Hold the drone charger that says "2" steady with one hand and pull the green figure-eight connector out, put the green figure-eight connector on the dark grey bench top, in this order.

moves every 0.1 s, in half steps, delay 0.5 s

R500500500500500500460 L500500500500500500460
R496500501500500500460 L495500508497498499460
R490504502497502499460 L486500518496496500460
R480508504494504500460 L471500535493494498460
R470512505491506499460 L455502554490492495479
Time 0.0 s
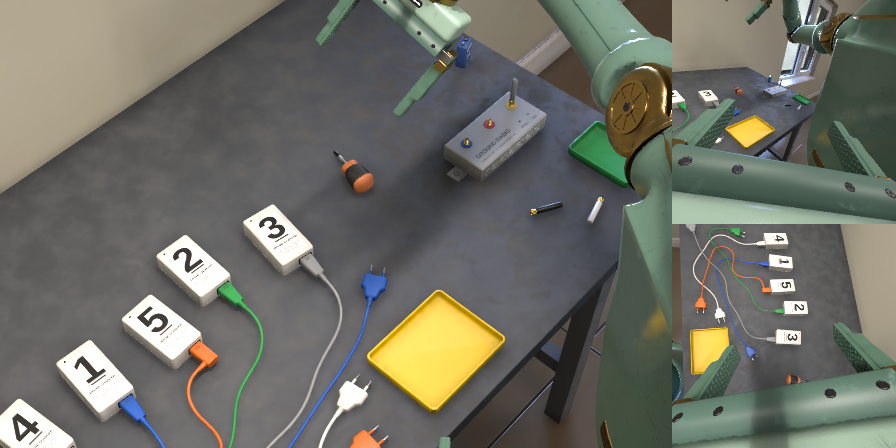C552 R504715471442579478428464559110e566720527 L538737366513510599599500487110e585768279

R460516507489508498476 L441502570486488492500
R454518509489508498500 L434502577484484493500
R452518508489510500500 L432502580483482494500
R451516506489510500500 L433502582481482495500
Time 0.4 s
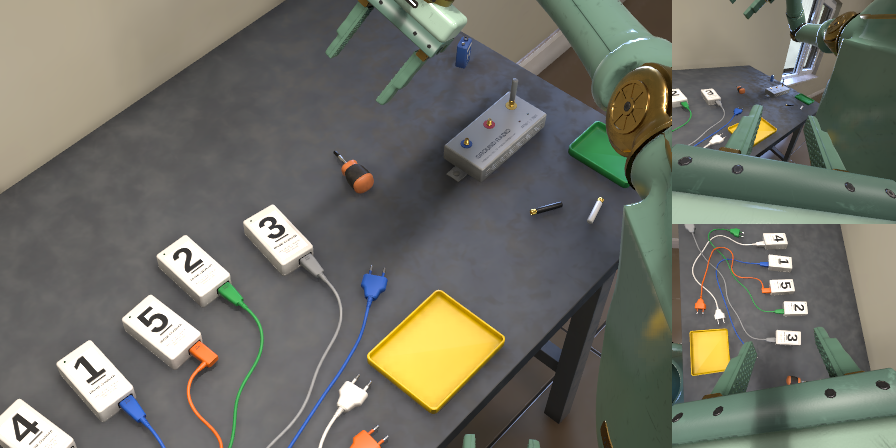C552 R502716471442578477429465561039e566721527 L535738370510513599599498490030e581768281

R449516507489510498500 L431502583481480495500e420476564
R449518507489510498500 L431502583481480495500
R449518507489510498500 L433502582480478493500
R451516506490510497500e466528479 L433502582481478495500
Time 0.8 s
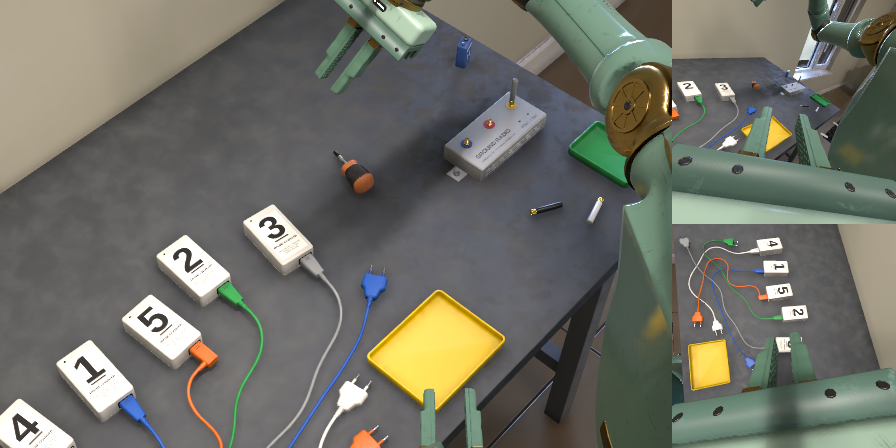C552 R492720473442578475432472568015e563725525 L522738385502523597600493499029e564766289

R451516506490512497500 L435502581481476495500
R448516505490512497500 L437502580481476495500
R449516507490512497500 L437502580481474496500
R451516506490510497500 L436502579480472499500
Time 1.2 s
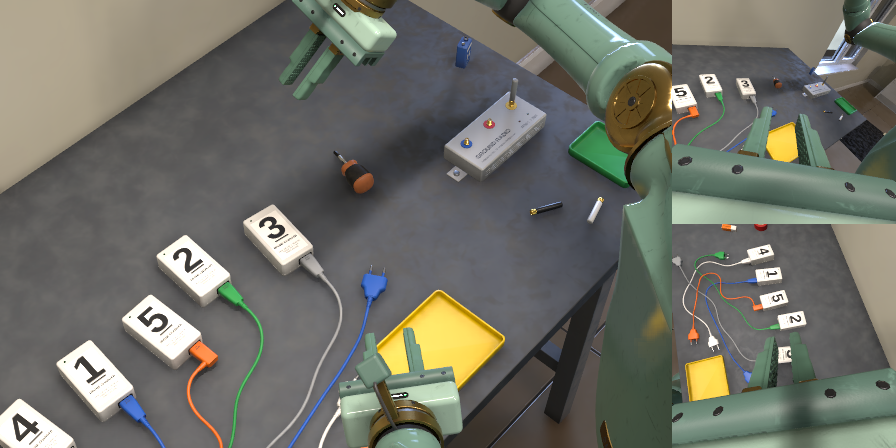C552 R482724474442577473437479575015e557729522 L507739403491537593598488514029e547760303

R450516504490512497500 L440502577480472499500
R450516504490512497500 L441502574482470498500
R450516504490512497500 L443502574483470500500e477430584
R451516506492512497500 L447502572483468500500e479412579
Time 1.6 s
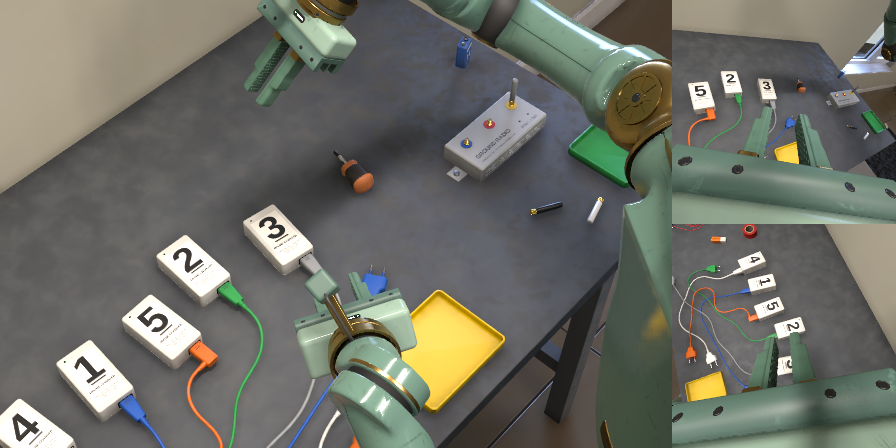C552 R471728476442577472442486581015e550734518 L493740420479550584594487531029e535750319

R453512506493512498500 L452500564484470502500e489412577
R459512505493510498500 L460500552486472503500e501428575
R469508503495508498500 L470498539491478504500e507448562
R479504502497506499500 L481498529494484502500e508464548
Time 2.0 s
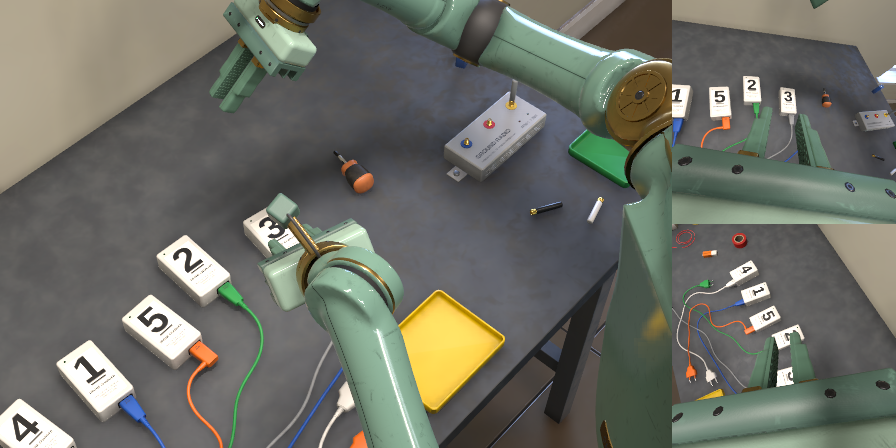C552 R460732476443577471449494586015e543737512 L481741436464561571586492551029e529737337

R489502500 L491498514496490501500e506478528
hold
L502498499
hold
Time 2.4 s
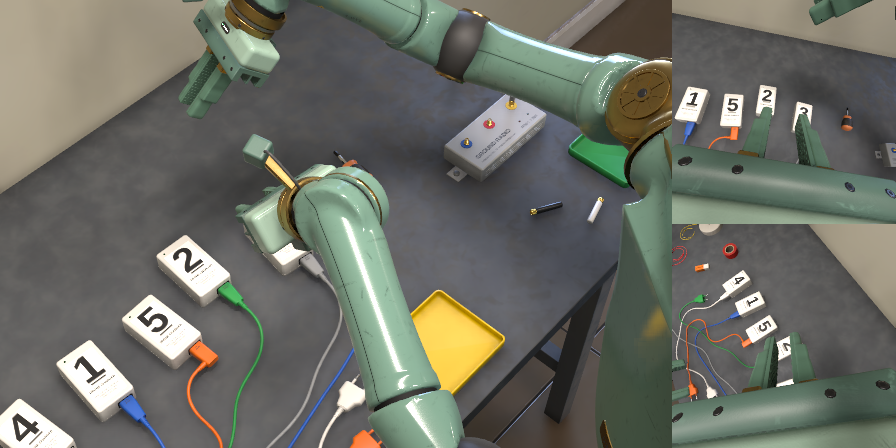C552 R451735478443577471455499589015e538738507 L472741448451567556575498567029e528722352

hold
hold
hold
hold
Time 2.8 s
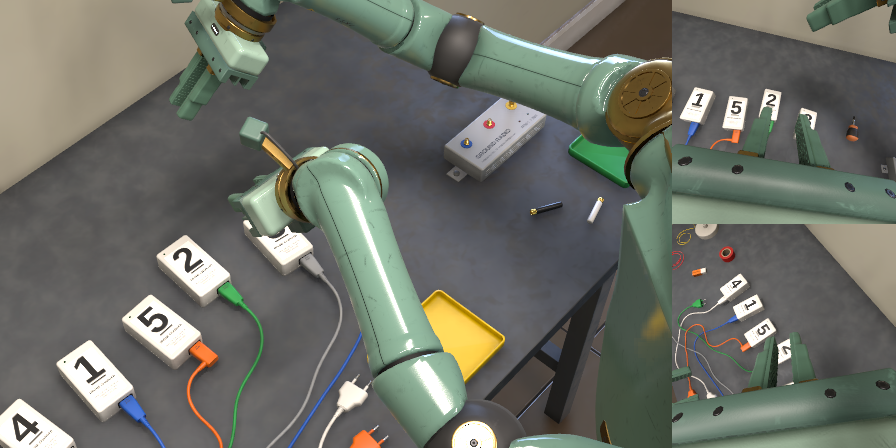C552 R450736478442577472456500590015e537738506 L471741450448567553572500570029e529719356

R502498499
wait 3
Re508482516
Re519462533
Re525452537
Re523452532
Re522454528 L502498499
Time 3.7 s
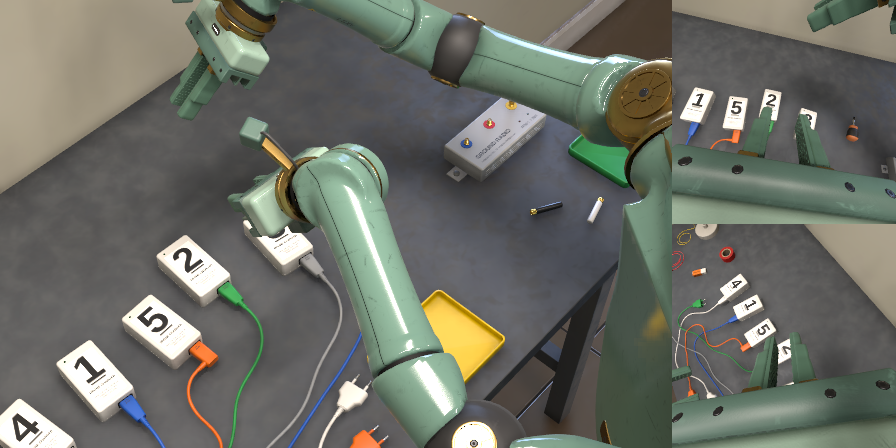C552 R450735477442577472456500590015e537738506 L471741450448567553572500570029e529719356

R502500499497500499500e518454523
Re518460519
R503498501e517464515
Re514462514
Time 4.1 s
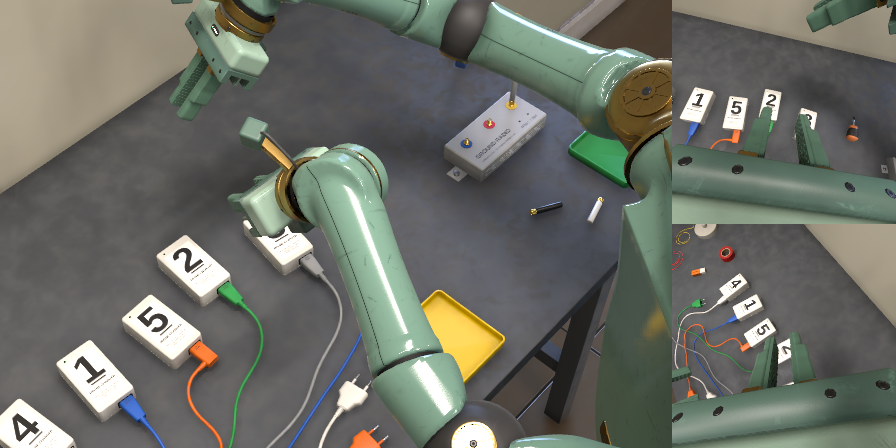C552 R450735477442577472456499590015e541730513 L471741450448567553572500570029e529719356

hold
hold
hold
R503500501
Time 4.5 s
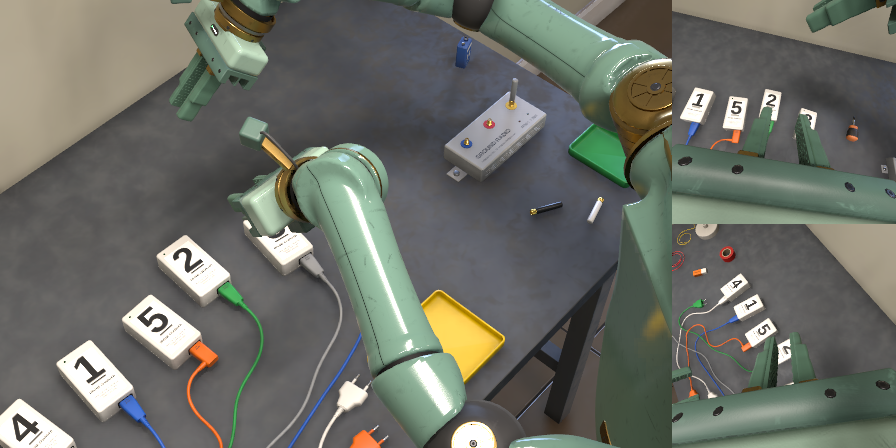C552 R450735477442577472456500590015e544721517 L471741450448567553572500570029e529719356

hold
hold
R499504498 L500506500
R499514498e496520500 L500516500e494508496
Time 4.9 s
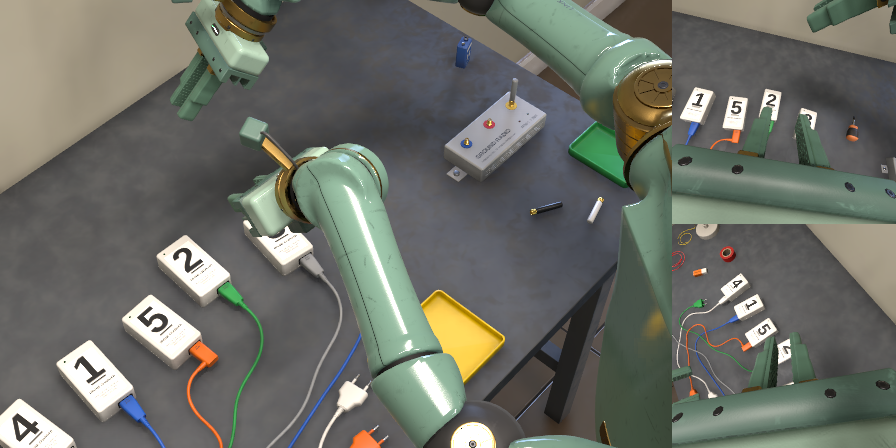C552 R450735478442577472456500590015e545718518 L471741450448567553572500570029e529719356

R499528498e494538500 L500528500e489518494
R500540500e492550501 L499538498e484530491
R498544501e494552502 L500544500e484538491
R500554500e494554502 L500552500e484544491
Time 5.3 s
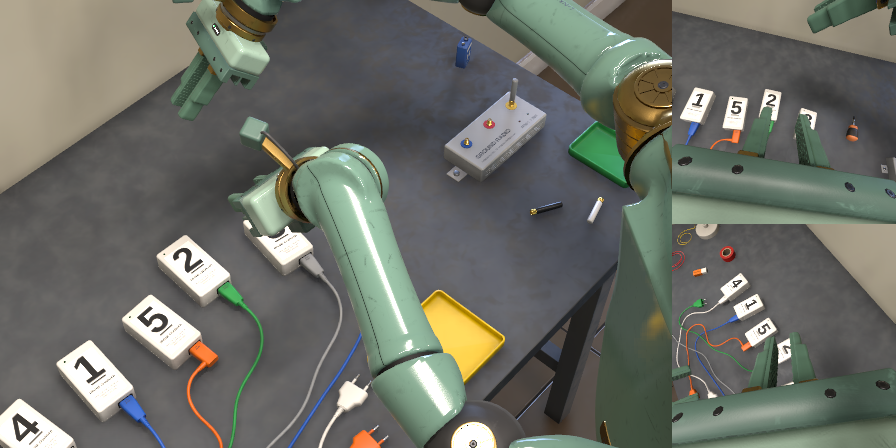C552 R450736478442577472456500590015e545718518 L471742450448567553572500570029e529719356

R501552497502500499500e495550504 L500552500e484542491
R502548499e495548504 L499548498e482542492
R500544500e495548504 L501544497501500497500e482542492
R500540500e495544504 L502540499e483540494
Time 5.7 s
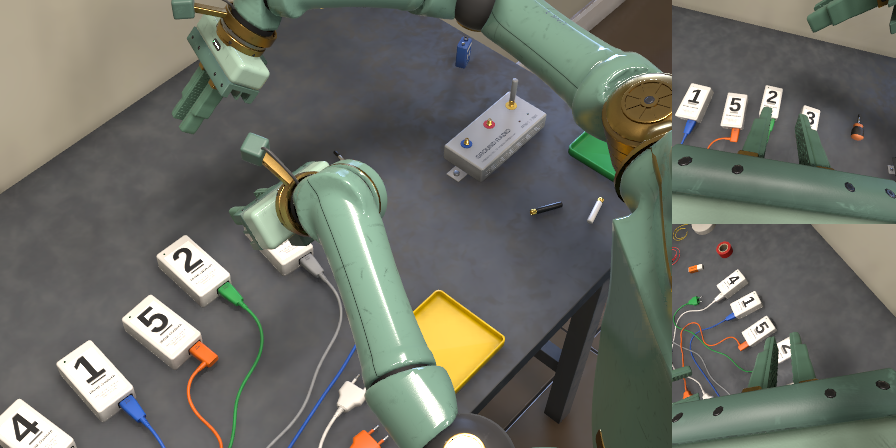C552 R450744478442577472456500590015e544728518 L471749450448567553572500570029e526725354

R500540500e495542504 L503540501e483540496
R502540499499500498500e495542504 L500538500e483538496
R502538499e495540504 L500538500e483538496
R502536499e498538505 L500538500e483536496
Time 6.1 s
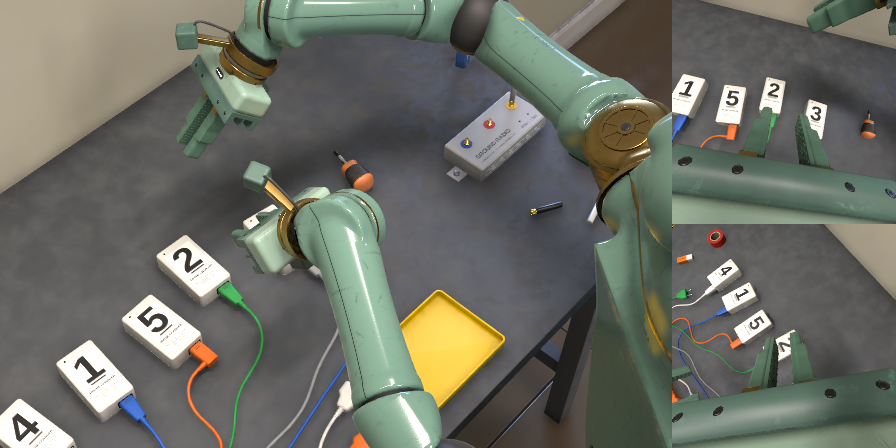C552 R449756478443577472456500590015e543738519 L470761449449567553572499570029e522734352

R500536500e498538505 L502536499e483536494
R501540497e498540505 L502540499e481538495
R501544497e498542507 L502542499e481542495
R500544500e500542506 L500542500e481542495
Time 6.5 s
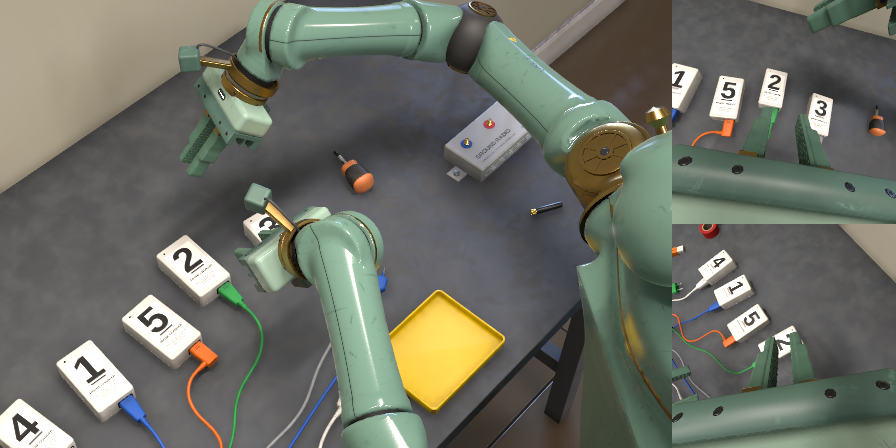C552 R449764478443578472456500590015e543747520 L470769450449567553572499570029e519743351

R500540500e500540506 L502540499e481540496
R502536499e500536506 L502538499e481538496
R502536499e500536506 L502536499e481538496
R502536499e500534506 L500536500e480536497
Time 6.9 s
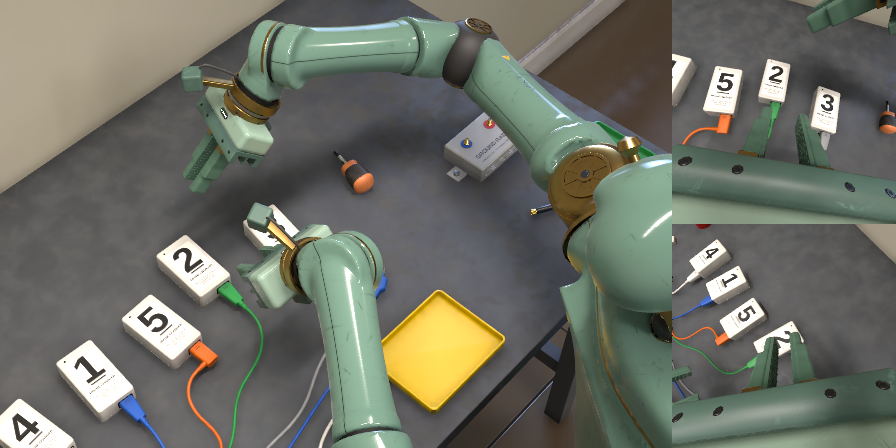C552 R449773477443578472456500590015e542755521 L470778450449567553572499570029e515751350

R502540499e502536506 L503540501e480538497
R502538499e505534507 L504540500e480538497
R504534500499500503500e505532507 L504534500e480536497
R504524500e502530506 L502524499499500503500e480530499
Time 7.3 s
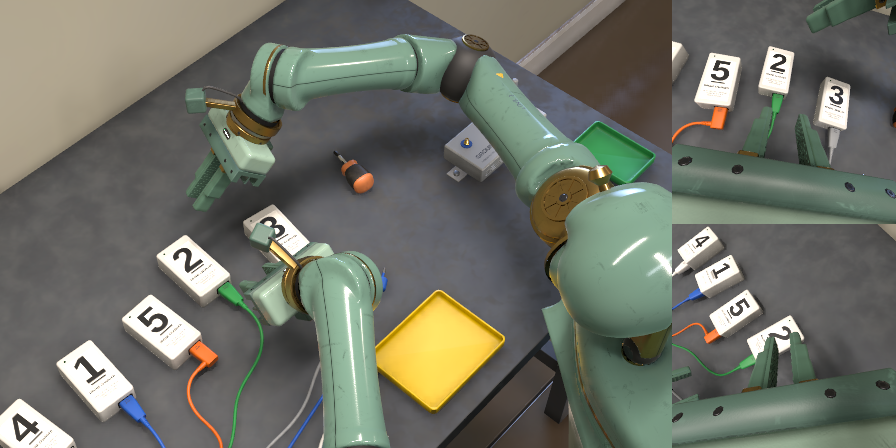C552 R449780478443577472456500590015e542763522 L470786450449567553572499570029e511759349

R504514499e499520503 L503514501e487518499
Le496504500
L504498500
hold
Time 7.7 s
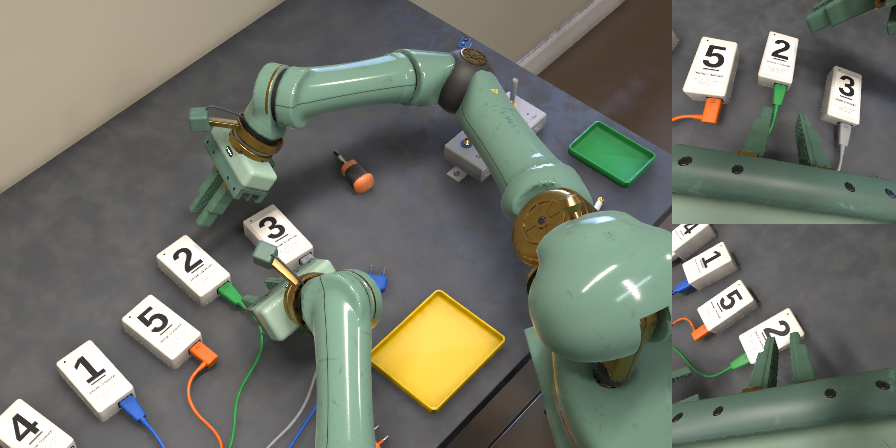C552 R450789478443577472456500590015e543770524 L471794450449567553571499570029e506767349

R500502500
hold
R499500498 L498500501
R489504494 L490500506503500503500e501498502
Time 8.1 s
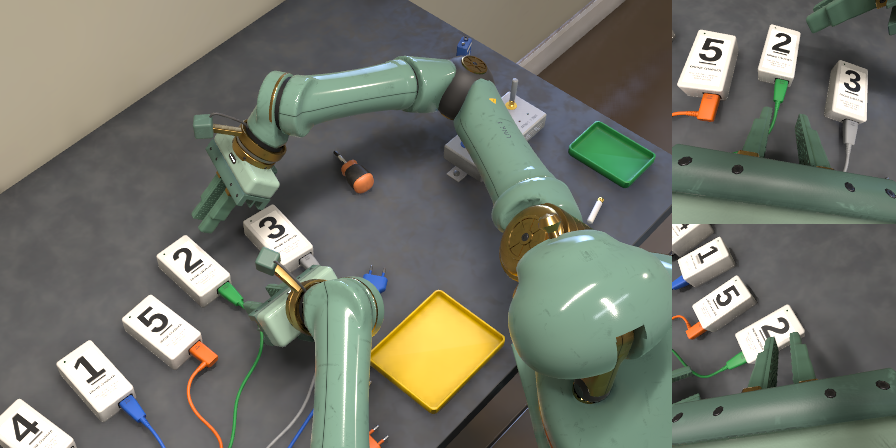C552 R450790478442576472456500590015e543772524 L471795450448567553572500570029e505769349

R477508490 L476504516507502506500e501494508
R470514488 L467512521509502507500e502498510
R467520487 L464514525511500511500e503506514
R472524489501500502500 L469516525513500512500e503520514
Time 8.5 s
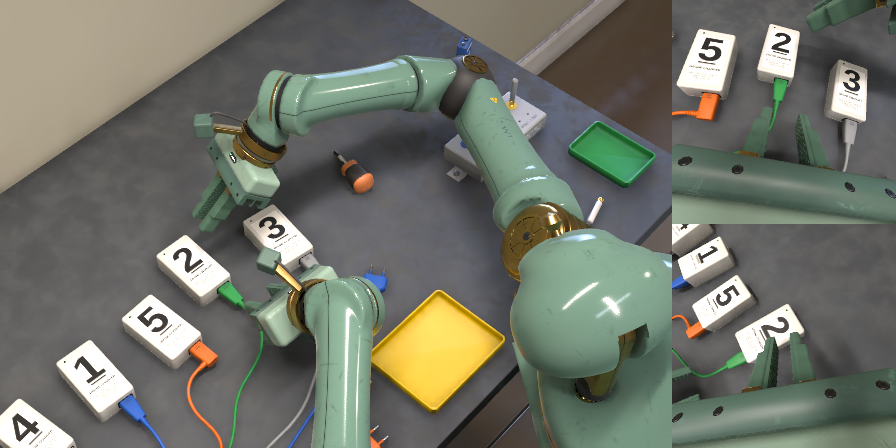C552 R450790478442577472456500590015e542773524 L471796450448567553572500570029e505769349

R479528491 L475520523513500512500
R489528494 L479522517513500512500
R494526496 L484522513511500511500
R499524498 L489518511510500509500
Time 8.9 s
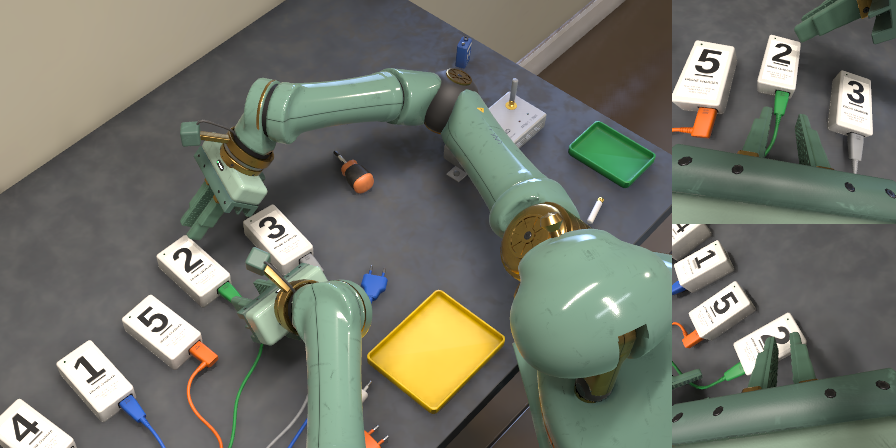C552 R443794475443577471456500590015e535779521 L464798455444560557572500570029e505769351

R500522500 L493514509510500509500
R503522501 L495510508507500508500
R500530500 L494508507504500505500
R500534500 L496508506503500503500
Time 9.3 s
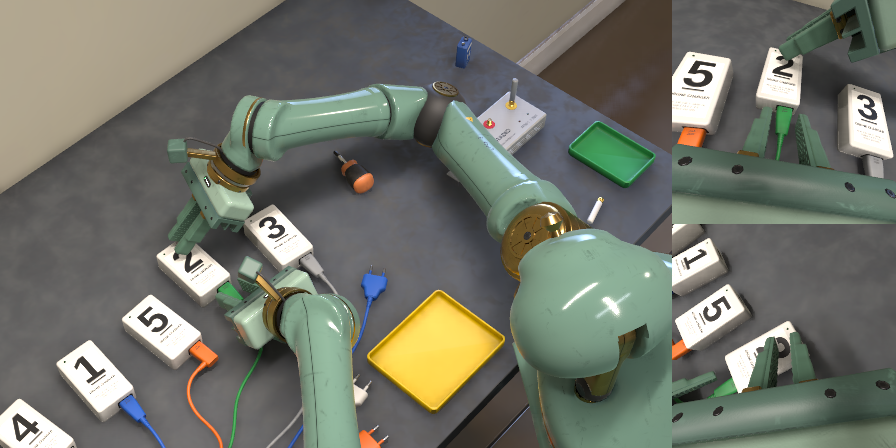C552 R441799474442577472456500590015e533782520 L459802458440551562572500570029e506775353

R500538500 L495506504
L494504502
hold
hold
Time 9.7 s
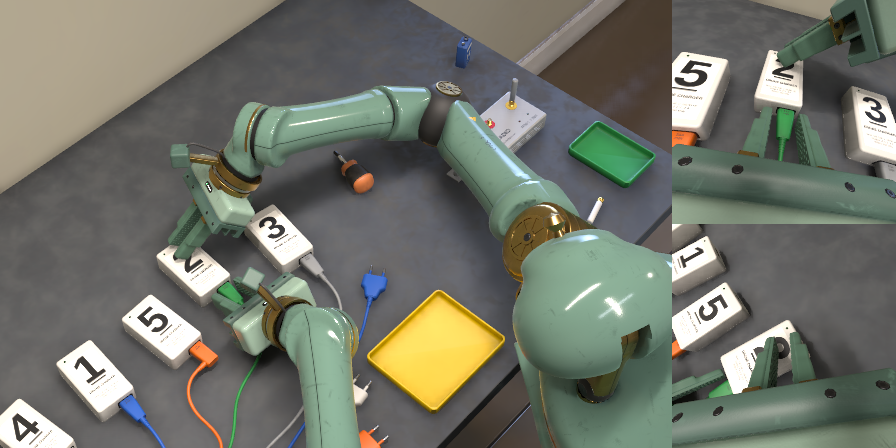C552 R441800474440575471456499590015e535782520 L458804459438545564572500570029e507780353

hold
hold
L493504503
hold
L495502504
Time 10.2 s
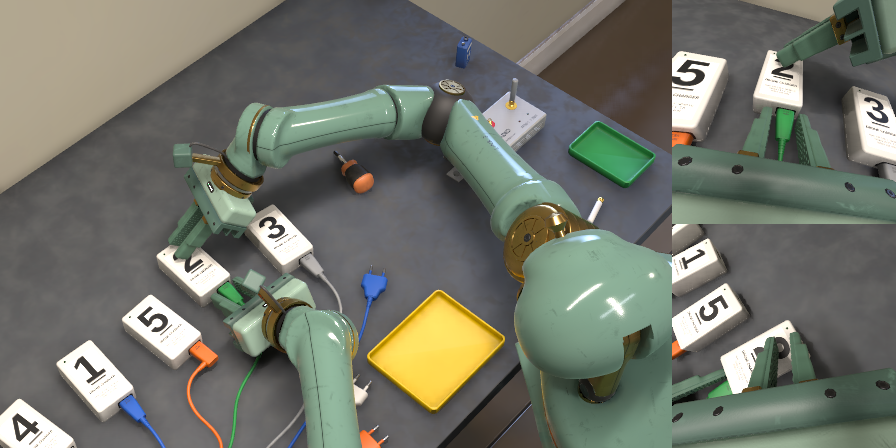C552 R441800474439574471456499590015e536782521 L458805460437544564572500570029e507781354

L497502503
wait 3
L494500502500500500471
hold
L494500502
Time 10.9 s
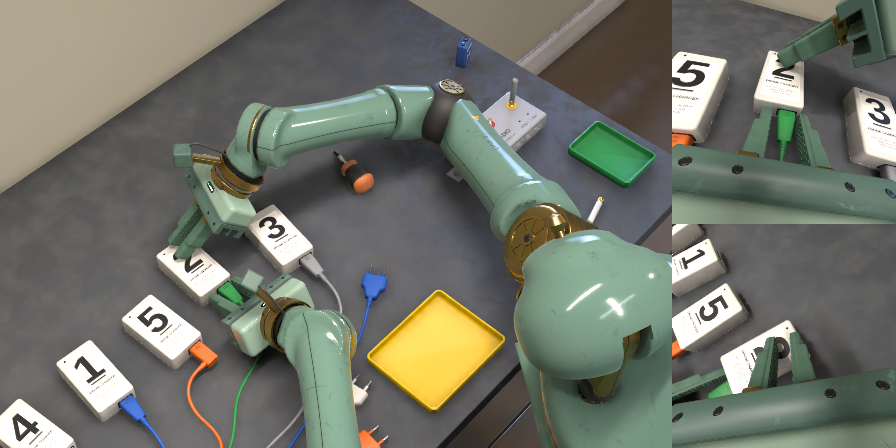C552 R441800474439574471456499590015e536782521 L457805460437544564572500570029e507781354

hold
hold
L497500499
R499538503 L500500496
R497538503 L502500495
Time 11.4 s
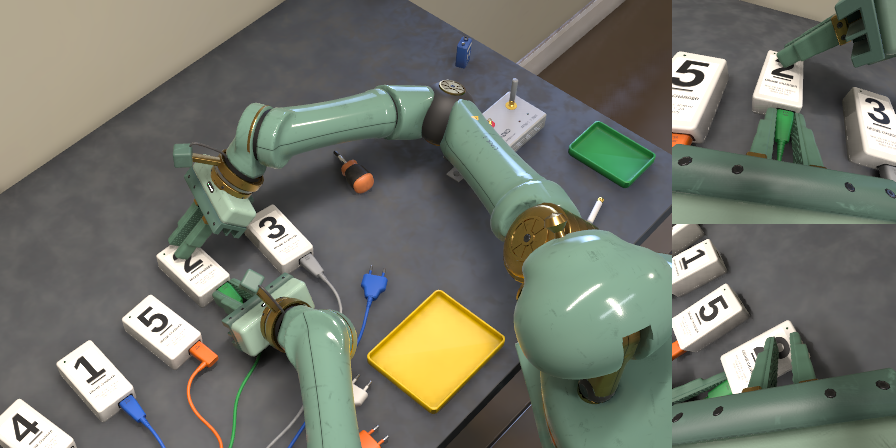C552 R441800474439574471457499590015e536782521 L457805460437544564572500570019e507781354

R496538506 L505500492e495492487
L507500491e494488485
R495538508 L508500488e494488485
L508502488e494490485
R493538509 L508502488
L509502490
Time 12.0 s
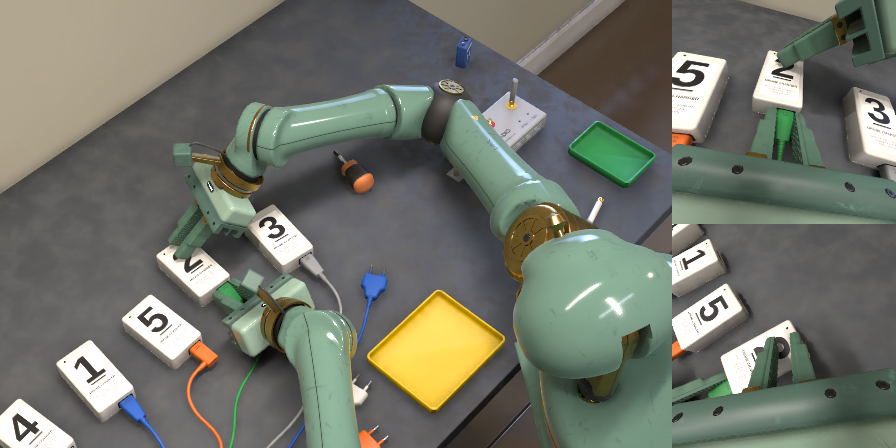C552 R441800474439574470456500590015e535782521 L457805460437543565572500570019e507781353

L509502490
L509502490
L507502491e495486487
R492538507 L505502492e496484489
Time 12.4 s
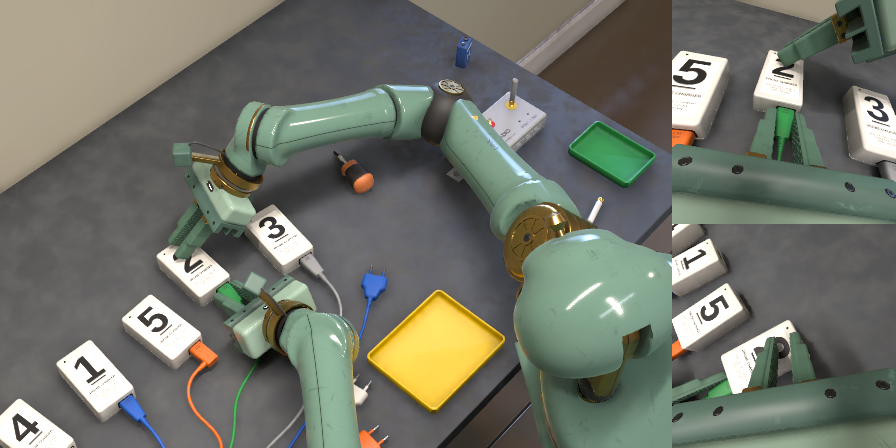C552 R441800474440574470456501590015e535782521 L458805459437543565572500570020e506780352

L504502494
L504502494
L506502493
L506502493e496488489
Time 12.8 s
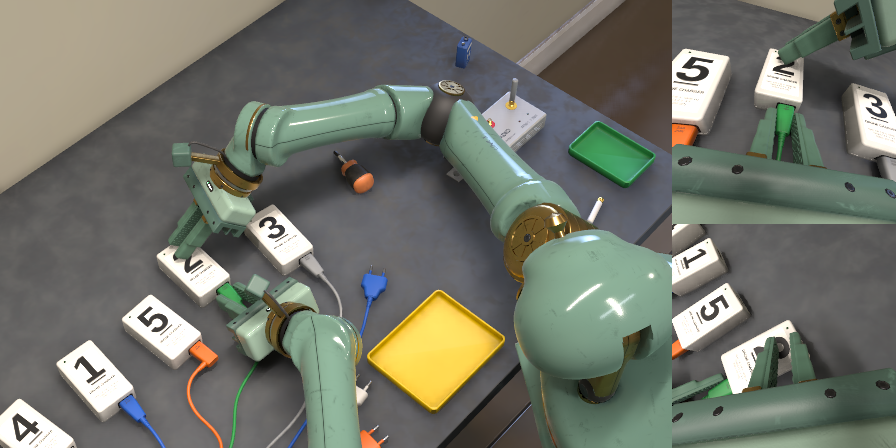C552 R441800474440574470456501590015e535782521 L459805458437543565572500570018e506779351

L506504493e496484489
L505504492e496484489
L507504491e496484489
hold
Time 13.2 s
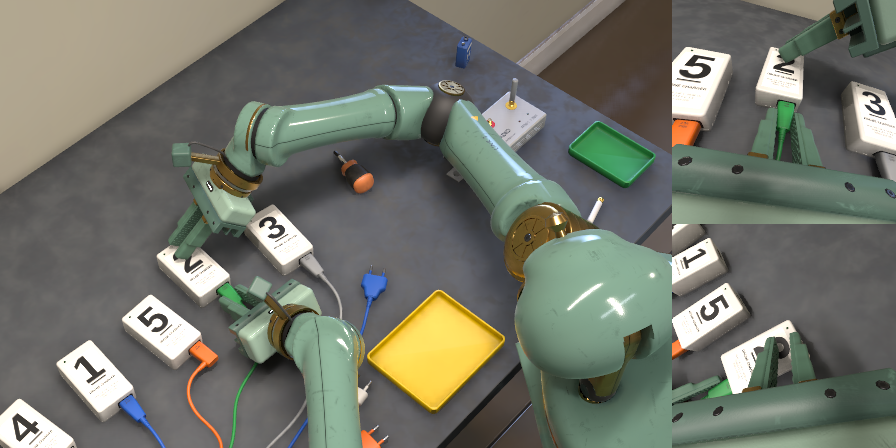C552 R441800474440574470456501590015e535782520 L460805457437543565572500570017e506778350

R493538509 L504504494
hold
hold
L496504501500500500500
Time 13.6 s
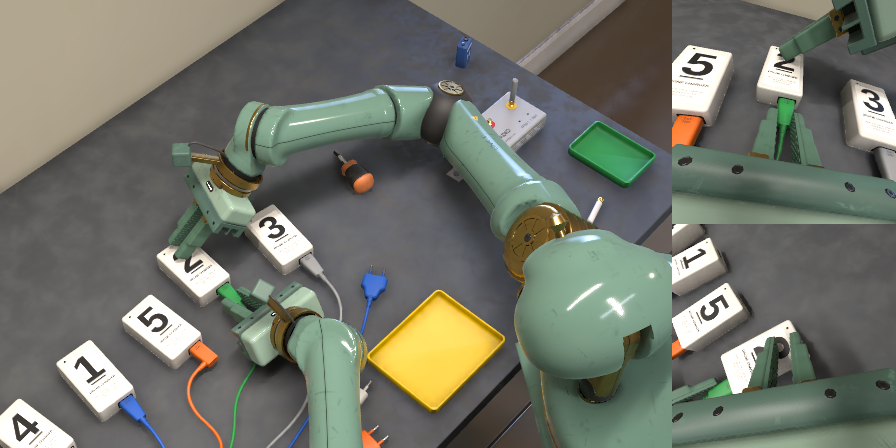C552 R441800474440574470456501590015e535782520 L461805456437543565572500570016e505775349

hold
R492538507
hold
hold
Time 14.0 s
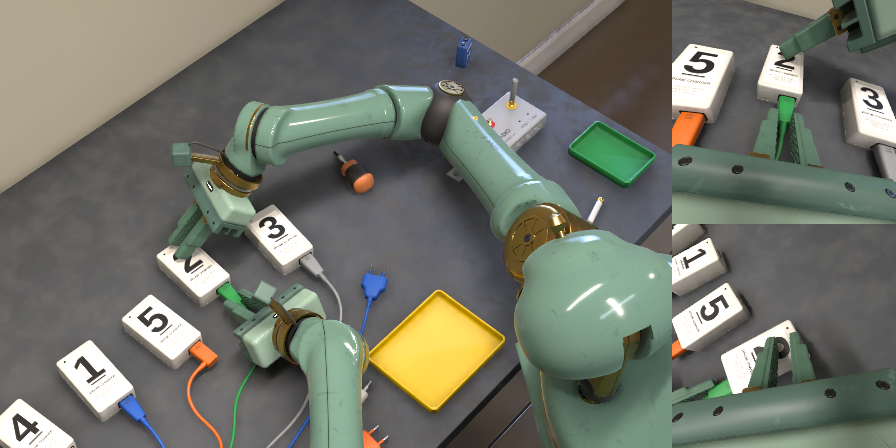C552 R441800474440574470456501590015e535782521 L461805456437543565572500570015e505775349

hold
L497504503
hold
hold
L497504503500500500514
Le500500500
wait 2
R494538507504500494500 L493504503499500498500
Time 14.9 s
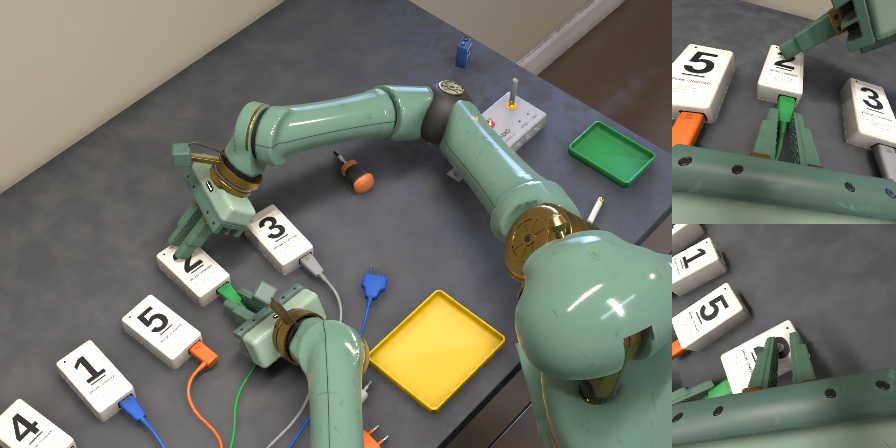C552 R441800474440574470456500590015e535782520 L461805456437542565572500570015e505774349

R497538503504494494500 L488502509
R499538503504488494500 L486500514499500496500
R498538501506484493500 L483502517
R498538501505482492500 L482502515
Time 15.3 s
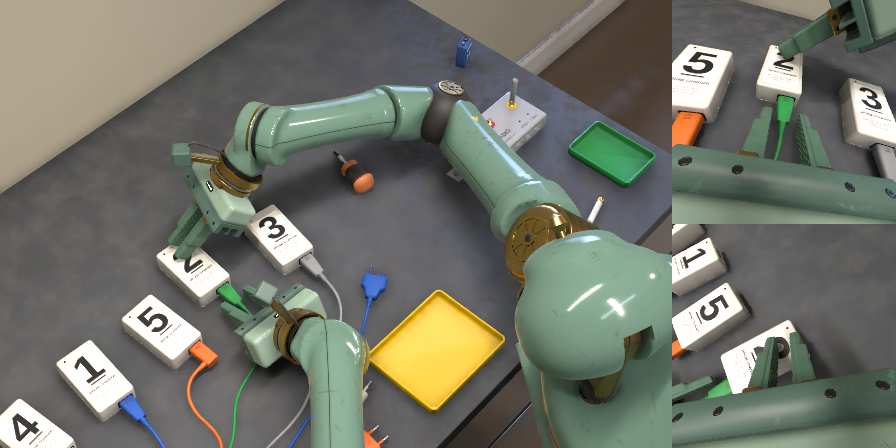C552 R441800474440574470456500590015e535782520 L461805456437542565572500570029e505774349

R498538501503482492500 L484504513
R498538501504484494500 L491504510
hold
hold
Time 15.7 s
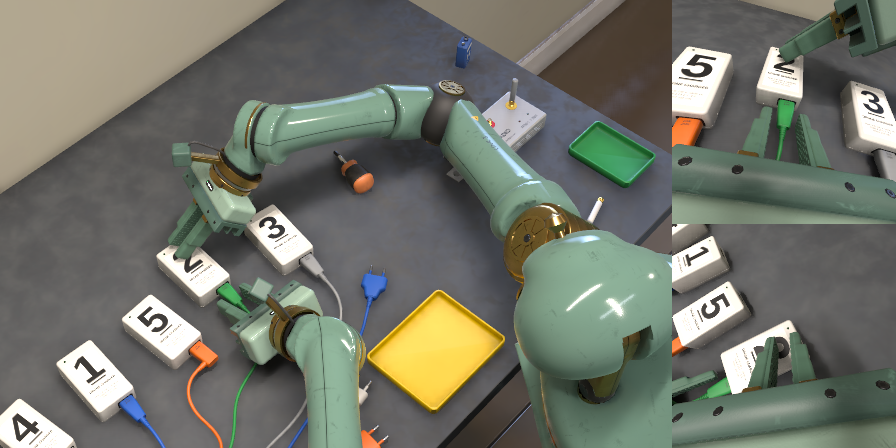C552 R441800474441574467451500587015e535782521 L459804458437543565572500570029e506773352

hold
hold
hold
L494504502
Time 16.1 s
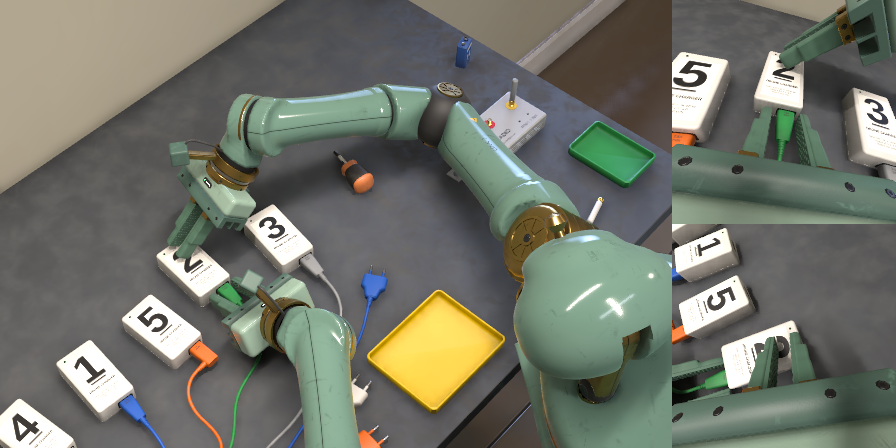C552 R441800474445574461442499582015e535783520 L457804460437544565572499570029e506774354

L494506502
hold
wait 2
R497538503
R494540507 L495504504498500501471
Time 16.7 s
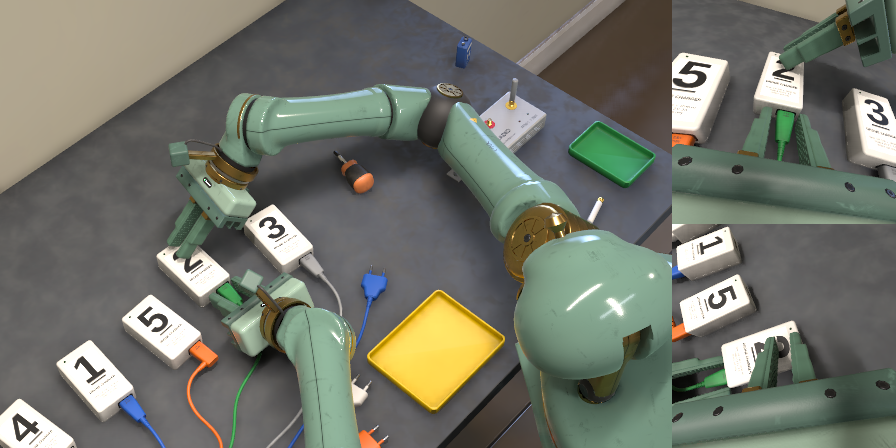C552 R441800474445574461442499581015e535783520 L457805460437544565572499570029e506774354

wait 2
L494504502
L499504498
L522502474
L551498448e481460441
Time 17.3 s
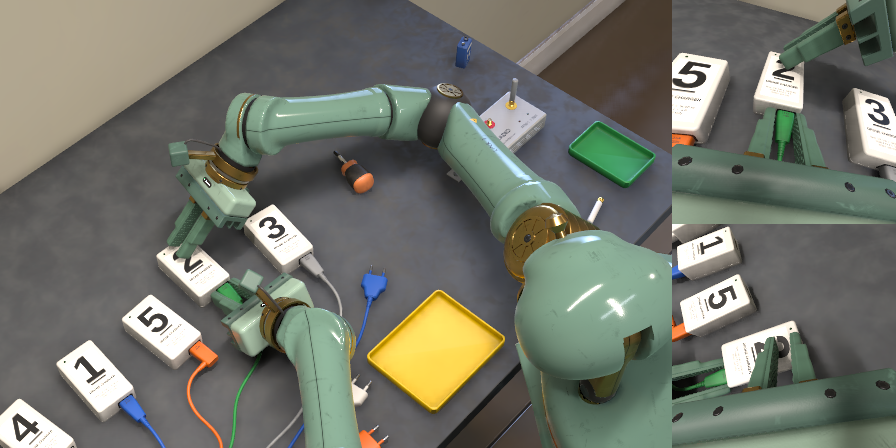C552 R441800474445574461442500581015e534783520 L457804460437544564572500570019e507774354

L561498436e489398444
R493540509 L533502464e500406478
L502506495e506456504
R493540509 L491508505
hold
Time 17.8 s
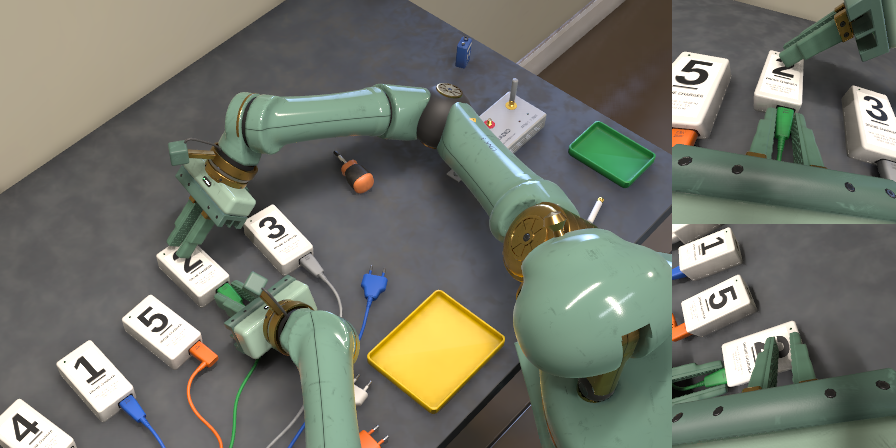C552 R441800473446574460441500581014e535783520 L461804456436542565571501570017e505772349

R494540507
L493506505499500498500
hold
hold
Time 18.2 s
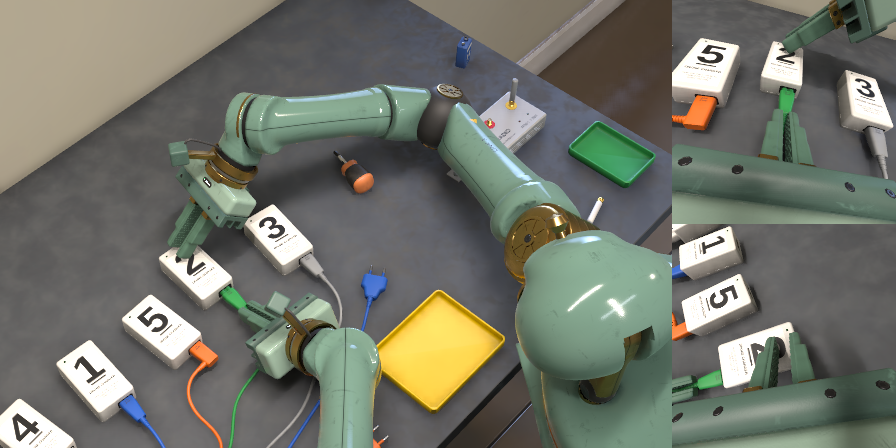C552 R441800473445574460441500581014e534783520 L465804451437543565572500570005e505760347

L495504504
hold
hold
hold
hold
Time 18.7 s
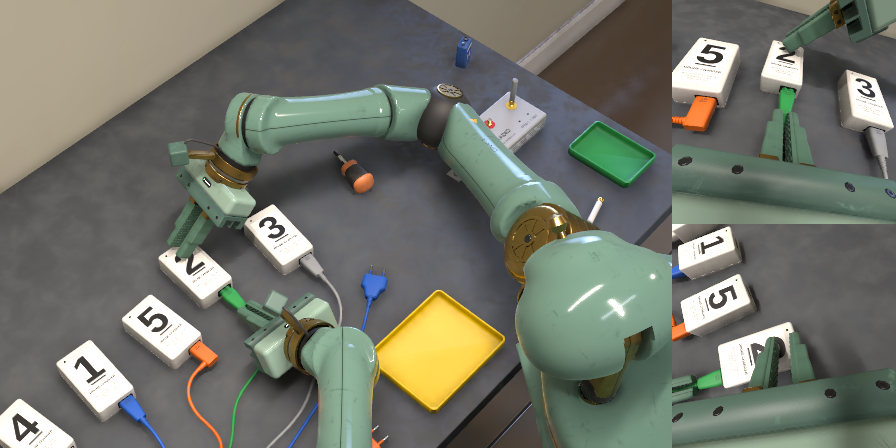C552 R441800474445574460441500581014e534783520 L465804451437543565572500570005e505760347

hold
hold
hold
L497504503500500500524
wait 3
L494504502
L487504510
L476504522
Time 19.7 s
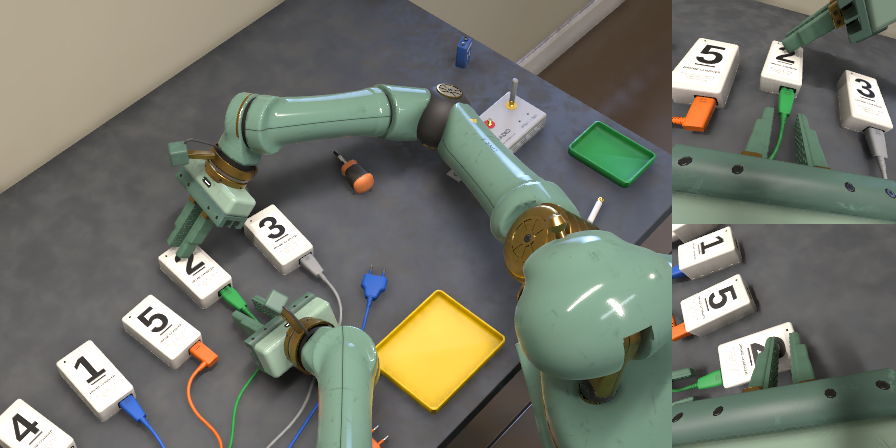C552 R441800474445574460441500581014e534783520 L465803452437543565572500570029e505760347

L473504530
L472506528
L476508522
L481510516
L487508511
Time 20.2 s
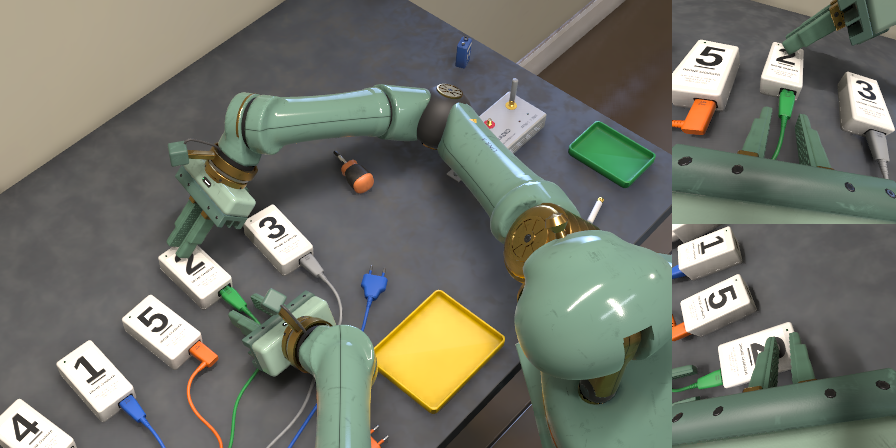C552 R441800474445574461441500581014e534783520 L463803453437543565572500570029e505761349

hold
hold
L495506504
L493506505499500498471
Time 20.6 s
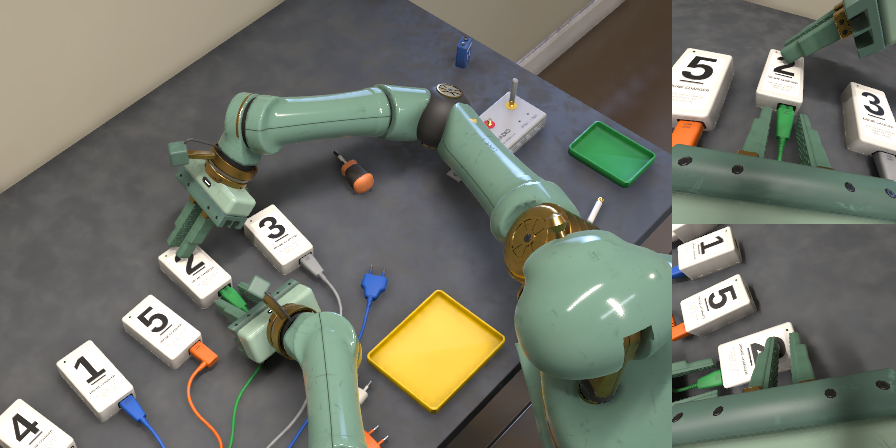C552 R441800474445574461441500581014e534783520 L459804458437543565572500570029e506763354

hold
hold
hold
hold
L496504501
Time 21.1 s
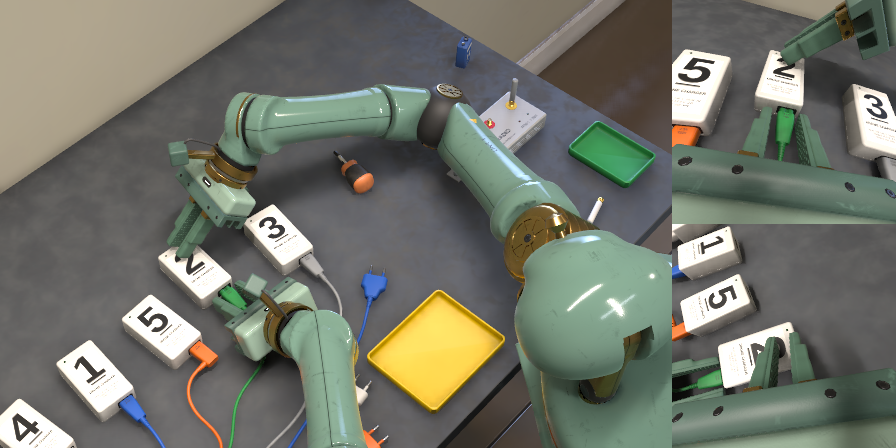C552 R441800474445574461441500581014e534783520 L458804458437543565572500570029e507764354

L499504498
L501504497
L504504494
L507504491
R496540506 L509504490
L507504491
L506504493
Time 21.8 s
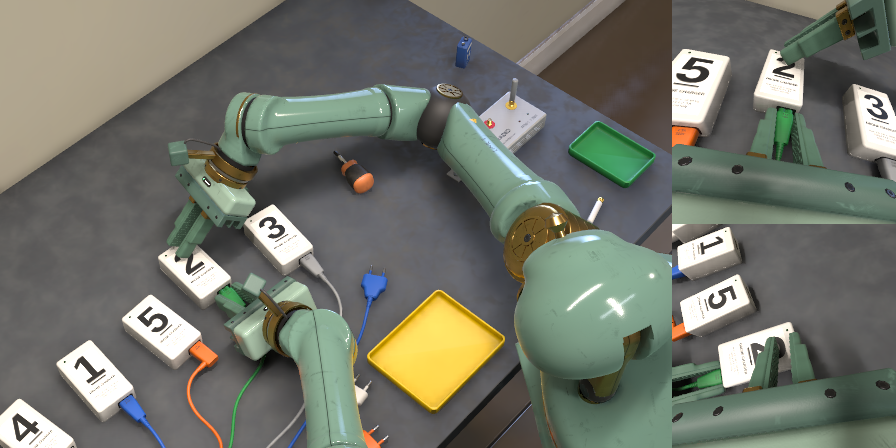C552 R441800474445574460441500581014e534783520 L458804458437543565572500570019e507764354

L504504494
R495540504505500492500 L504504494
L504504494
L504504494e500490494
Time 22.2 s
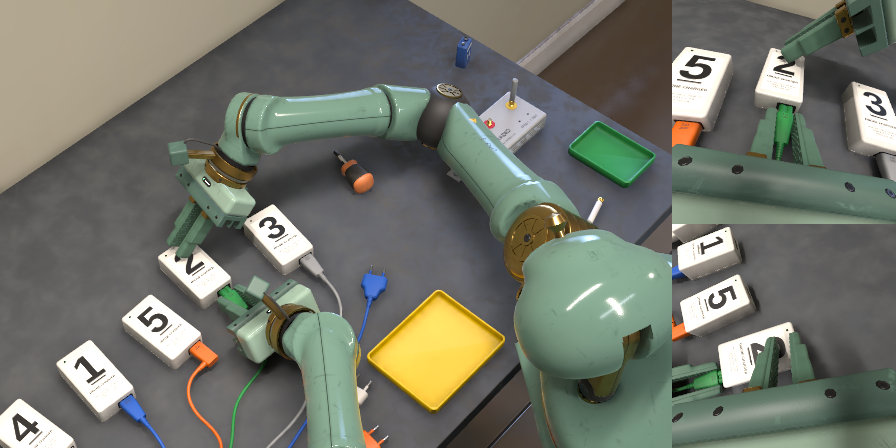C552 R441800474445574461441500581014e534783520 L460804457437543565572500570019e506763352

L503504497
R496540506
hold
hold
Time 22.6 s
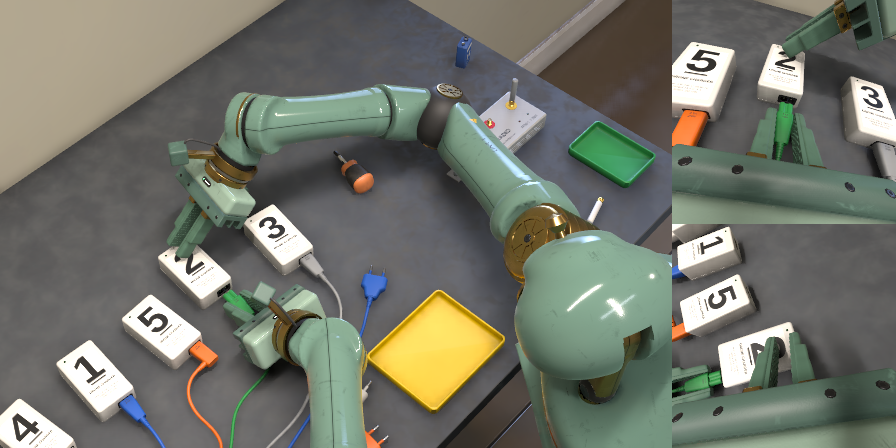C552 R441800474446574461441500581014e534783520 L462804455437544565572500570019e505762350

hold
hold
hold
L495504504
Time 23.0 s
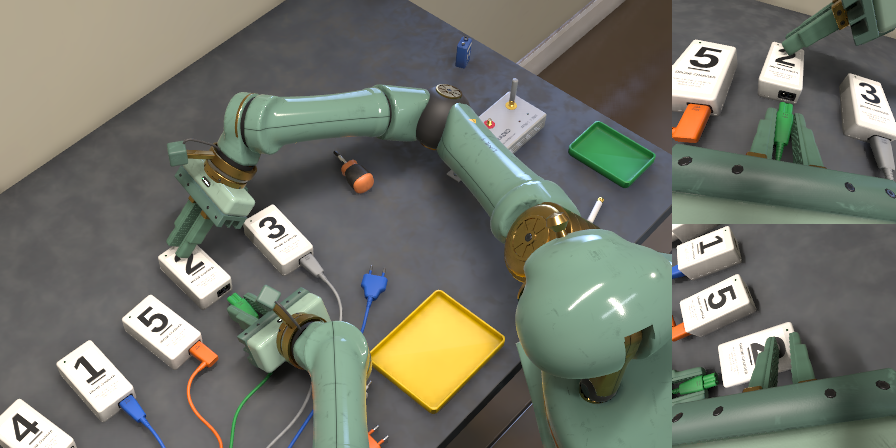C552 R441800474446574461441500581014e534783520 L463804454437544565572500570019e506761350

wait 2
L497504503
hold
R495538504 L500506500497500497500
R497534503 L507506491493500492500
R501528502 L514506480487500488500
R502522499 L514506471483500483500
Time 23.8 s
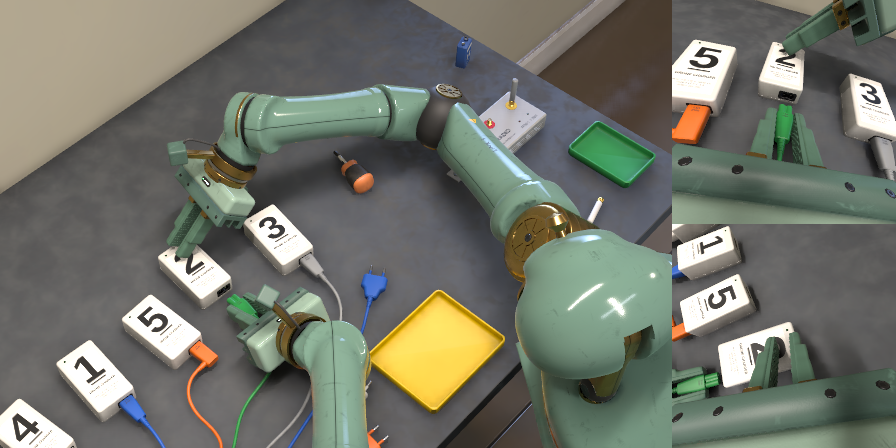C552 R441800474446574461441500581014e534783520 L463804454437544565572500570019e506761350

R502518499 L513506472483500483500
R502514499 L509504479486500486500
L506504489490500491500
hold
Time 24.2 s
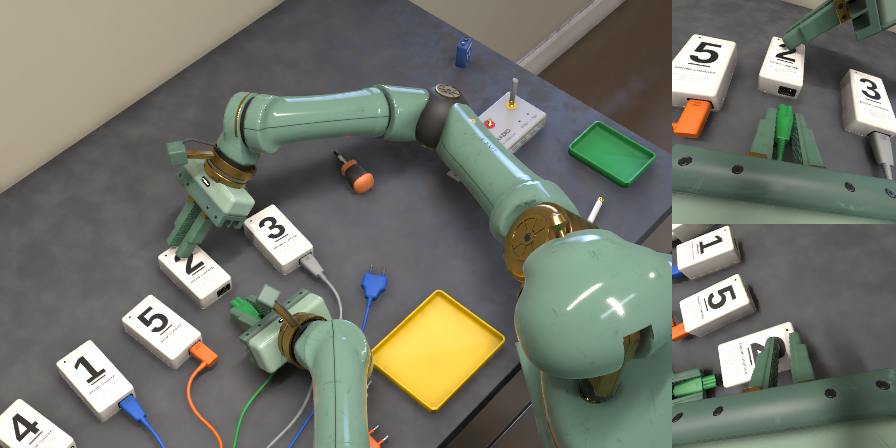C552 R441800474446575461441500581014e534783520 L464805452440549563572500570019e506758349

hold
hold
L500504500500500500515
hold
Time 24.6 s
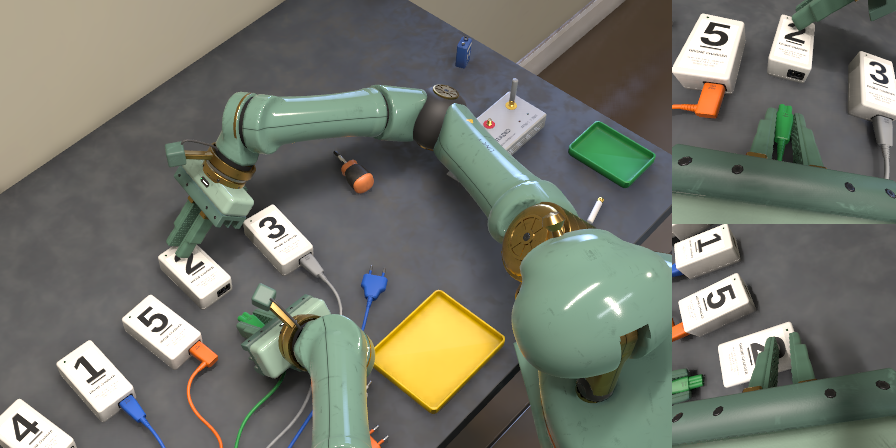C552 R441800474447576462442500581014e533783520 L467806447445561557572500569019e507752347

hold
hold
hold
hold
hold
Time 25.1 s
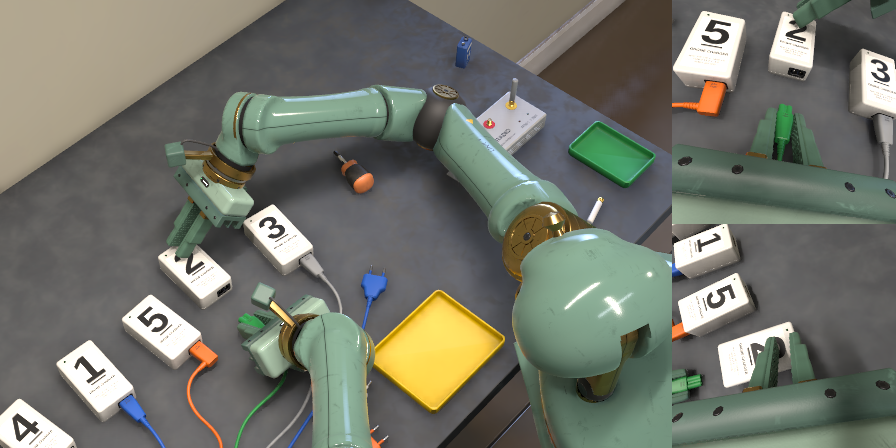C552 R441800474447576462442500581014e533783520 L467806447445561557572500569019e507752347

hold
R504506499 L497496497499498498500
R504492500 L497482497497498497500
R507472502 L501462497494500496500
R514450508 L508444493493500494500
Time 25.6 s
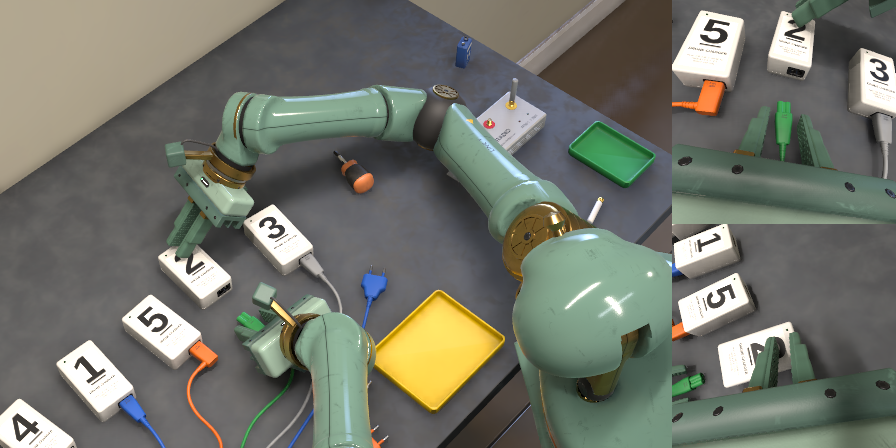C552 R441800474447576462442500581014e533783519 L467806447445561557572500569034e507752347

R523442515 L512436487493500492500
R532442522 L516434481490500491500
R538450526 L520440479490500491500
R541462527 L522448479493500492500
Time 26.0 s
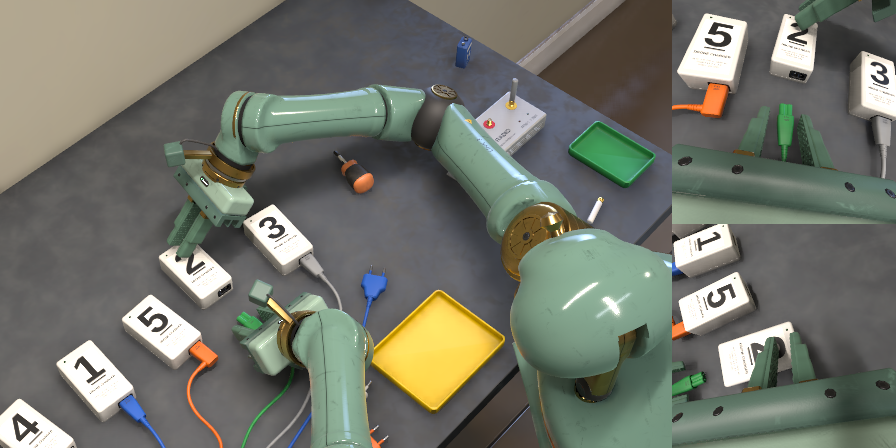C552 R441798474448577462441500581015e533782519 L467802447446563555572500570034e507748347

R531476520 L517466483496500495500
hold
R503498501
L498500501
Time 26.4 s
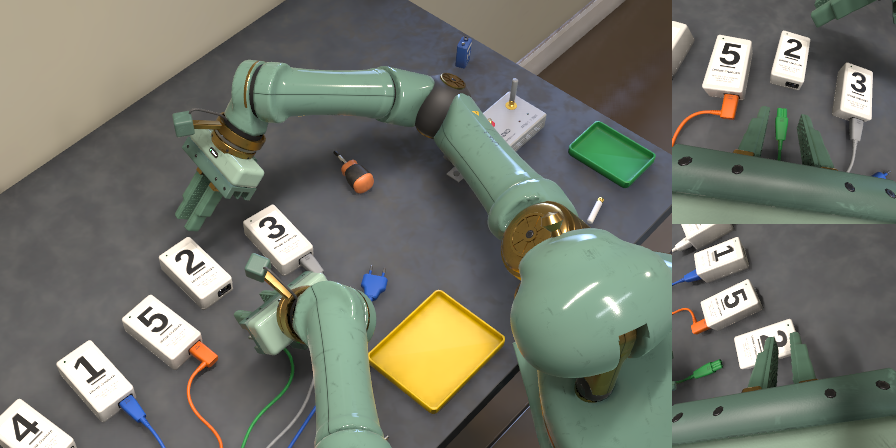C552 R447786478448577462441500581015e537776522 L470789444450570551572500570034e510739345

hold
L502498499
hold
hold
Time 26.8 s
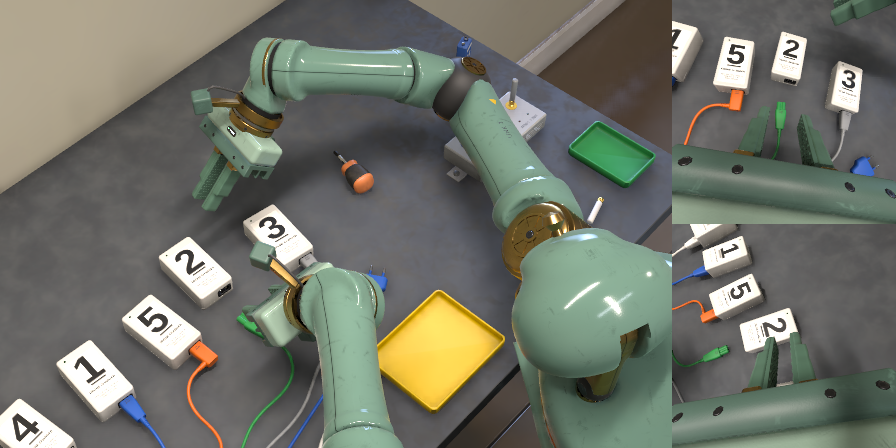C552 R451783481448577462441500581015e541773523 L472785441452572550572500570034e511736343

hold
hold
hold
hold
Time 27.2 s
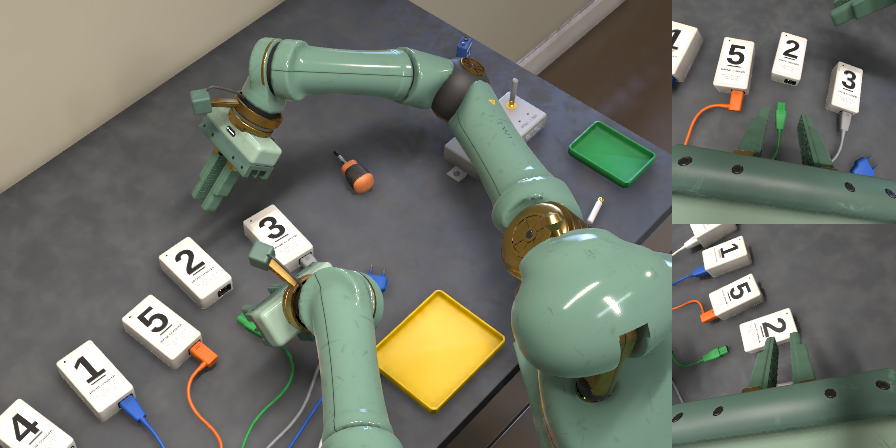C552 R451783481448577462441500581015e541773523 L472784441452572550572500570034e511736343

hold
hold
hold
hold
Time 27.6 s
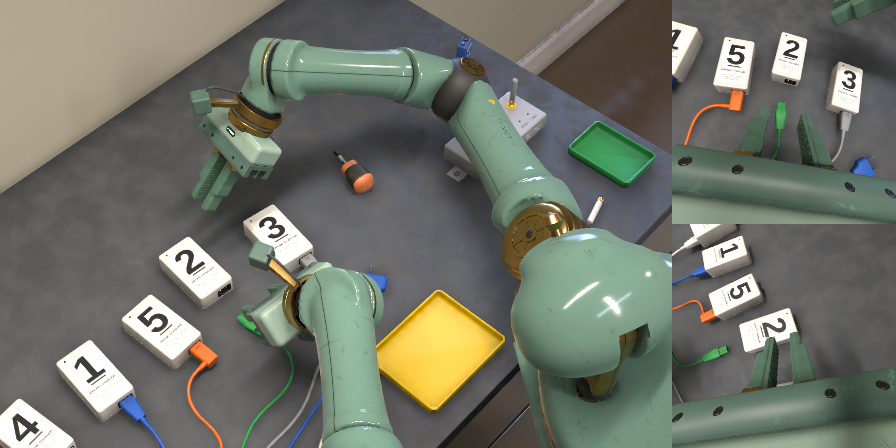C552 R451783481448577462441500581015e541773523 L472784441452572550572500570034e511736343

hold
hold
hold
hold
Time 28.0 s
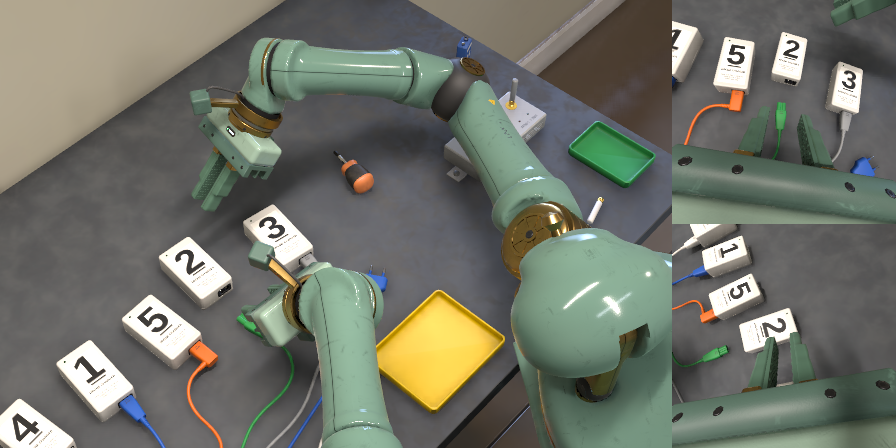C552 R451783481448577462441500581015e541773523 L472784441452572550572500570034e511736343

done
